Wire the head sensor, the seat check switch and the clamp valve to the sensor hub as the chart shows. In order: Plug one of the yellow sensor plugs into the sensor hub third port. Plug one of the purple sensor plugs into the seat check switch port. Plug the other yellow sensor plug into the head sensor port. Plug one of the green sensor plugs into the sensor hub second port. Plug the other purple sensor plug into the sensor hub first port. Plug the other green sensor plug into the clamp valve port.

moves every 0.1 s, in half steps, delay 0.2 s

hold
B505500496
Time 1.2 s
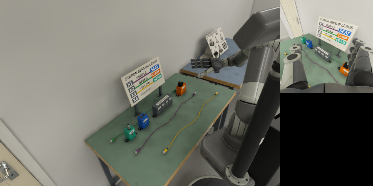C535 R586647516403521510509497600152t500408676i530590678m500590678r470590678e631574432

B517500488
B529499480
B531499478
B522500485
hold
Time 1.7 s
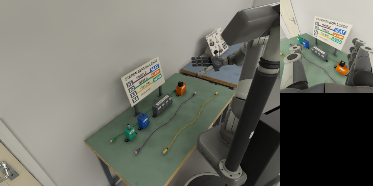C535 R589647527403521515515497599152t500408676i530590678m500590678r470590678e630574441

hold
hold
hold
hold
hold
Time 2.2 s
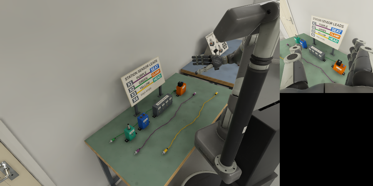C535 R590647529403521516515497599152t500408676i530590678m500590678r470590678e630574443

hold
Ri500504498r500504498
Ri500515493r500515493
Ri500524487r500524487
Ri500528483r500528483
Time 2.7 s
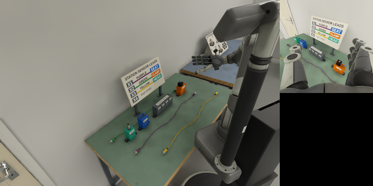C535 R590647528403521516515497599152t500408676i530594676m500590678r470594676e630574443

Ri500522484r500522484
hold
hold
Ri500505496r500505496
Rt500503500i500504496m500498500r500504496
R511514504500500494500t500511500m500489500
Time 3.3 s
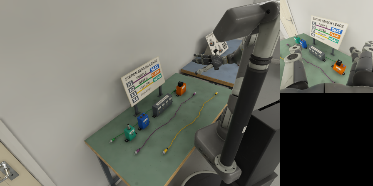C535 R590647528403521516515497599152t500407676i530621660m500590678r470621660e630574443

R525532508498502487500t500512500i500501499m500488500r500501499
R530540512499502478500t500511499m500489499
R528538511499500470500t500509499m500490499
R525534508501500465500t500507500m500489500
R523530508502498463500t500506500m500488500
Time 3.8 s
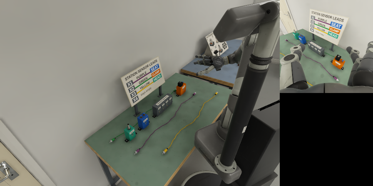C535 R595654530407533516516496599133t500420676i530625657m500577678r470625657e630574444

R523526508501498465500t500506500m500488500
R522528509503498465500t500507500m500488500
R522528509506498464500t500508500m500488500
R523528508506496464500t500508499m500488500
R523528508506496464500t500509499m500488498
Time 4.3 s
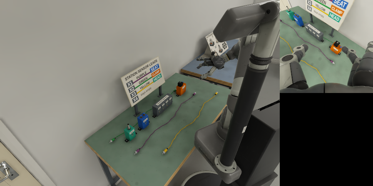C535 R602663533422561515511489599106t500430676i530625657m500559678r470625657e624571442

R524530510508496465500t500509500m500488493
R525530508510494465500t500509500m500488488
R525532508509492467500t500510500m500487484
R527534509509490467500t500510500m500489488
R528536511511488468500t500510499m500491494
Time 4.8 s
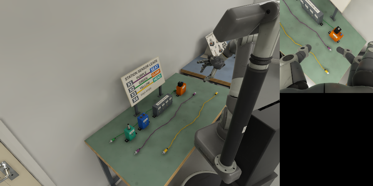C535 R610672535445582517501480598075t500441676i530625657m500539669r470625657e618570441

R530538512510486470500t500512491m500498498
R532540511508484469500t500512487m500497500
R534542513506480470500t500512484
R534544513505478472500t500511488m500498500
R535548514504476474500t500509493
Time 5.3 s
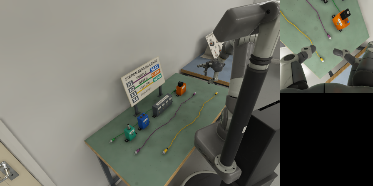C535 R619683538468593518481475595048t500459667i530625657m500530660r470625657e616571444

R538550513500476475500t500501503i500499501m500495498r500499501
R540550513497476476500t500493506i500500499m500499500r500500499
R539552515497474478500t500499500i500500499r500500499
R541552516497474476500i500501499m500502501r500501499
R543554516500476475500t500504496
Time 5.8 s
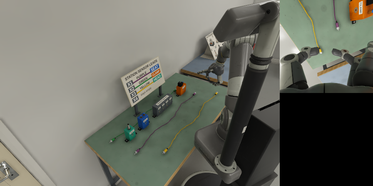C535 R631699543488598512451483585040t500463662i530624657m500527660r470624657e617577454

R539556515502476475500
R537556515506476475500t500503500
R536558512507482479500t500503500
R533562509508488484500
R523556508506494489500
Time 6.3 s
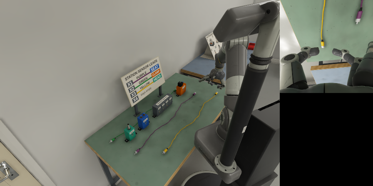C535 R642714547507599514431495572036t500468658i530625656m500528660r470625656e616584463

R509544503501498496500
R502524501
R503510499
hold
hold
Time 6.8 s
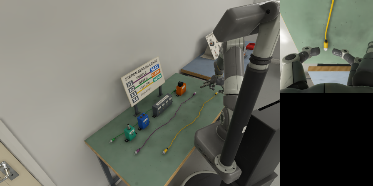C535 R646724548511598516428497570035t500469658i530625656m500528660r470625656e616589468

hold
R497510503
R496522505
R497528503
R499526502
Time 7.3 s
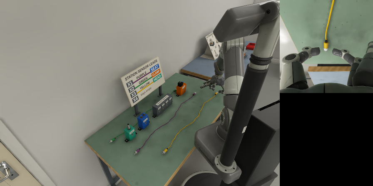C535 R645727548511598516428497570035t500469658i530625656m500528660r470625656e616591469

R499520502503498499500
R499516502
R500510500500500500500
hold
R500498500
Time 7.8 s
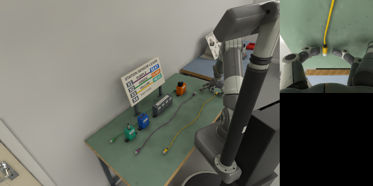C535 R645732549511598516428497569035t500469658i530625656m500528660r470625656e617594472

hold
hold
hold
R500502500
R500504500
R500506500
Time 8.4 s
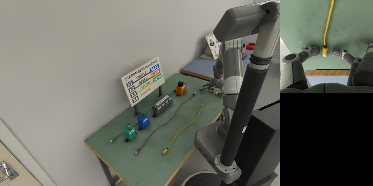C535 R645732549511598516428497569035t500469658i530625656m500528660r470625656e617594472

R500506500
R500506500
R498510499
R500500500
hold
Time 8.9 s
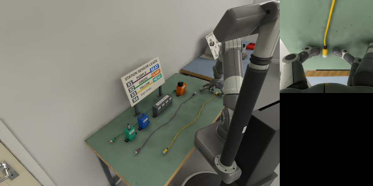C535 R645733549511598516428497569034t500470657i530625656m500528660r470625656e617594472

R500500500
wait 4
R502498501t500503501m500496500
Rt500504500m500495500
Rt500504500m500495500
Rt500504500m500495500
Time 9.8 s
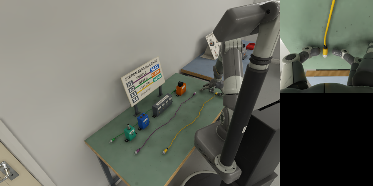C535 R646733549511598516428497569030t500472658i530625656m500525660r470625656e617594472

Rt500503500m500495500
Rt500503500m500495500
Rt500503500m500495500
Rt500504500m500495500
Rt500504500m500495500
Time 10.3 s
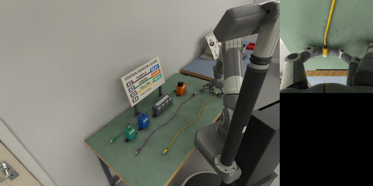C535 R646733549511598516428497569019t500476658i530625656m500518660r470625656e617594472

Rt500504500m500495500
Rt500505499m500495500
Rt500500499m500499499
Rt500501498i500497503m500496497r500497503
Rt500503497i500493506m500493495r500493506
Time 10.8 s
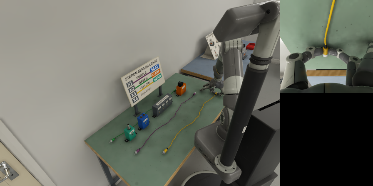C535 R646733549511598516428497569011t500480659i530625656m500514661r470625656e617594472

Ri500493506r500493506
Rt500505498i500492506m500494497r500492506
Ri500492506m500494498r500492506
Ri500492506r500492506
Ri500492506r500492505
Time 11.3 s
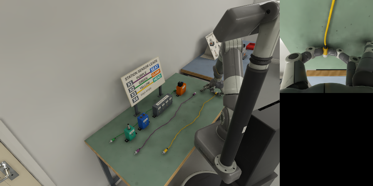C535 R645733549511598516428496569010t500480657i530618663m500513659r470616664e617594472

R500498500t500505498i500492506m500491496r500492505
R498484499t500510495m500484491r500493504
R493466496t500514492i500492505m500477485r500492505
R477448486504494499500t500515492i500492505r500492504
R461440477512488502500t500516492i500493504m500477486r500493504
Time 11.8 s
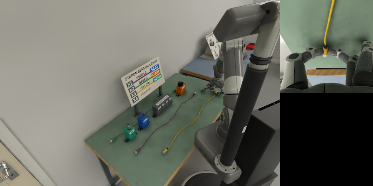C535 R645729549511598516428496569008t500480658i530610669m500512659r470604672e617591470

R453444472518482502500i500492504m500477485r500495502
R447456470520476503500i500494503r500496502
R442466466520472503500i500494503r500497501
R441472463518470502500i500494503r500498501
R433476461518470497500
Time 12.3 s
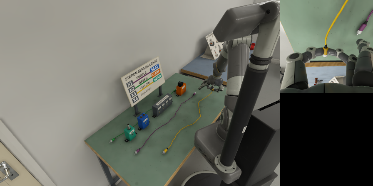C535 R631715541504594534416485553007t500481658i530600674m500512660r470596676e617576453

R427480459518470496500
R418484454515468494500
R417486451509468491500
R418490454501468492500
R420496456492468493500
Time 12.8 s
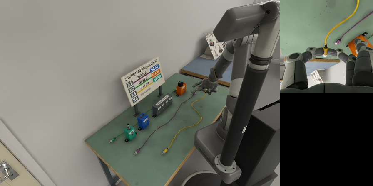C535 R608709528496588548403485520007t500481658i530595676m500512660r470595676e614568439

R427500459487468496500
R433502461484468499500
R436502464482468503500
R439504467483468507500
R447508470484468509500
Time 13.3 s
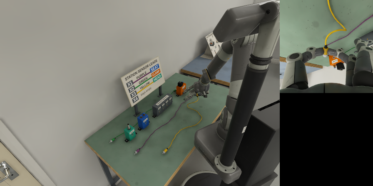C535 R590709518487593535401489493007t500481658i530595676m500512660r470595676e613566435

R450508473485468514500e549518523
R451508475486470516500e556524527
R453510476485470518500e563532532
R459510478483472520500e566538537
R461510478482474521500
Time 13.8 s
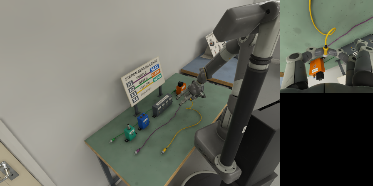C535 R575711509469594516409475466007t500481658i530595676m500512660r470595676e626571441

R460510480484474522500
R461512483484474522500
R461512483482474521500
R461514485482476521500
R460516487482476521500
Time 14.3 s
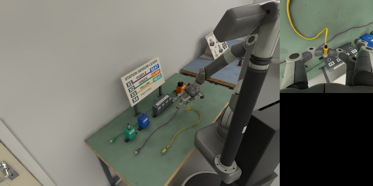C535 R562714502449585488429450450007t500481658i530595676m500512660r470595676e641585453

R455518489482476521500
R446522499481480519500
R441524506484484516500
R451520513491492509500
R466514518
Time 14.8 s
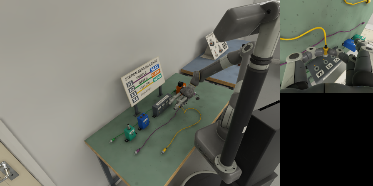C535 R549719501440572466448432448007t500481658i530595676m500512660r470595676e645606470

R481508513
hold
hold
hold
hold
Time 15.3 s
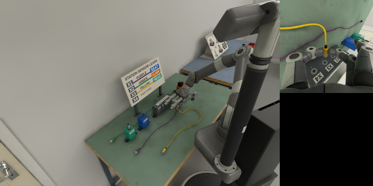C535 R545721503439571465450431448007t500481658i530595676m500512660r470595676e642610474

R492500506499498502500t500514492m500476483
R485500512
R482502517
R483500520
R484500516502500501500
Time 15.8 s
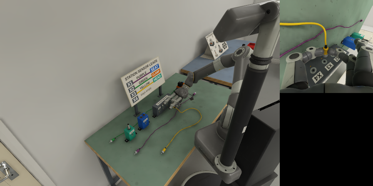C535 R542721506439570464451430448007t500481658i530595676m500512660r470595676e640612476

R485500512
R491500509
R494498506
R494500506
R491500508
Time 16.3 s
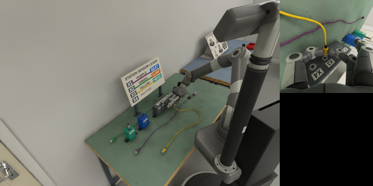C535 R539721509439570464451431447007t500481658i530595676m500512660r470595676e638613478

R491500509
R490498511
R485498514
R484500518
R484500516
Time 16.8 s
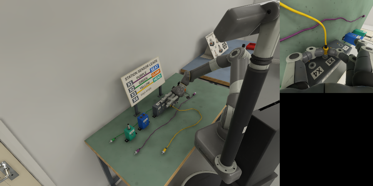C535 R537721511439570464451430448007t500481658i530595676m500512660r470595676e636615480

Rm500476485
R491498509
hold
R491498508
R497500503
R501500496
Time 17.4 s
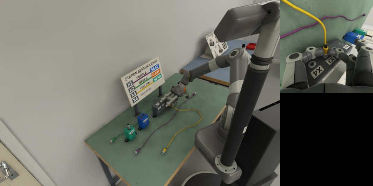C535 R536721511438570464451430448007t500481658i530595676m500512660r470595676e636615480

R501500496
hold
hold
R501500498t500508496m500487493
Rt500500499m500499500
Rt500498500m500501500
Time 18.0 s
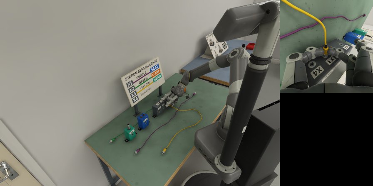C535 R536721511438570464451431447007t500481658i530595676m500512660r470595676e636615480

Rt500497500m500502500
Rt500496500m500503500
Rt500495500i500508496m500508499r500508496
Rt500495500i500517491m500508499r500517491
Rt500499500i500517490m500505500r500520488
Rt500502500i500516489r500516490
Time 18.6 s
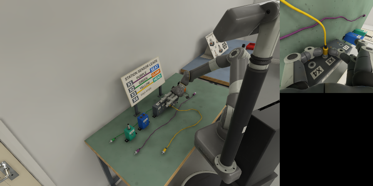C535 R536721511439570464451431447020t500475658i530602673m500519660r470602673e636615480

Ri500513490r500514489
R509490497t500498500i500512491m500503500r500510492
R525472489r500507494
R525458470504498495500i500504496
R508456444512498489500
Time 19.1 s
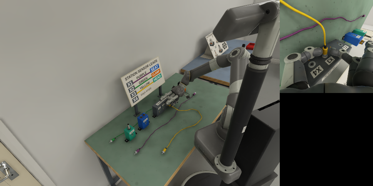C535 R539718510438570465451431447024t500475658i530623658m500523660r470623659e638612477

R489462431520494485500i500501499r500501499
R480474434525488483500i500505496
R478484446525484481500i500505496
R476488452526482479500
R474488451525482481500
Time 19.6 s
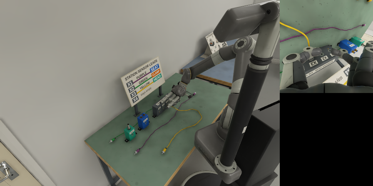C535 R537710494452584475447449432027t500473658i530625657m500524660r470624657e630590464

R474490451525482483500
R473490453525480483500
R470492452524478485500
R466492449524476485500
R467494447522476486500
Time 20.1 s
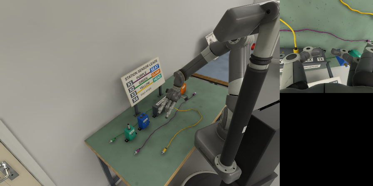C535 R530708481470595490456477413027t500473658i530624658m500524660r470624657e611574450

R464494444521474488500
R462494443520472492500
R459496440517470493500
R455498439514466496500
R451498437509466499500
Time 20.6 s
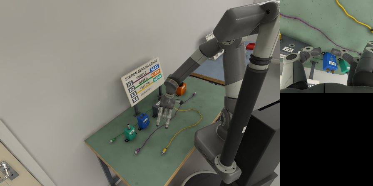C535 R518706464481598504483500402027t500473658i530624658m500524660r470624657e595567437

R451498439506466500500
R451500439504464501500
R448502441499464502500
R448504442497464503500
R449506445497464503500
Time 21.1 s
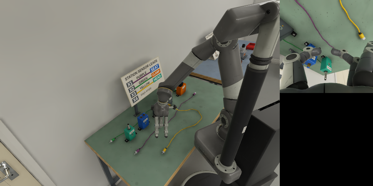C535 R504707447480598501517505402027t500473658i530624658m500524660r470624657e587568437

R449506445497464503500e467522529
R446508446495464503500e463526534
R444510447496466501500
R445512450496464499500
R445514450497464497500
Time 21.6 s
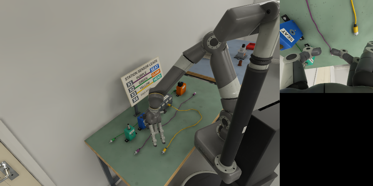C535 R491709433480598492546502411027t500473658i530624658m500524660r470624657e577574446

R442516451499466497500
R442524453499470497500
R443532456497476495500
R454536466497486495500
R472536478
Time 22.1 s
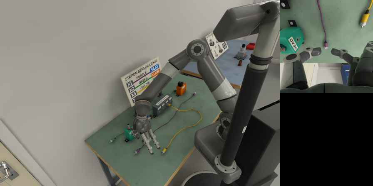C535 R473716419489598484572497431027t500473658i530624658m500524660r470624657e559588453

R489526490500498500500
R497510497
R500502500
hold
hold
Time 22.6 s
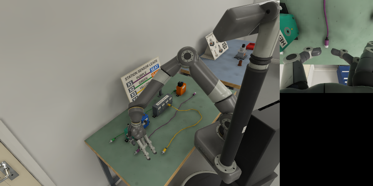C535 R471721416490598484573496432027t500473658i530624658m500524660r470624657e552593453

R504518499500502500500
R506534500
R504540499
R503538499
R503532499
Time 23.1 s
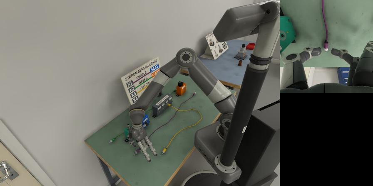C535 R472727417490598484573496431027t500473658i530624658m500524660r470624657e550595454

R502524501
R500516500
R500510500
hold
hold
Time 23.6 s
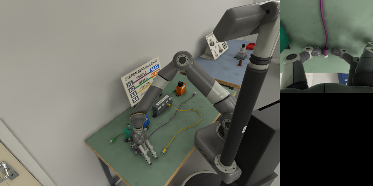C535 R472733416490598484573496431027t500474657i530624658m500524660r470624657e547598454

Rt500504501i500501499m500496500
Rm500495500
Rt500504501m500495500
Rt500504500m500495500
Rm500495500
Rt500503500m500495500
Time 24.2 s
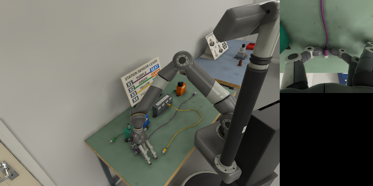C535 R472733416489598484573497431018t500477658i530623659m500519660r470624657e547598454

Rt500503500m500495500
Rt500504500m500495500
Rt500499500m500498499
Rt500501499i500499500m500496497r500496503
Rt500502498i500495504m500493496r500493506
R500502500i500492507m500494496r500493506
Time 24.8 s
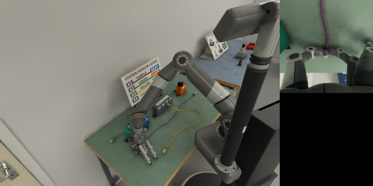C535 R472733416489598484573496431011t500480658i530623659m500514661r470624657e547598454

Rt500504498i500491507m500493497r500492506
Ri500491507r500492506
R497502501501500503500i500490507r500492506
Ri500491507r500492505
R499498502t500506498m500492496r500492505
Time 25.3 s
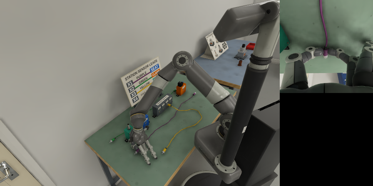C535 R472733416490598483573495431010t500480657i530618663m500513660r470613666e547599454

R499486504t500510495i500493505m500485491r500493504
R501468504501502503500t500515492i500493505m500478486r500492504
R508454507501510504500i500495503r500493504
R516448514501518504500t500515492i500495503m500477486r500493503
R520456517497526501500i500494504r500495503
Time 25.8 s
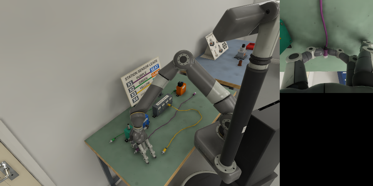C535 R472728417489598483571496430008t500481657i530611668m500512659r470602673e551594453

R519468519496532501500i500493504r500496502
R520480522493534502500
R523484520493534502500
R524486523494534500500i500497501r500499500
R524490523494534500500i500497502
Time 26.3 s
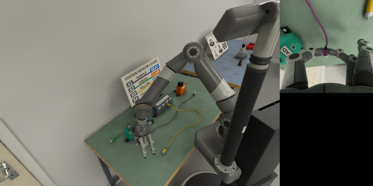C535 R478719422482597484549495413008t500481657i530602673m500513659r470596676e562585451

R526492523494532500500i500496502
R525492525494532500500
R525494525492534499500
R525496525490532499500
R525498525490532499500
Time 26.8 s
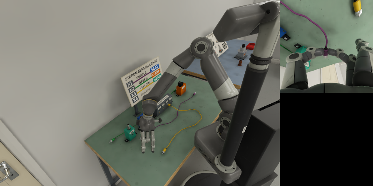C535 R484716428477596485518489402008t500481657i530597676m500513659r470595676e571579450

R525498525490532499500i500499500
R528500524488532498500
R528500524485530499500
R527502526485530499500i500498500
R525502525485530499500
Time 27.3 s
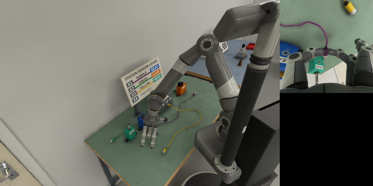C535 R492715435473595483487478403008t500481657i530596676m500513659r470595676e579578452

R525504525485530501500
R525504525484530503500
R525504527484530505500
R525506527484530505500
R518510527483530507500
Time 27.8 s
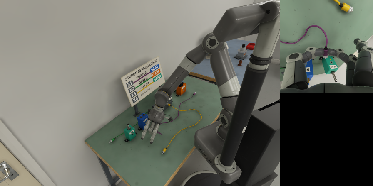C535 R498716442466591478460464416008t500481657i530594676m500513659r470595676e590580458

R513512532484528509500
R502514539486526510500
R490516543489522509500
R481516538492512506500
R480514529
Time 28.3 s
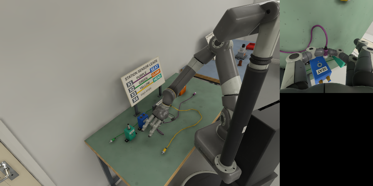C535 R501719452452585476443449436008t500481657i530594676m500513659r470595676e601589469

R486508516500502500500
hold
R500500500502500501500
hold
hold
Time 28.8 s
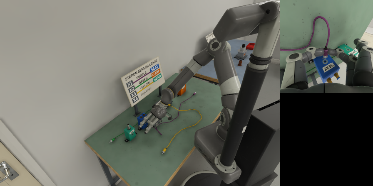C535 R498721457450583476441447439008t500481657i530594676m500513659r470595676e600592472

R500498500
hold
hold
hold
hold
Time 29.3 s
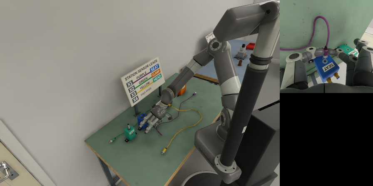C535 R498721457450583476441447439008t500481657i530594676m500513659r470595676e600592472

hold
hold
hold
R497500501
R492504506
R486506510
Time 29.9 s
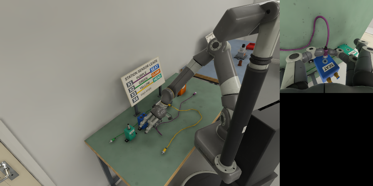C535 R497721457450583476441447439008t500481657i530594676m500513659r470595676e600592472

R485504514
R487500513
R491498509
R494498506
R494500506
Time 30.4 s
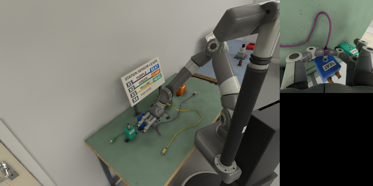C535 R494722460450583476441447439008t500481657i530594676m500513659r470595676e598594473

R491500508
R489500509
R487500513
R486500516
R484500518
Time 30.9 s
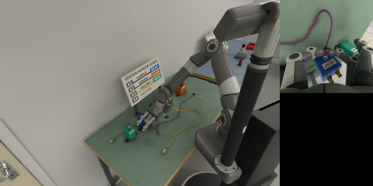C535 R492722462450583475441447439008t500482657i530594676m500513659r470595676e596595474

R484500516
R490500511502500501500
hold
hold
R497498503
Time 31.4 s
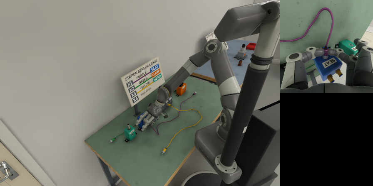C535 R491722463450583476441447439008t500482657i530594676m500513659r470595676e596595474

R503498497
hold
hold
R503500499t500511494m500482491
Rt500504498m500493497
Rt500499500m500501500
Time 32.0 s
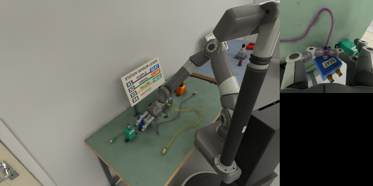C535 R491722463450583476441447439008t500482657i530594676m500513660r470595676e596595474

Rt500498500m500502500
Rt500497499m500502499
R501500498t500496500m500503499
Rt500495500i500514493m500506499r500514493
Rt500497500i500517491m500505500r500517491
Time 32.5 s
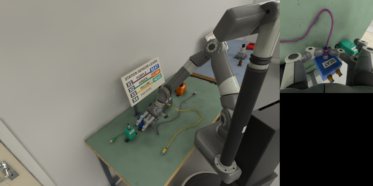C535 R491722462450583476441447439014t500478657i530594676m500516660r470595676e596595474

Rt500500501i500521488r500517490
Ri500515490r500516489
R503496499t500498501i500512492m500504501r500514490
R518480496i500509493r500511492
R535466491500498500500i500506495m500503500
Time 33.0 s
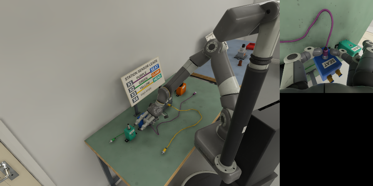C535 R492722462450583476441447439021t500476658i530618662m500521660r470619662e596595474

R542464480506490496500r500502498
R538470468511480491500t500499500i500504496
R524480466516474491500r500502498
R515490469516470491500r500504497e472464459
R512494470516468491500e466470463
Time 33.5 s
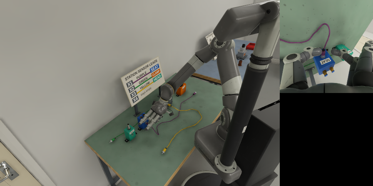C535 R501713456457587477448455427027t500474658i530621660m500524660r470622660e601584464

R510496470516468491500r500502498e469476466
R510498470516470491500e470480469
R510500470516470491500
R508500469515468492500
R508500469513468494500
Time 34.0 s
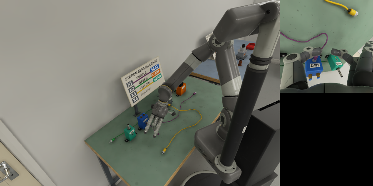C535 R504713448471594481470472409027t500474658i530622660m500524660r470625657e593577455

R510498470513466494500
R510498470511466493500
R508500469508466494500
R508500469508466496500
R511500468507466498500
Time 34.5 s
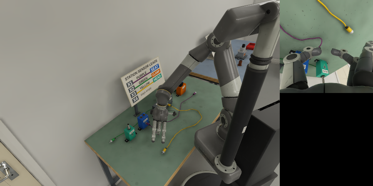C535 R507713439482597484500483401027t500474658i530622660m500524660r470624657e588575450

R511500468505464497500
R511500468503464497500
R508500469503466499500
R510500470502466501500
R511500468502464501500
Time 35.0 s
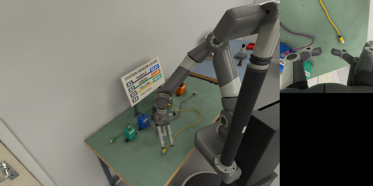C535 R510713430489598484533488406027t500474658i530622660m500524660r470624657e586575449

R511500468502464501500
R509500467501464503500
R509502467503466505500
R511506468502466507500
R511512466502466507500
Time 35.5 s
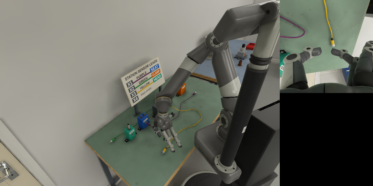C535 R513713421493598483564492423027t500474658i530622660m500524660r470624657e586575450

R511520466502470507500
R508530475500480506500
R504532487
R502522494500498500500
hold
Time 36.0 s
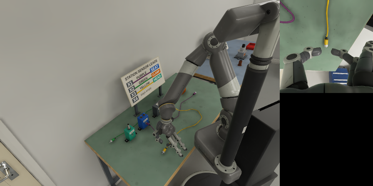C535 R515720414491598482580496440027t500474658i530622660m500524660r470624657e581577452

R501500498
hold
hold
hold
R499516502
R499534502
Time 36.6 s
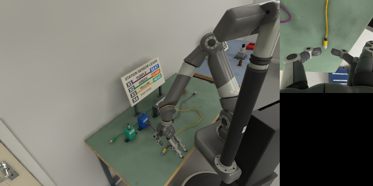C535 R515721413491598483580496440027t500474658i530622660m500524660r470624657e580578452

R498540499500502500500
R500538500
R502530501
R500524500
R500516500
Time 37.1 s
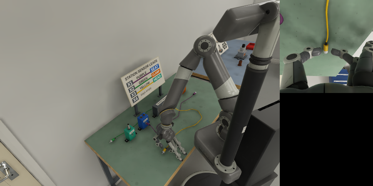C535 R515730414491598482579496439027t500474658i530622660m500524660r470624657e571582453

R500510500
hold
Ri500503497
Rt500503500m500496500
Rt500504500m500495500
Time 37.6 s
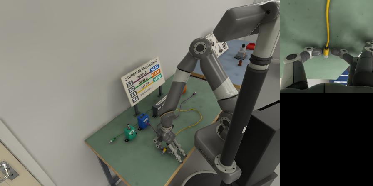C535 R515733414491598483579497439026t500474657i530622660m500524660r470624657e569583453

hold
Rt500503500m500495500
Rt500503500m500495500
Rm500495500
Rt500503500m500495500
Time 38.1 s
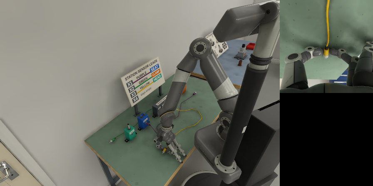C535 R515733414491598483579496439015t500478657i530622660m500517660r470624657e569583453

Rt500504500m500499500
Rt500499500
Rt500501500i500501499m500496498r500497502
Rt500502498i500497502m500493496r500493506
Rt500502499i500493506r500493506
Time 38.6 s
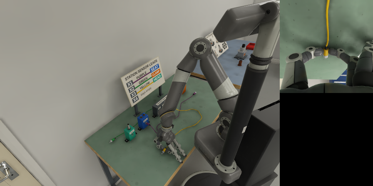C535 R515733414491598483579496439012t500480657i530621660m500515660r470624658e569583453

Rt500504499i500491507m500493497r500492506
Ri500491507r500492506
Ri500490507r500492506
Ri500491506r500492505
Ri500492506r500492505
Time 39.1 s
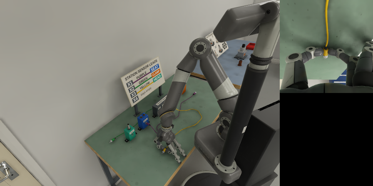C535 R515733413492598482579495439010t500480657i530618663m500514660r470613667e569583453

R497498501t500505498m500491496r500492505
R497484501t500510495m500484491r500493504
R497468501501502503500t500514492i500492506m500478486
R492456504500510500500t500514492i500494504m500478486r500496502
R488450504499520497500t500515492m500477486r500496502
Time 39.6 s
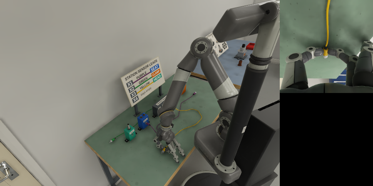C535 R515728414492598483578496438008t500481657i530611668m500512659r470601674e572581453

R484458505499528496500i500497502r500496502
R482472504497532495500i500496502r500496502
R479480506497534497500r500497501
R477482507497536497500
R477484507497536497500i500496502r500498501
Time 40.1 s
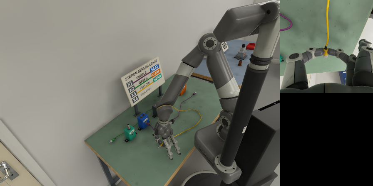C535 R510719415490598484557492418008t500482657i530604672m500513660r470596676e577576449

R475488506496534499500i500495502
R474492508496534501500
R472494509497534501500i500495502
R472494509497534501500i500495502
R472496508495534503500
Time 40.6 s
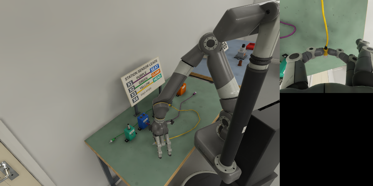C535 R503716417486598484529489405008t500482657i530599674m500513660r470595677e576575445

R472496508494534504500
R473498510492534504500
R472500509492534504500
R473502510492534504500
R474502508492532504500
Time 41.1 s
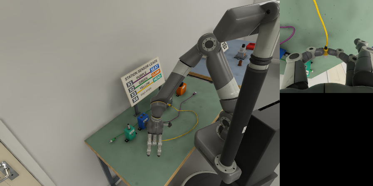C535 R495716420479596484496483401008t500482657i530595676m500513660r470595677e574575444

R472502508490532505500
R472504509490534505500
R473506512490534505500
R475506511488532504500
R475506513488532504500
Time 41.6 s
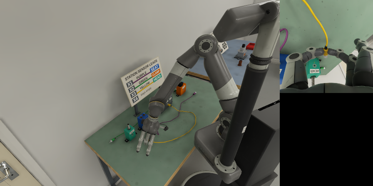C535 R487717422470594484466474410008t500482657i530595676m500513660r470595677e570576443

R473506516490532505500
R474508515490532505500
R472510520491532503500
R468512525492528504500
R468512527495516503500
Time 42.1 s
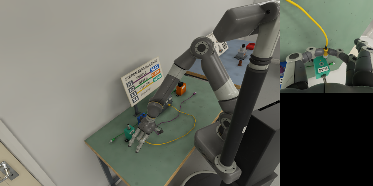C535 R479719427462591485441463428008t500482657i530595676m500513660r470595677e566578444

R473512523
R485506518
hold
R500498500
hold
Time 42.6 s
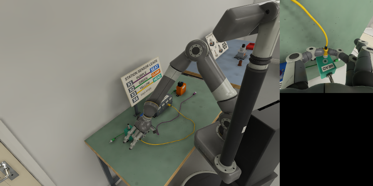C535 R473721432460590485436461433008t500482657i530595676m500513660r470595677e563582448

R500500500500502500500
hold
hold
R492502506
R486504510
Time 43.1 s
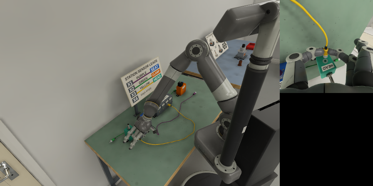C535 R473721432460590486436461434008t500482657i530595676m500513660r470595677e563582447

R485504512
R487500513
R492500510
R493500508
R492500506
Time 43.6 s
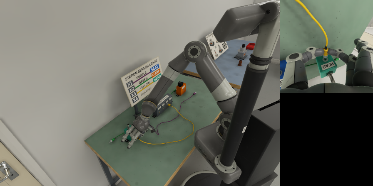C535 R470722435460590486436461434008t500482657i530595676m500513660r470595677e561584449

R491498508
R491500509
R489500513
R486498516
R484498518
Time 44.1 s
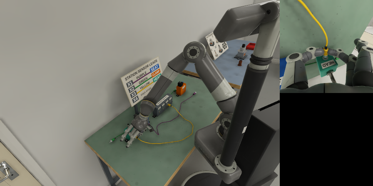C535 R468722437460590485436461434008t500482657i530595676m500513660r470595677e561585450

R484500516
hold
hold
hold
R487498513
R484498516
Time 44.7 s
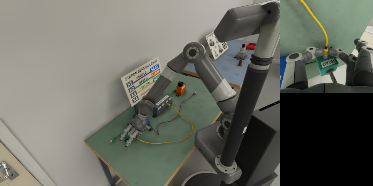C535 R467722438460590486436461434008t500482657i530595676m500513660r470595677e560586451

hold
hold
R494498506
R501500496
R504500495
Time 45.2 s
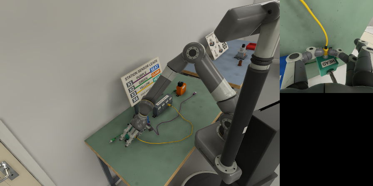C535 R467722438460590486436461434008t500482657i530595676m500513660r470595677e560586451

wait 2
Rt500507496m500487493
Rt500499500m500499500
Rt500498500m500501500
Rt500497500m500502500
Rt500497499m500503499
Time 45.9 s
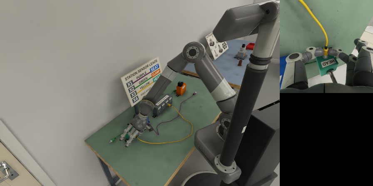C535 R467722437460590486436461434010t500480658i530595676m500513660r470595677e560585450

Rt500496500i500508496m500506499r500509496
Rt500496500i500519490m500506499r500517491
Rt500498500i500520489m500504500r500518489
Rt500501501i500518488r500514490
Ri500512490r500512491
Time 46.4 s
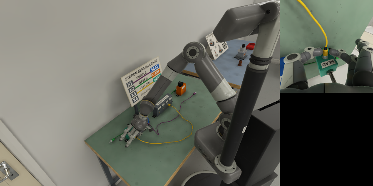C535 R467722437460590486436461434021t500476657i530607670m500520659r470606671e560585450

R504488499t500498501i500509492m500504501r500512491
R516466497i500506495r500509493
R518446496500504500500
R509434499501514496500i500502499
R494438500503524492500r500503497
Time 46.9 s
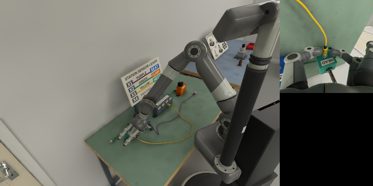C535 R469717437459590486436461434025t500475658i530624658m500523660r470624658e566581448

R485452501501530492500
R480460502500534494500
R475462504498534493500
R472464503498534493500
R470470503496534494500e479494457
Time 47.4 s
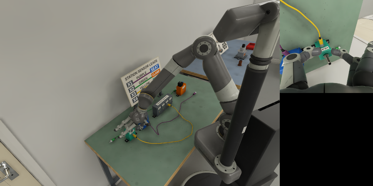C535 R467703437462593497419465454027t500474658i530625657m500524660r470622659e565572431

R467472504495532496500
R465474505495532496500
R462480506493534496500
R460484506491532495500
R460486506491532495500
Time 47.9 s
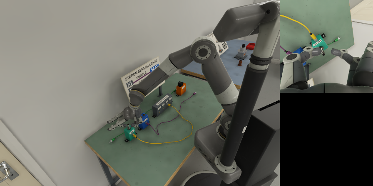C535 R458695439467594503407468484027t500474658i530625657m500524660r470622659e559572423

R460490506489532494500
R460494506489532496500
R460498508489530496500
R460498506487530494500
R460498506487530494500
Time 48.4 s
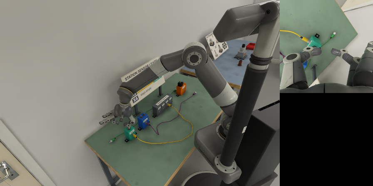C535 R447692440473596502405473518027t500474658i530625657m500524660r470622659e549578423

R462500506487530494500
R462500506487530496500
R462502506487530496500
R462506506487530494500
R465514505485530493500
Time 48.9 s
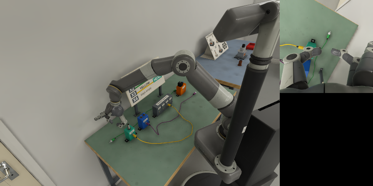C535 R436692442480598497414484548027t500474658i530625657m500524660r470622659e538588425

R469526504485530495500
R475548504489526496500
R482574504494516498500
R489588503498506499500
R496582501
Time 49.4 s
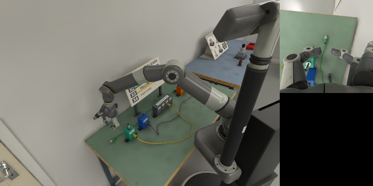C535 R427701443484598490429496570027t500474658i530625657m500524660r470622659e527601427

R500564500
R502548501
R502532501499500502500
R502516501
hold
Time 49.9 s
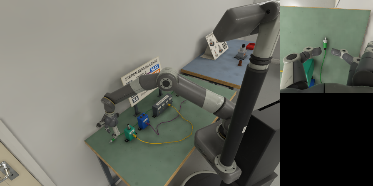C535 R426719443484598489430497571027t500474658i530625657m500524660r470622659e523608429

R500498500
hold
hold
hold
R502516501
R502534501
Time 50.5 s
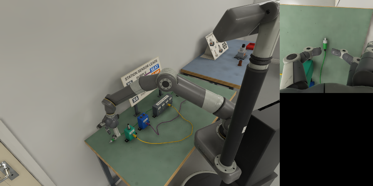C535 R426720443484598489430496571027t500474658i530625657m500524660r470622659e523609430

R500542500
R499538502
R502532501
R502524501
R500518500
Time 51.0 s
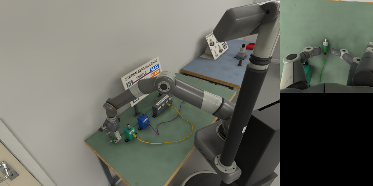C535 R426730443484598489430497571027t500474658i530625657m500524660r470622659e521614431

R500510500
hold
hold
R500502500t500504500m500495500r500502498
Rt500505500
Rm500495500
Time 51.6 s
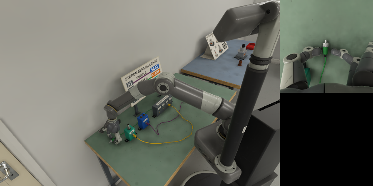C535 R426733443484598489430497571026t500474658i530625657m500524660r470622659e520615431

Rt500504500m500495499r500503497
Rm500495500
Rt500503500m500495500
Rt500503500m500495500
Rt500499500m500499499
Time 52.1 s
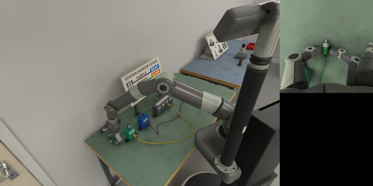C535 R426733443484598489430496571014t500479658i530625657m500516660r470621660e520615431

Rt500500499i500499501m500497498r500502498
Rt500502498i500495504m500494496r500499501
Ri500491507r500494505
Rt500504498i500492507m500494497r500492507
Rt500504499i500492506r500490507
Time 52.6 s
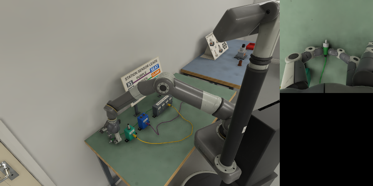C535 R426733443484598489430496571011t500480657i530622660m500514659r470621661e520615431

Ri500492506r500490507
Ri500492506
Rt500504498i500492505m500494498r500494505
R503502497t500506498m500492497r500496503
R503486497t500510495i500500499m500485492r500498501
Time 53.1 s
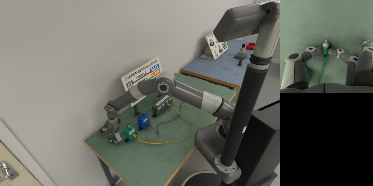C535 R426732444483598491430494571010t500480657i530610669m500514659r470613667e521614430

R501464498t500515492i500498501m500478487r500497502
R498436499i500495503m500478486r500497502
R494414500500500500500t500515491i500492504m500477486r500494504
R491402501501500503500
R489396501501500504500i500496502
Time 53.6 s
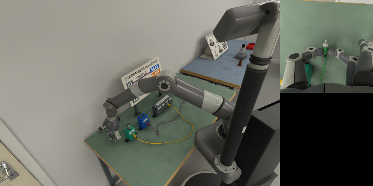C535 R426722443483598490430496571008t500482657i530603673m500513659r470610669e524608429

R485394499502502507500t500515492i500496502
R484394497505502510500
R483396494506502515500
R482396496506502519500
R480396496506502521500
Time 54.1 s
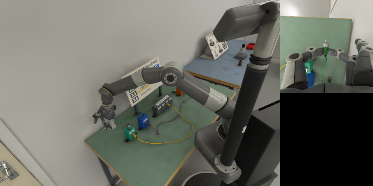C535 R422693443476597493432488572007t500482657i530596676m500513660r470605672e531595425

R478398491506504521500
R475400487507504523500
R473400485508504526500
R472400482508502528500
R467404478505502529500
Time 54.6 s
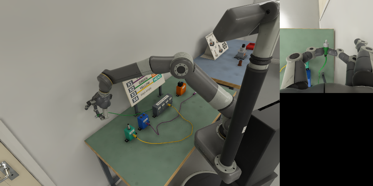C535 R415664441456590500438469573007t500482657i530595676m500513660r470605672e542583419

R463408473504502531500
R461412466504502533500
R458414461503502535500
R456418456503502535500
R453424453501500536500
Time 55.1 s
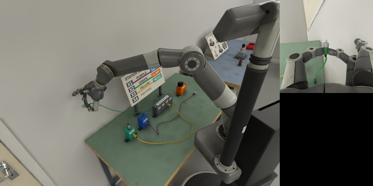C535 R403635432429570506454448572007t500482657i530595676m500513660r470605672e549576413

R449426449500500538500
R449428449501500536500
R448430447499498535500
R448428447497496535500
R451426452497498535500
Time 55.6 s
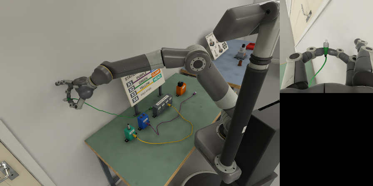C535 R390616420412546506471436572007t500482657i530595676m500513660r470605672e549575407

R454422455497498533500
R456418454499496529500
R462414462497496527500
R468410464496496524500
R474410464496498520500
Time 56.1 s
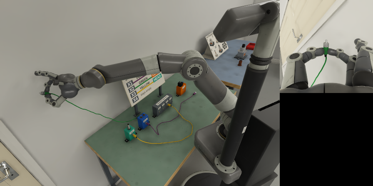C535 R376594407402519502488432573007t500482657i530595676m500513660r470605672e542579402

R482414460495498515500
R495422452492496512500
R509432448491494509500
R527446431485492506500
R542464419482490503500
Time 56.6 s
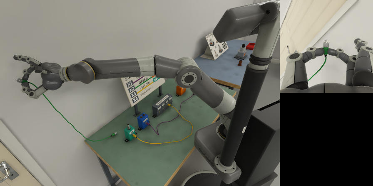C535 R371570395400505498496436577007t500482657i530595676m500513660r470605672e538583397

R556486415479490499500
R563504418478490495500
R568516422479490489500
R570526429479490482500
R573536438482492477500
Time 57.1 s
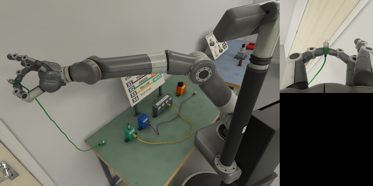C535 R387566370401506488487453587007t500482657i530595676m500513660r470605672e553572391

R578544450484494473500
R580554474487496470500
R573556495491500470500
R545536504496500480500
R514514503
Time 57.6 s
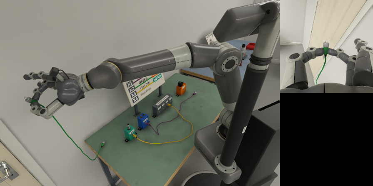C535 R406578359405524482475470592007t500482657i530595676m500513660r470605672e571564389

hold
hold
R502498501501500498500
hold
hold
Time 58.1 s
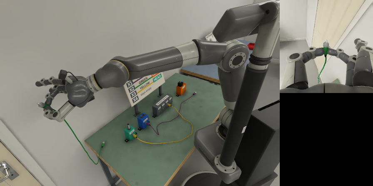C535 R410581360406529481473473592007t500482657i530595676m500513660r470605672e572564390

R503506503501500498500
R525528519499504485500
R549554537499508470500
R558564549501508465500
R552568551501510465500
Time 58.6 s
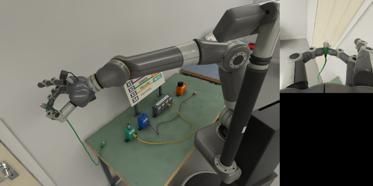C535 R414586363409537483473476593007t500482657i530595676m500513660r470605672e576562390

R544570551502512463500
R545574549502512463500
R547576547501512465500
R549578548501514466500
R547580547502516469500
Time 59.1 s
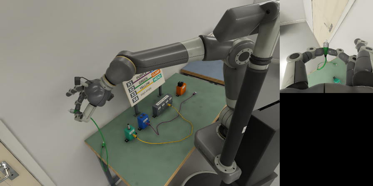C535 R428606376424565492476484596007t500482657i530595676m500513660r470605672e579561392

R548580546503516472500
R551580544502516475500
R552578547503516480500
R556576548503518484500
R556574548504518487500
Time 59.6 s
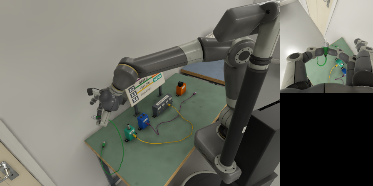C535 R442628389442582502486488598007t500482657i530595676m500513660r470605672e581561393

R558572549506518487500
R559572549506520487500
R559570551508522488500
R561566552508522490500
R563564553508520490500
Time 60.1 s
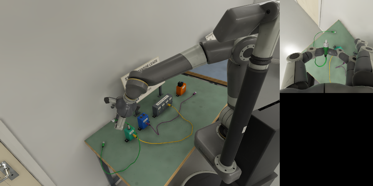C535 R460651405455588517505483598007t500482657i530595676m500513660r470605672e585560395

R564562553510522489500
R564560555509524484500
R562560554509526480500
R563558557509526478500
R566556556509526478500
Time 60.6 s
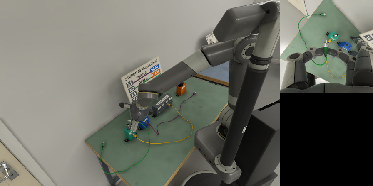C535 R477667419469590531522475594007t500482657i530595676m500513660r470605672e585560396

R568552556511526480500
R569554559512526483500
R566552560511526485500e465510486
R566550560514524484500
R567548558515524486500
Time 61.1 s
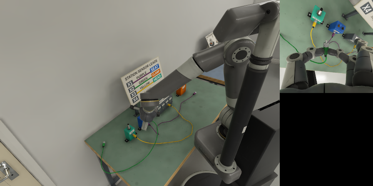C535 R496683436495590544539461584007t500482657i530595676m500513660r470605672e577562394

R568550561515524486500
R568550563515522486500
R565548564515520488500
R567548565514516490500
R569548565514514490500
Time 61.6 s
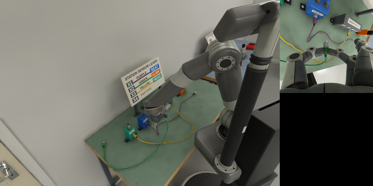C535 R515696453518582554549445567007t500482657i530595676m500513660r470605672e563567391

R566548566512512489500
R562546567511508491500
R561546569510504495500
R559546570508502496500
R547544568
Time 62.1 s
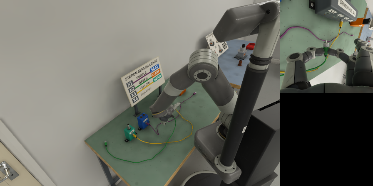C535 R534710472532573560551433554007t500482657i530595676m500513660r470605672e546577391

R532540563503500499500
R515530551
R500520538
R495510522t500515491i500499500m500477487r500499500
hold
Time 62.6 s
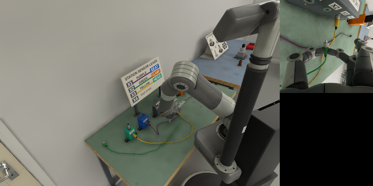C535 R543721490534571562550431552007t500482657i530595676m500513660r470605672e533587397

hold
R500498500r500496502
hold
hold
Rm500477486r500497501
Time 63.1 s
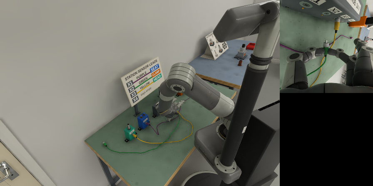C535 R543721491534571562550431552007t500482657i530594676m500513660r470602673e533588397

hold
R497500501r500497501
R485502514r500496501
R471504524
R467504529
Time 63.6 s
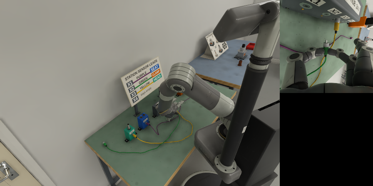C535 R542721492534571562550431552007t500482657i530594676m500513660r470596675e532588398

R472500527
R475498523
R479500518
R484500516500498500500
R487498513
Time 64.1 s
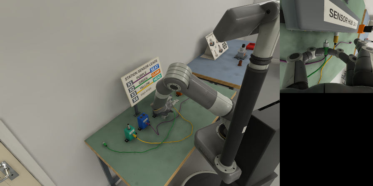C535 R533722499534571562550431552007t500482657i530594676m500513660r470594676e530591404

R491500509
R494500506
R494500506
R491500508
R491500509
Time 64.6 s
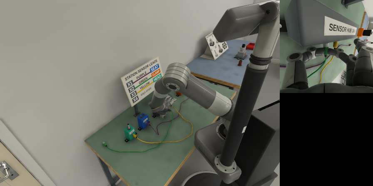C535 R531722501533571562550431552007t500482657i530594676m500513660r470594676e530592406

R488500511
R485500514
R482500517
R482500515
Rt500514492m500476484
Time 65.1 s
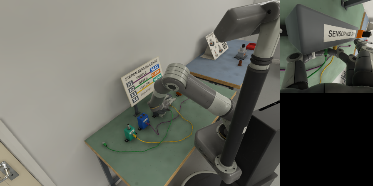C535 R529722503534571562550430552007t500482657i530594676m500513660r470594676e529593407

hold
hold
R497500503
R503500497
R504500495
R503500497
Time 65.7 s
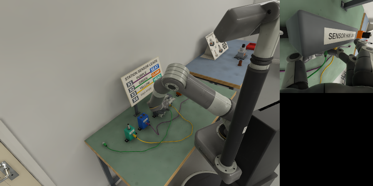C535 R529722503533571563550431552007t500482657i530594676m500513660r470594676e529592407

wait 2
Rt500507496m500487493
Rt500499500m500499500
Rt500498500m500501500
Rt500497500m500502500
Rt500497499m500503499
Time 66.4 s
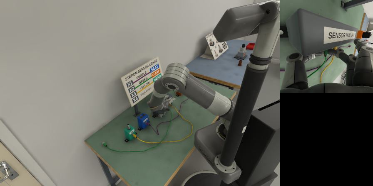C535 R529722503533571562550431552010t500480658i530594676m500514661r470594676e529592407

Rt500495500i500509496m500507499r500509496
Ri500517491m500507499r500519490
Rt500499501i500517491m500504500r500518490
Ri500516490r500516490
Ri500515489r500513491
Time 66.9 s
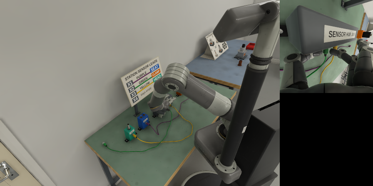C535 R530722503533571562550431552022t500476658i530608669m500521660r470609669e529592406

R503490491t500495500i500511491m500506500r500511492
R508472475i500508493r500508494
R526458473498502506500
R549454487491506514500
R558462503485512518500r500502498
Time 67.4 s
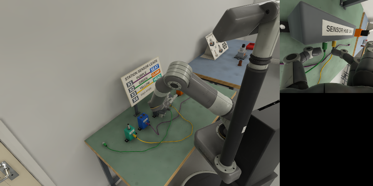C535 R532716498532572562551432552031t500472658i530624658m500526660r470623658e534586403

R554476514482518521500
R544484519484522524500
R540486520485522527500
R540488520487520527500
R539490522489520526500
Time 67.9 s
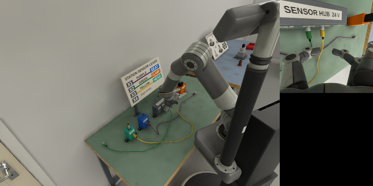C535 R546710501524586546572453550033t500471658i530624657m500527660r470623659e556572415

R537492523491522527500
R538492525493522527500
R540492526495522528500
R542494527497524528500
R541494528500526525500
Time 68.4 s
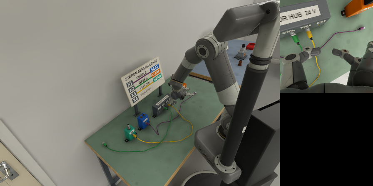C535 R556708507509593536591477536033t500471658i530624657m500527660r470623659e572567424

R539494528503526524500
R539496530505526523500
R542498533508528522500
R540498532509530518500
R540498532508530515500
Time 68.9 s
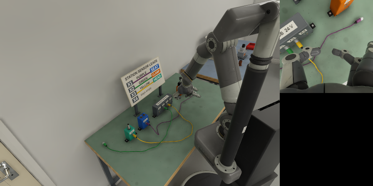C535 R567706516497592538599499510033t500471658i530624657m500527660r470623659e583565429

R537500534506532513500
R539502536505534510500
R535504535503534509500
R535502535500534506500
R533502534494534504500
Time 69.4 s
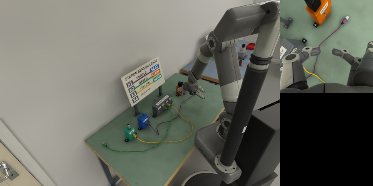C535 R578707526499590544597511478033t500471658i530624657m500527660r470623659e584567434

R528504535491534503500
R529506533489532503500
R527504532489532503500e484522535
R528504535487534502500
R527506534487532502500
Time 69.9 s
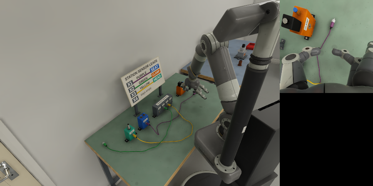C535 R586708535509594534584511447033t500471658i530624657m500527660r470623659e579572442

R524510535487532502500
R526510536487532502500
R524512535489532501500
R525514538489534501500
R527520540489532501500
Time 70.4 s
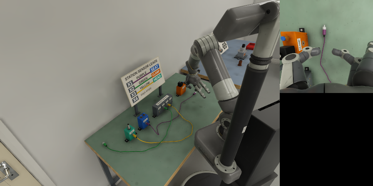C535 R594711544515597518563504422033t500471658i530624657m500527660r470623659e573582455

R529530546490528499500
R525536540492520499500
R515538526496508499500
R506528513500502500500
R501512504
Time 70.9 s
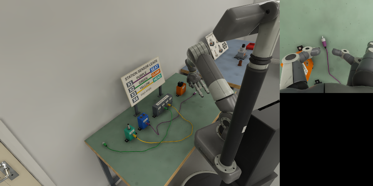C535 R600719554519598505544496410033t500471658i530624657m500527660r470623659e572597469

hold
R500500500
hold
hold
R499516497
R499534497
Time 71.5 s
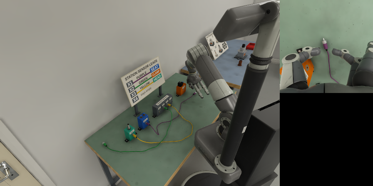C535 R600721555518598506544497410033t500471658i530624657m500527660r470623659e572598470

R500542500498500499500
R500540500
R500532500
R500524500
R500516500
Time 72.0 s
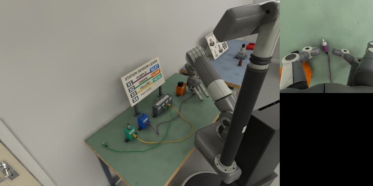C535 R600730555519598505544496410033t500471658i530624657m500527660r470623659e571603474

R500510500
hold
hold
Rt500504500m500496500r500502498
Rt500505500m500495500
hold
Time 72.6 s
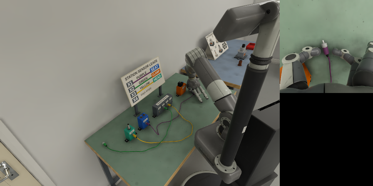C535 R600733555518598505544496410032t500471658i530624657m500527660r470623659e571605475

Rt500503500m500495500
Rt500502500m500495500
Rt500502500m500495500
Rt500503500m500495500
Rt500504500m500495500
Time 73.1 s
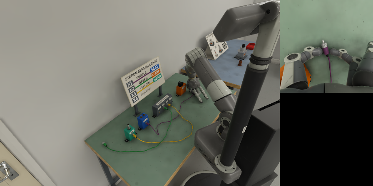C535 R600733555519598505544496410020t500476658i530624657m500520660r470622659e571605475

Rm500495500
Rt500501500m500499500
Ri500499501m500498498r500502498
Rt500502499i500494505m500495497r500498501
Rt500503498i500493506m500494496r500494505
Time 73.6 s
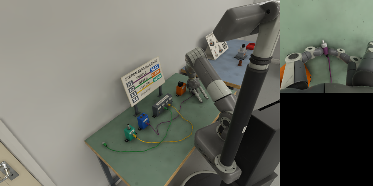C535 R600733555519598505544496410013t500479658i530624657m500516661r470622659e571605475

Rt500504498i500492506m500493497r500492507
R500502500i500492506m500494498r500491507
Ri500492506r500491507
Rt500504498i500492505
R499500502t500506498i500492505m500492497r500492506
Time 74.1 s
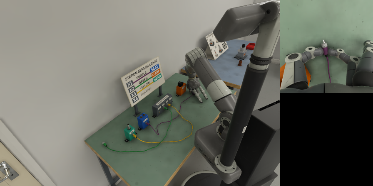C535 R600733554519598504544495410011t500479657i530615665m500513659r470618663e571605475

R498486499t500511495i500492505m500485492r500494504
R496468494t500515492i500492505m500478487r500494504
R492450478508496501500i500492504r500497502e506446462
R487438462510488501500t500516491i500494503m500477486r500501500e508426444
R484444454510478501500i500495502m500478487
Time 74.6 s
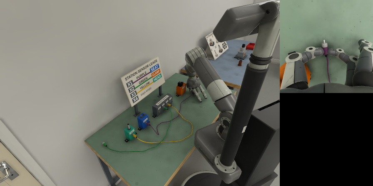C535 R600728553519598505544496410008t500481657i530603673m500512659r470607671e571599470

R484458454509470499500i500496502r500502499
R483468456509466499500r500499500
R485474457511468497500r500497502
R483478456511468497500
R480480458511468497500i500499500r500496502
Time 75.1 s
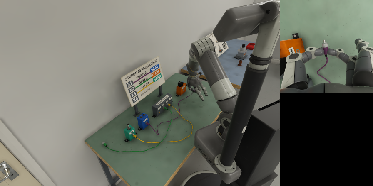C535 R595715542515597520565505425008t500481658i530596676m500512659r470607671e574581454

R480482458511468497500r500499501
R481484456511468497500
R479486455509468497500r500499500
R477488454505468497500r500502498
R475488454499466497500
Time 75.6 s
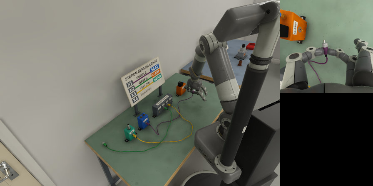C535 R590710530509593535586511450008t500481658i530594676m500512659r470605672e581570439

R474490451495466496500
R472492451491468495500
R470492450489468494500
R468494451487468494500
R468498451486470491500
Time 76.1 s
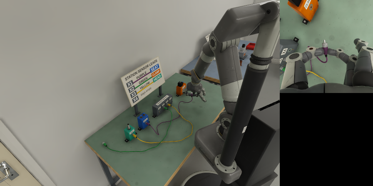C535 R582707516501594534598506480008t500481658i530594676m500512659r470601675e587565430

R465500453485470489500
R463500454485470487500
R465502454488470485500
R465504454491472482500
R462506456494472481500
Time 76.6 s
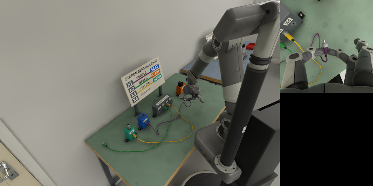C535 R573707503503597523599495510008t500481658i530594676m500512659r470601675e586564425

R461508458496472480500
R463510460499474477500
R464512463503476478500
R463512465506476477500
R465512465509474478500
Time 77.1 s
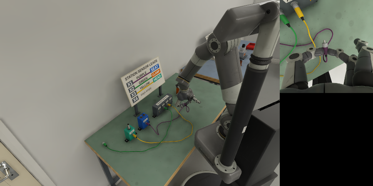C535 R563709491517596523590476536008t500481658i530594676m500512659r470601675e577564421

R466514470511476479500e456510481
R465514472513476479500e449514481
R465516473517476480500e443518475
R464516475519476481500
R461518478519478481500
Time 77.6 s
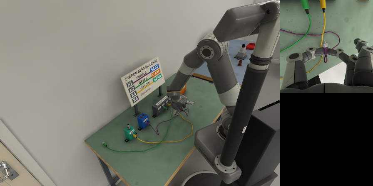C535 R553712483529588538572454552008t500481658i530594676m500512659r470601675e564568415

R457522484520478484500
R448526491520482485500
R443526500517488487500
R452522511511494491500
R467516516
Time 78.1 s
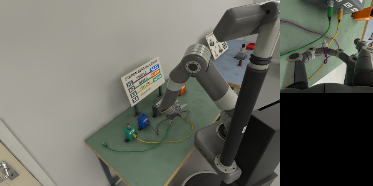C535 R539719479534572560551432553008t500481658i530594676m500512659r470601675e543579406

R484508511
R494504504
R497500501499498502500
hold
hold
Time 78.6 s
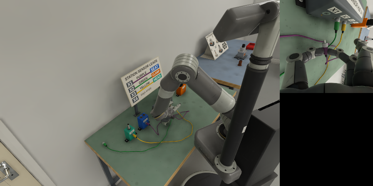C535 R534721481534571562550431552008t500481658i530594676m500512659r470601675e539583407

hold
R502500501503506503500
R501500504506512506500
R487502515506514506500
R471504524507514504500
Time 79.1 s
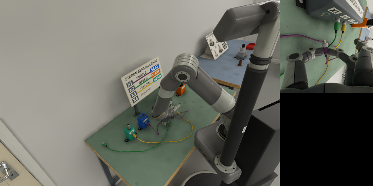C535 R534721482534570562553431549008t500481658i530594676m500512659r470601675e538583406

R468502527
R472500527t500516490m500478488
R477498524499500502500
R480500521
R484500516
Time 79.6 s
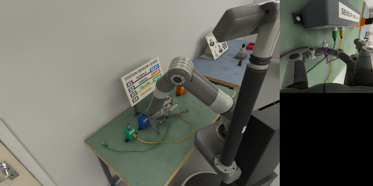C535 R527722488537569562558431543008t500481658i530594676m500512660r470601675e534588410

R485500512
R491500508
R494500506
R493498508
R493498508
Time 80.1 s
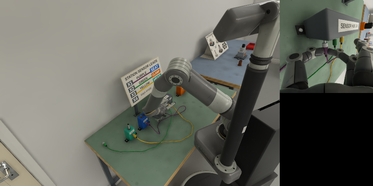C535 R523722492537569562559431543008t500481658i530594676m500512660r470601675e533589412

R491500509
R487500513
R484500516
R482500517
hold
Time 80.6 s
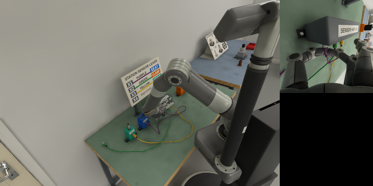C535 R521722494537569562558431543008t500481658i530594676m500513660r470601675e532590413

R490498511t500514492m500477485
hold
hold
R497500503
R503500497
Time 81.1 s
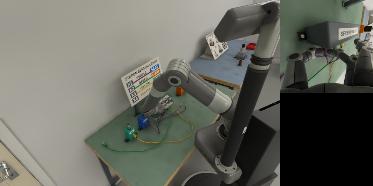C535 R521722494537569562558431543008t500481658i530594676m500512659r470601675e532591413

R506500496
hold
hold
R500500500500500500500
hold
hold
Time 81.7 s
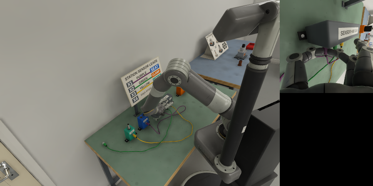C535 R521722494536569562558431543008t500481658i530594676m500512659r470601675e532590413

hold
Rt500509495m500485492r500504498
Rt500502499m500497499r500501500
Rt500499500m500501500
R503500499t500497500m500502500
Rt500496499m500503499
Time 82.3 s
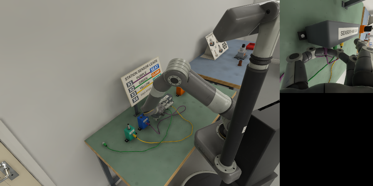C535 R521722494536569562558431543010t500480658i530594676m500514660r470601674e532590412

R502500501t500495500i500506498m500506500r500505497
Rt500496500i500518491m500507500r500509495
Rt500499500i500520489m500504500r500514491
Rt500501500i500516490r500517487
Ri500512491r500512491
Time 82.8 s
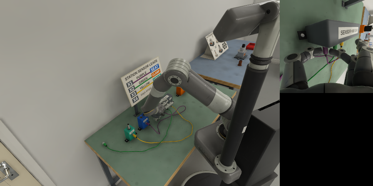C535 R521722494536569562558431543021t500476658i530605671m500520660r470605672e532590412

R498494493t500498500i500510492m500504500
R494478475i500508493r500506496
R487460458499498502500
R473448453494488506500m500501500r500505496
R467450460490480511500i500504497r500507494
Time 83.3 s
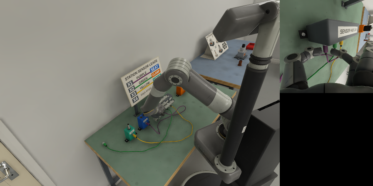C535 R520718490536570562558431543025t500475658i530623659m500524660r470617664e536586409

R470458471487474513500
R472468478485470512500i500503497
R474472483488468511500r500502498
R475474485489466509500
R475476485489466509500
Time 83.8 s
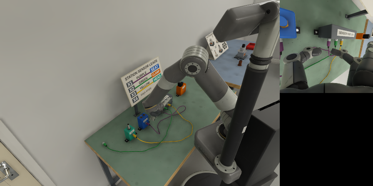C535 R511707481514579560553443563027t500474658i530625657m500524660r470623659e553572407

R475478485489468509500r500503497
R473478485491466509500
R471478486491466508500
R472478484492466506500
R469478485494464506500
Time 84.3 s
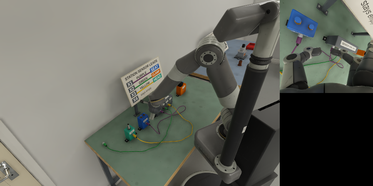C535 R503701477488584553532453582027t500474658i530625657m500524660r470623659e566566408

R469478485496464507500
R468478483498464506500
R464480482499464504500
R461480483499464502500
R460480482500464500500
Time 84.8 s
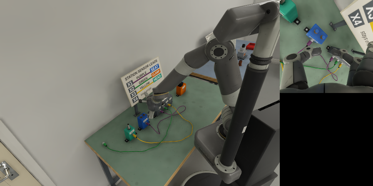C535 R493694472468585542504457590027t500474658i530625657m500524660r470623659e575563410

R460484480503464499500
R456486479505464497500
R454486478506464496500
R454488478508466496500
R457490477509466497500
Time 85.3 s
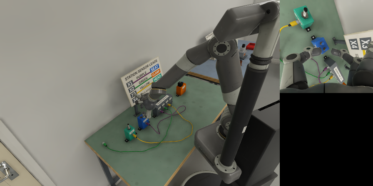C535 R480689465456585530469454583027t500474658i530625657m500524660r470623659e577563416

R455490477510466495500
R454492478510466495500
R454494478513466494500
R462494481510472495500
R480496489505486497500
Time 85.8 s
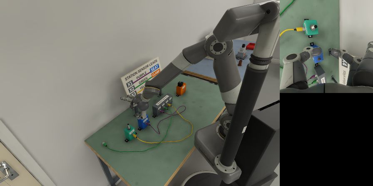C535 R468687460452584524444449566027t500474658i530625657m500524660r470623659e574565421

hold
hold
R482498492505486497500
R462496481511472493500
R454498478511468491500
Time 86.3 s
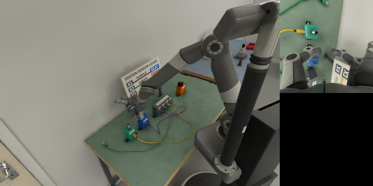C535 R464686458452585523436448557027t500474658i530625657m500524660r470623659e572567423

R456498479511468491500
R458498480512468489500
R458498480512468489500
R458500480512468489500
R460500480510468489500
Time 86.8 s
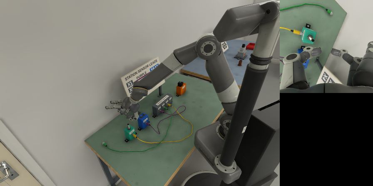C535 R452686451454587517418450528027t500474658i530625657m500524660r470623659e565571430

R460500480511468487500
R460500480511468487500
R461500478509468486500
R463498479509468486500
R463500484509470486500
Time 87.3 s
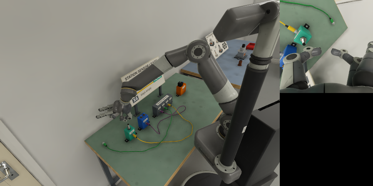C535 R440686445461591512408462492027t500474658i530625657m500524660r470623659e556579435

R462500481509470486500
R462502481509468486500
R464502482509468486500
R464504482511468487500
R462504481511468487500
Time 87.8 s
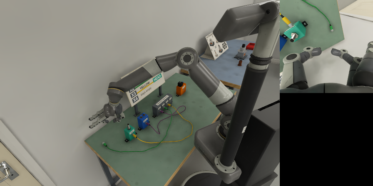C535 R431686441470595510410475464027t500474658i530625657m500524660r470623659e543589437

R460508480508470488500
R460516480508470488500
R456534479509470486500
R453556476506474487500
R464582482505486491500e450574485
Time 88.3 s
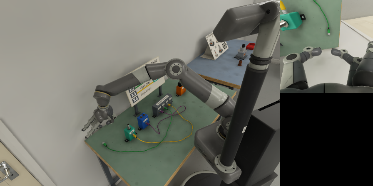C535 R420689435480597510424491436027t500474658i530625657m500524660r470623659e528603432

R482596492
R492590497
R498580499
R500562500
R502544501
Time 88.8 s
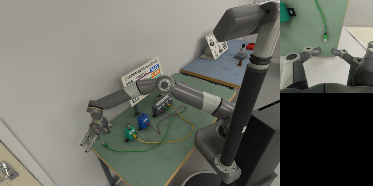C535 R413712432485598511429497429027t500474658i530625657m500524660r470623659e518619430

R502524501
hold
hold
hold
hold
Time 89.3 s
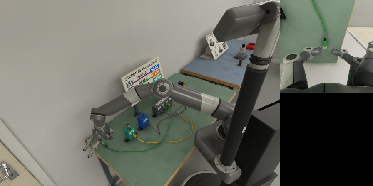C535 R413721432484598511429497429027t500474658i530625657m500524660r470623659e518621431

R501516503
R501534504
R501540504
R501536503
R502530501
R502524501
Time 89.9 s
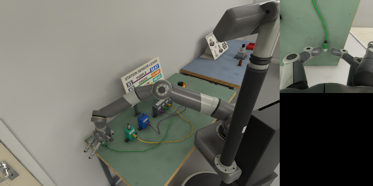C535 R413728433485598511429497429027t500474658i530625657m500524660r470623659e516625431

R502518501
R500510500
hold
hold
R500502500t500504500m500496500r500502498
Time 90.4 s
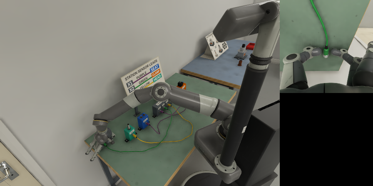C535 R414733433484598511429497429027t500474658i530625657m500524660r470623659e516628432

Rt500505500m500495500
hold
Rm500495500
R500500500t500503500m500495500
Rm500495500
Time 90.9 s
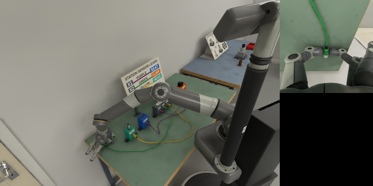C535 R414733433484598511429497429018t500478657i530625657m500519660r470622660e516628432

Rt500503500m500495500
Rt500504500m500499500
Rt500500499i500499501m500498499
Rt500501499i500494505m500495497r500499500
Rt500502498i500493506m500493496r500495504
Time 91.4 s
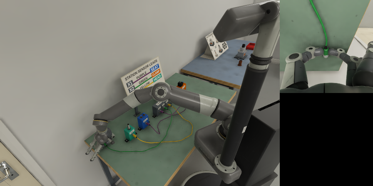C535 R414733433484598511429497429012t500480657i530624657m500515660r470621660e516628432

Ri500493506m500494497r500492506
Rt500504499i500492506m500494498r500493505
Ri500492506r500496503
Ri500492506r500499501
R500496500t500505498i500492505m500491496r500502498
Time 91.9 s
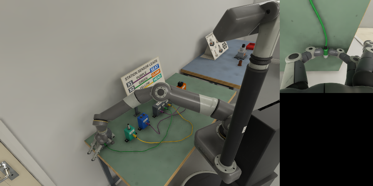C535 R414733433484598511429497429010t500480657i530614666m500514660r470607671e516628432

R500482500t500510495i500493504m500484491r500503498
R503460499t500515492i500495503m500478486
R508436494i500493504m500478486r500497502
R515422486t500515492i500493504m500477486r500498501
R534426467r500498501e535432503
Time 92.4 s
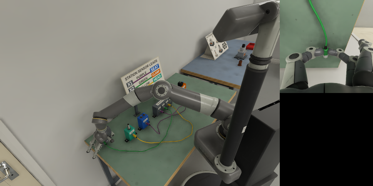C535 R414725432484598511429497429008t500482657i530604672m500513659r470610669e518622431

R556442447i500496502r500498501
R571462437i500497501r500496502
R580480432
R584492433i500497501r500495503
R588496439r500495502
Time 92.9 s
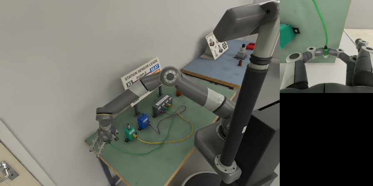C535 R430711418483598512429496429008t500482657i530597675m500513660r470604672e528601430

R594496451
R598496465
R602496490r500495502e559448507
R602496515
R597496539498500499500
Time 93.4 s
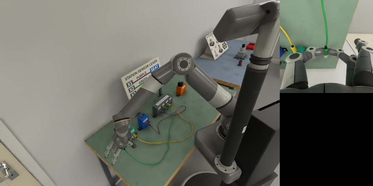C535 R456710407483598512429497429008t500482657i530595676m500513660r470598674e543585428

R592496552497500501500
R589496561499500504500
R585498566499500504500
R582498571499498504500
R578498575
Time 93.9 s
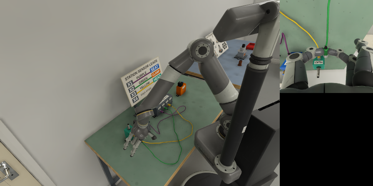C535 R482709421480597511430493429008t500482657i530595676m500513660r470595676e564572430

R578500575498500499500
R576500576497502495500
R573500577498502493500
R573502577498500493500
R573502577501500492500e549500523
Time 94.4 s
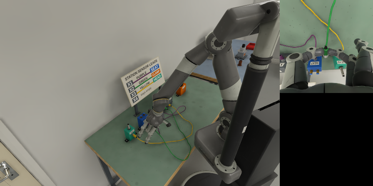C535 R506709444481598509430493429008t500482657i530595676m500513660r470595676e582567432

R566502573501500492500e542502520
R542502544
R515500513
hold
R498500499501502498500
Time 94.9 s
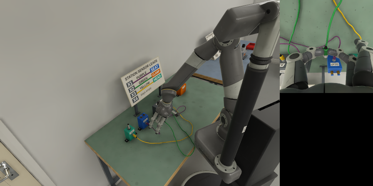C535 R517709456485598509430495429008t500482657i530595676m500513660r470595676e591567436

hold
hold
R531500534501500498500
R561502569502500494500
R576506582
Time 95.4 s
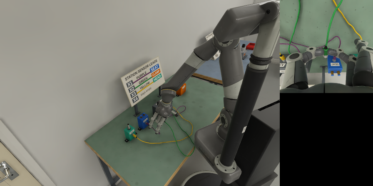C535 R519709459486599509429497429008t500482657i530595676m500513660r470595676e592567436

R573506579503500497500
R571506578505502497500
R571506578506502500500
R572506581508502503500
R570506580509502503500
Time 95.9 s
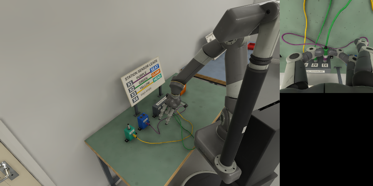C535 R542711483488598513429500430008t500482657i530595676m500513660r470595676e603568440

R568508580509500503500
R568508580509500503500
R570508580507502504500
R570508580505502504500
R570510582503500505500e570536536
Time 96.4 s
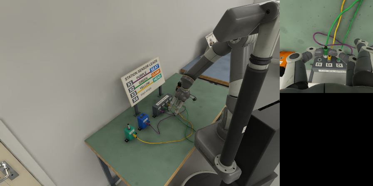C535 R559713504484597519429502430008t500482657i530595676m500513660r470595676e616571445

R566512585499498504500
R566512585494498504500
R562512586490498505500
R559512589486498504500
R554516590484496503500
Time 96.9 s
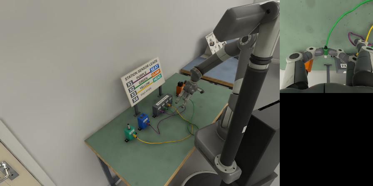C535 R578716527479597515430496429008t500482657i530595676m500513660r470595676e637585457

R544518584487498502500
R528516575491498501500
R510514558
R497512541
R492506523
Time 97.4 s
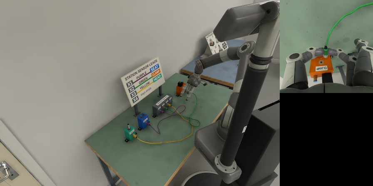C535 R588721549477597503432486428008t500482657i530595676m500513660r470595676e643604470

hold
hold
R500498500
hold
hold
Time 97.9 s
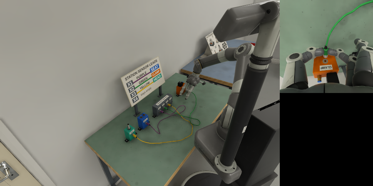C535 R587722552477597504432487428008t500482657i530595676m500513660r470595676e641606472

R494502506
R488502511499502502500
R485502512
R487500513
R491500509
R492500506
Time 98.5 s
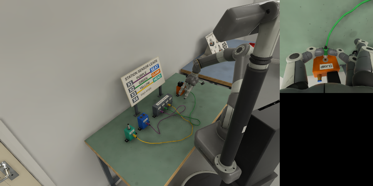C535 R585722554476597504431486429008t500482657i530595676m500513660r470595676e639607474

R494500506
R491500508
R491500509
R487498513
R484498516t500515492m500476485
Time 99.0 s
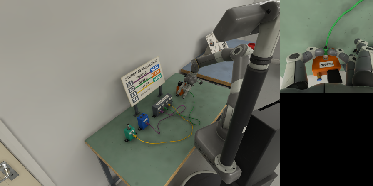C535 R582722556476597503431486429007t500482657i530595676m500513660r470595676e638609476

R482500517
R482498515
hold
hold
R497500503
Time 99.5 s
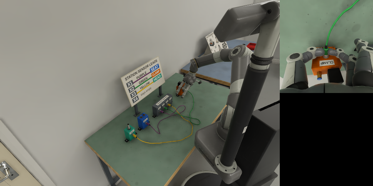C535 R581722557476597503431486429007t500483657i530595676m500513660r470595676e636610477

R503500497
R503500497
hold
hold
R503500499t500507496m500487493
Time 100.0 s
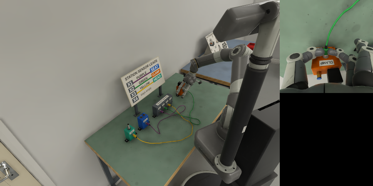C535 R581722557476597504431486429007t500483657i530595676m500513660r470595676e637609476

Rt500499500m500499500
R501500498t500498500m500501500
Rt500497500m500502500
Rt500497499m500503499
Rt500495500i500508496m500506499r500509496
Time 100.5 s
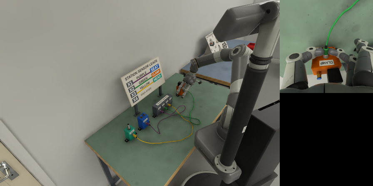C535 R581722557476597504431486429011t500480658i530595676m500515661r470595676e637609476

Ri500519490m500506499r500517491
R500500500t500498501i500520488m500504500r500517490
Ri500516489m500501500r500516489
Rt500501500i500511491r500515489
R505490497t500497500i500512490m500503500
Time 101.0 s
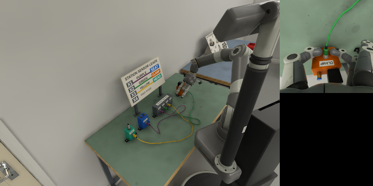C535 R581722557476597504431486429021t500476658i530613667m500521660r470614665e637609476

R516470491t500497500r500507494
R525454483500506500500
R528448478502514501500
R527448475506520502500r500502499e521450450
R525450475508526503500e518446445
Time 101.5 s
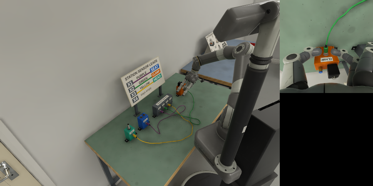C535 R586713554476597506428487432026t500474658i530624658m500524660r470623658e640601470

R526454473508530501500t500492501m500508500e509444442
R524456472508530501500t500489502m500512502e499442441
R525458470508530501500
R527456471508530501500m500506501
R524458472506524500500
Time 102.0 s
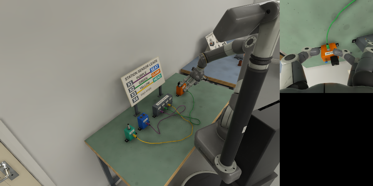C535 R594699546480595522410491457046t500465659i530624658m500534662r470625657e641585453

R522462478502512501500
R516474484t500499500
R508490494
R500498500
hold
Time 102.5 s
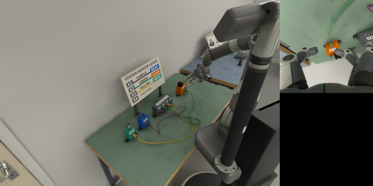C535 R598692541481595526407491465049t500463659i530624658m500535662r470625657e639577443

hold
hold
hold
hold
hold
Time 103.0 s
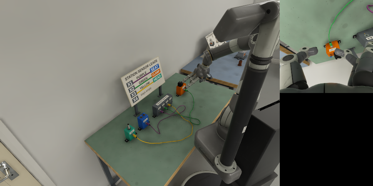C535 R598692541481595525407491464049t500463659i530624658m500535662r470625657e639577443

hold
hold
hold
hold
hold
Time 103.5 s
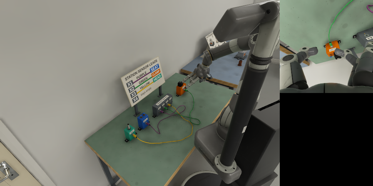C535 R598692541481595525407491464049t500463659i530624658m500535662r470625657e639577443

done
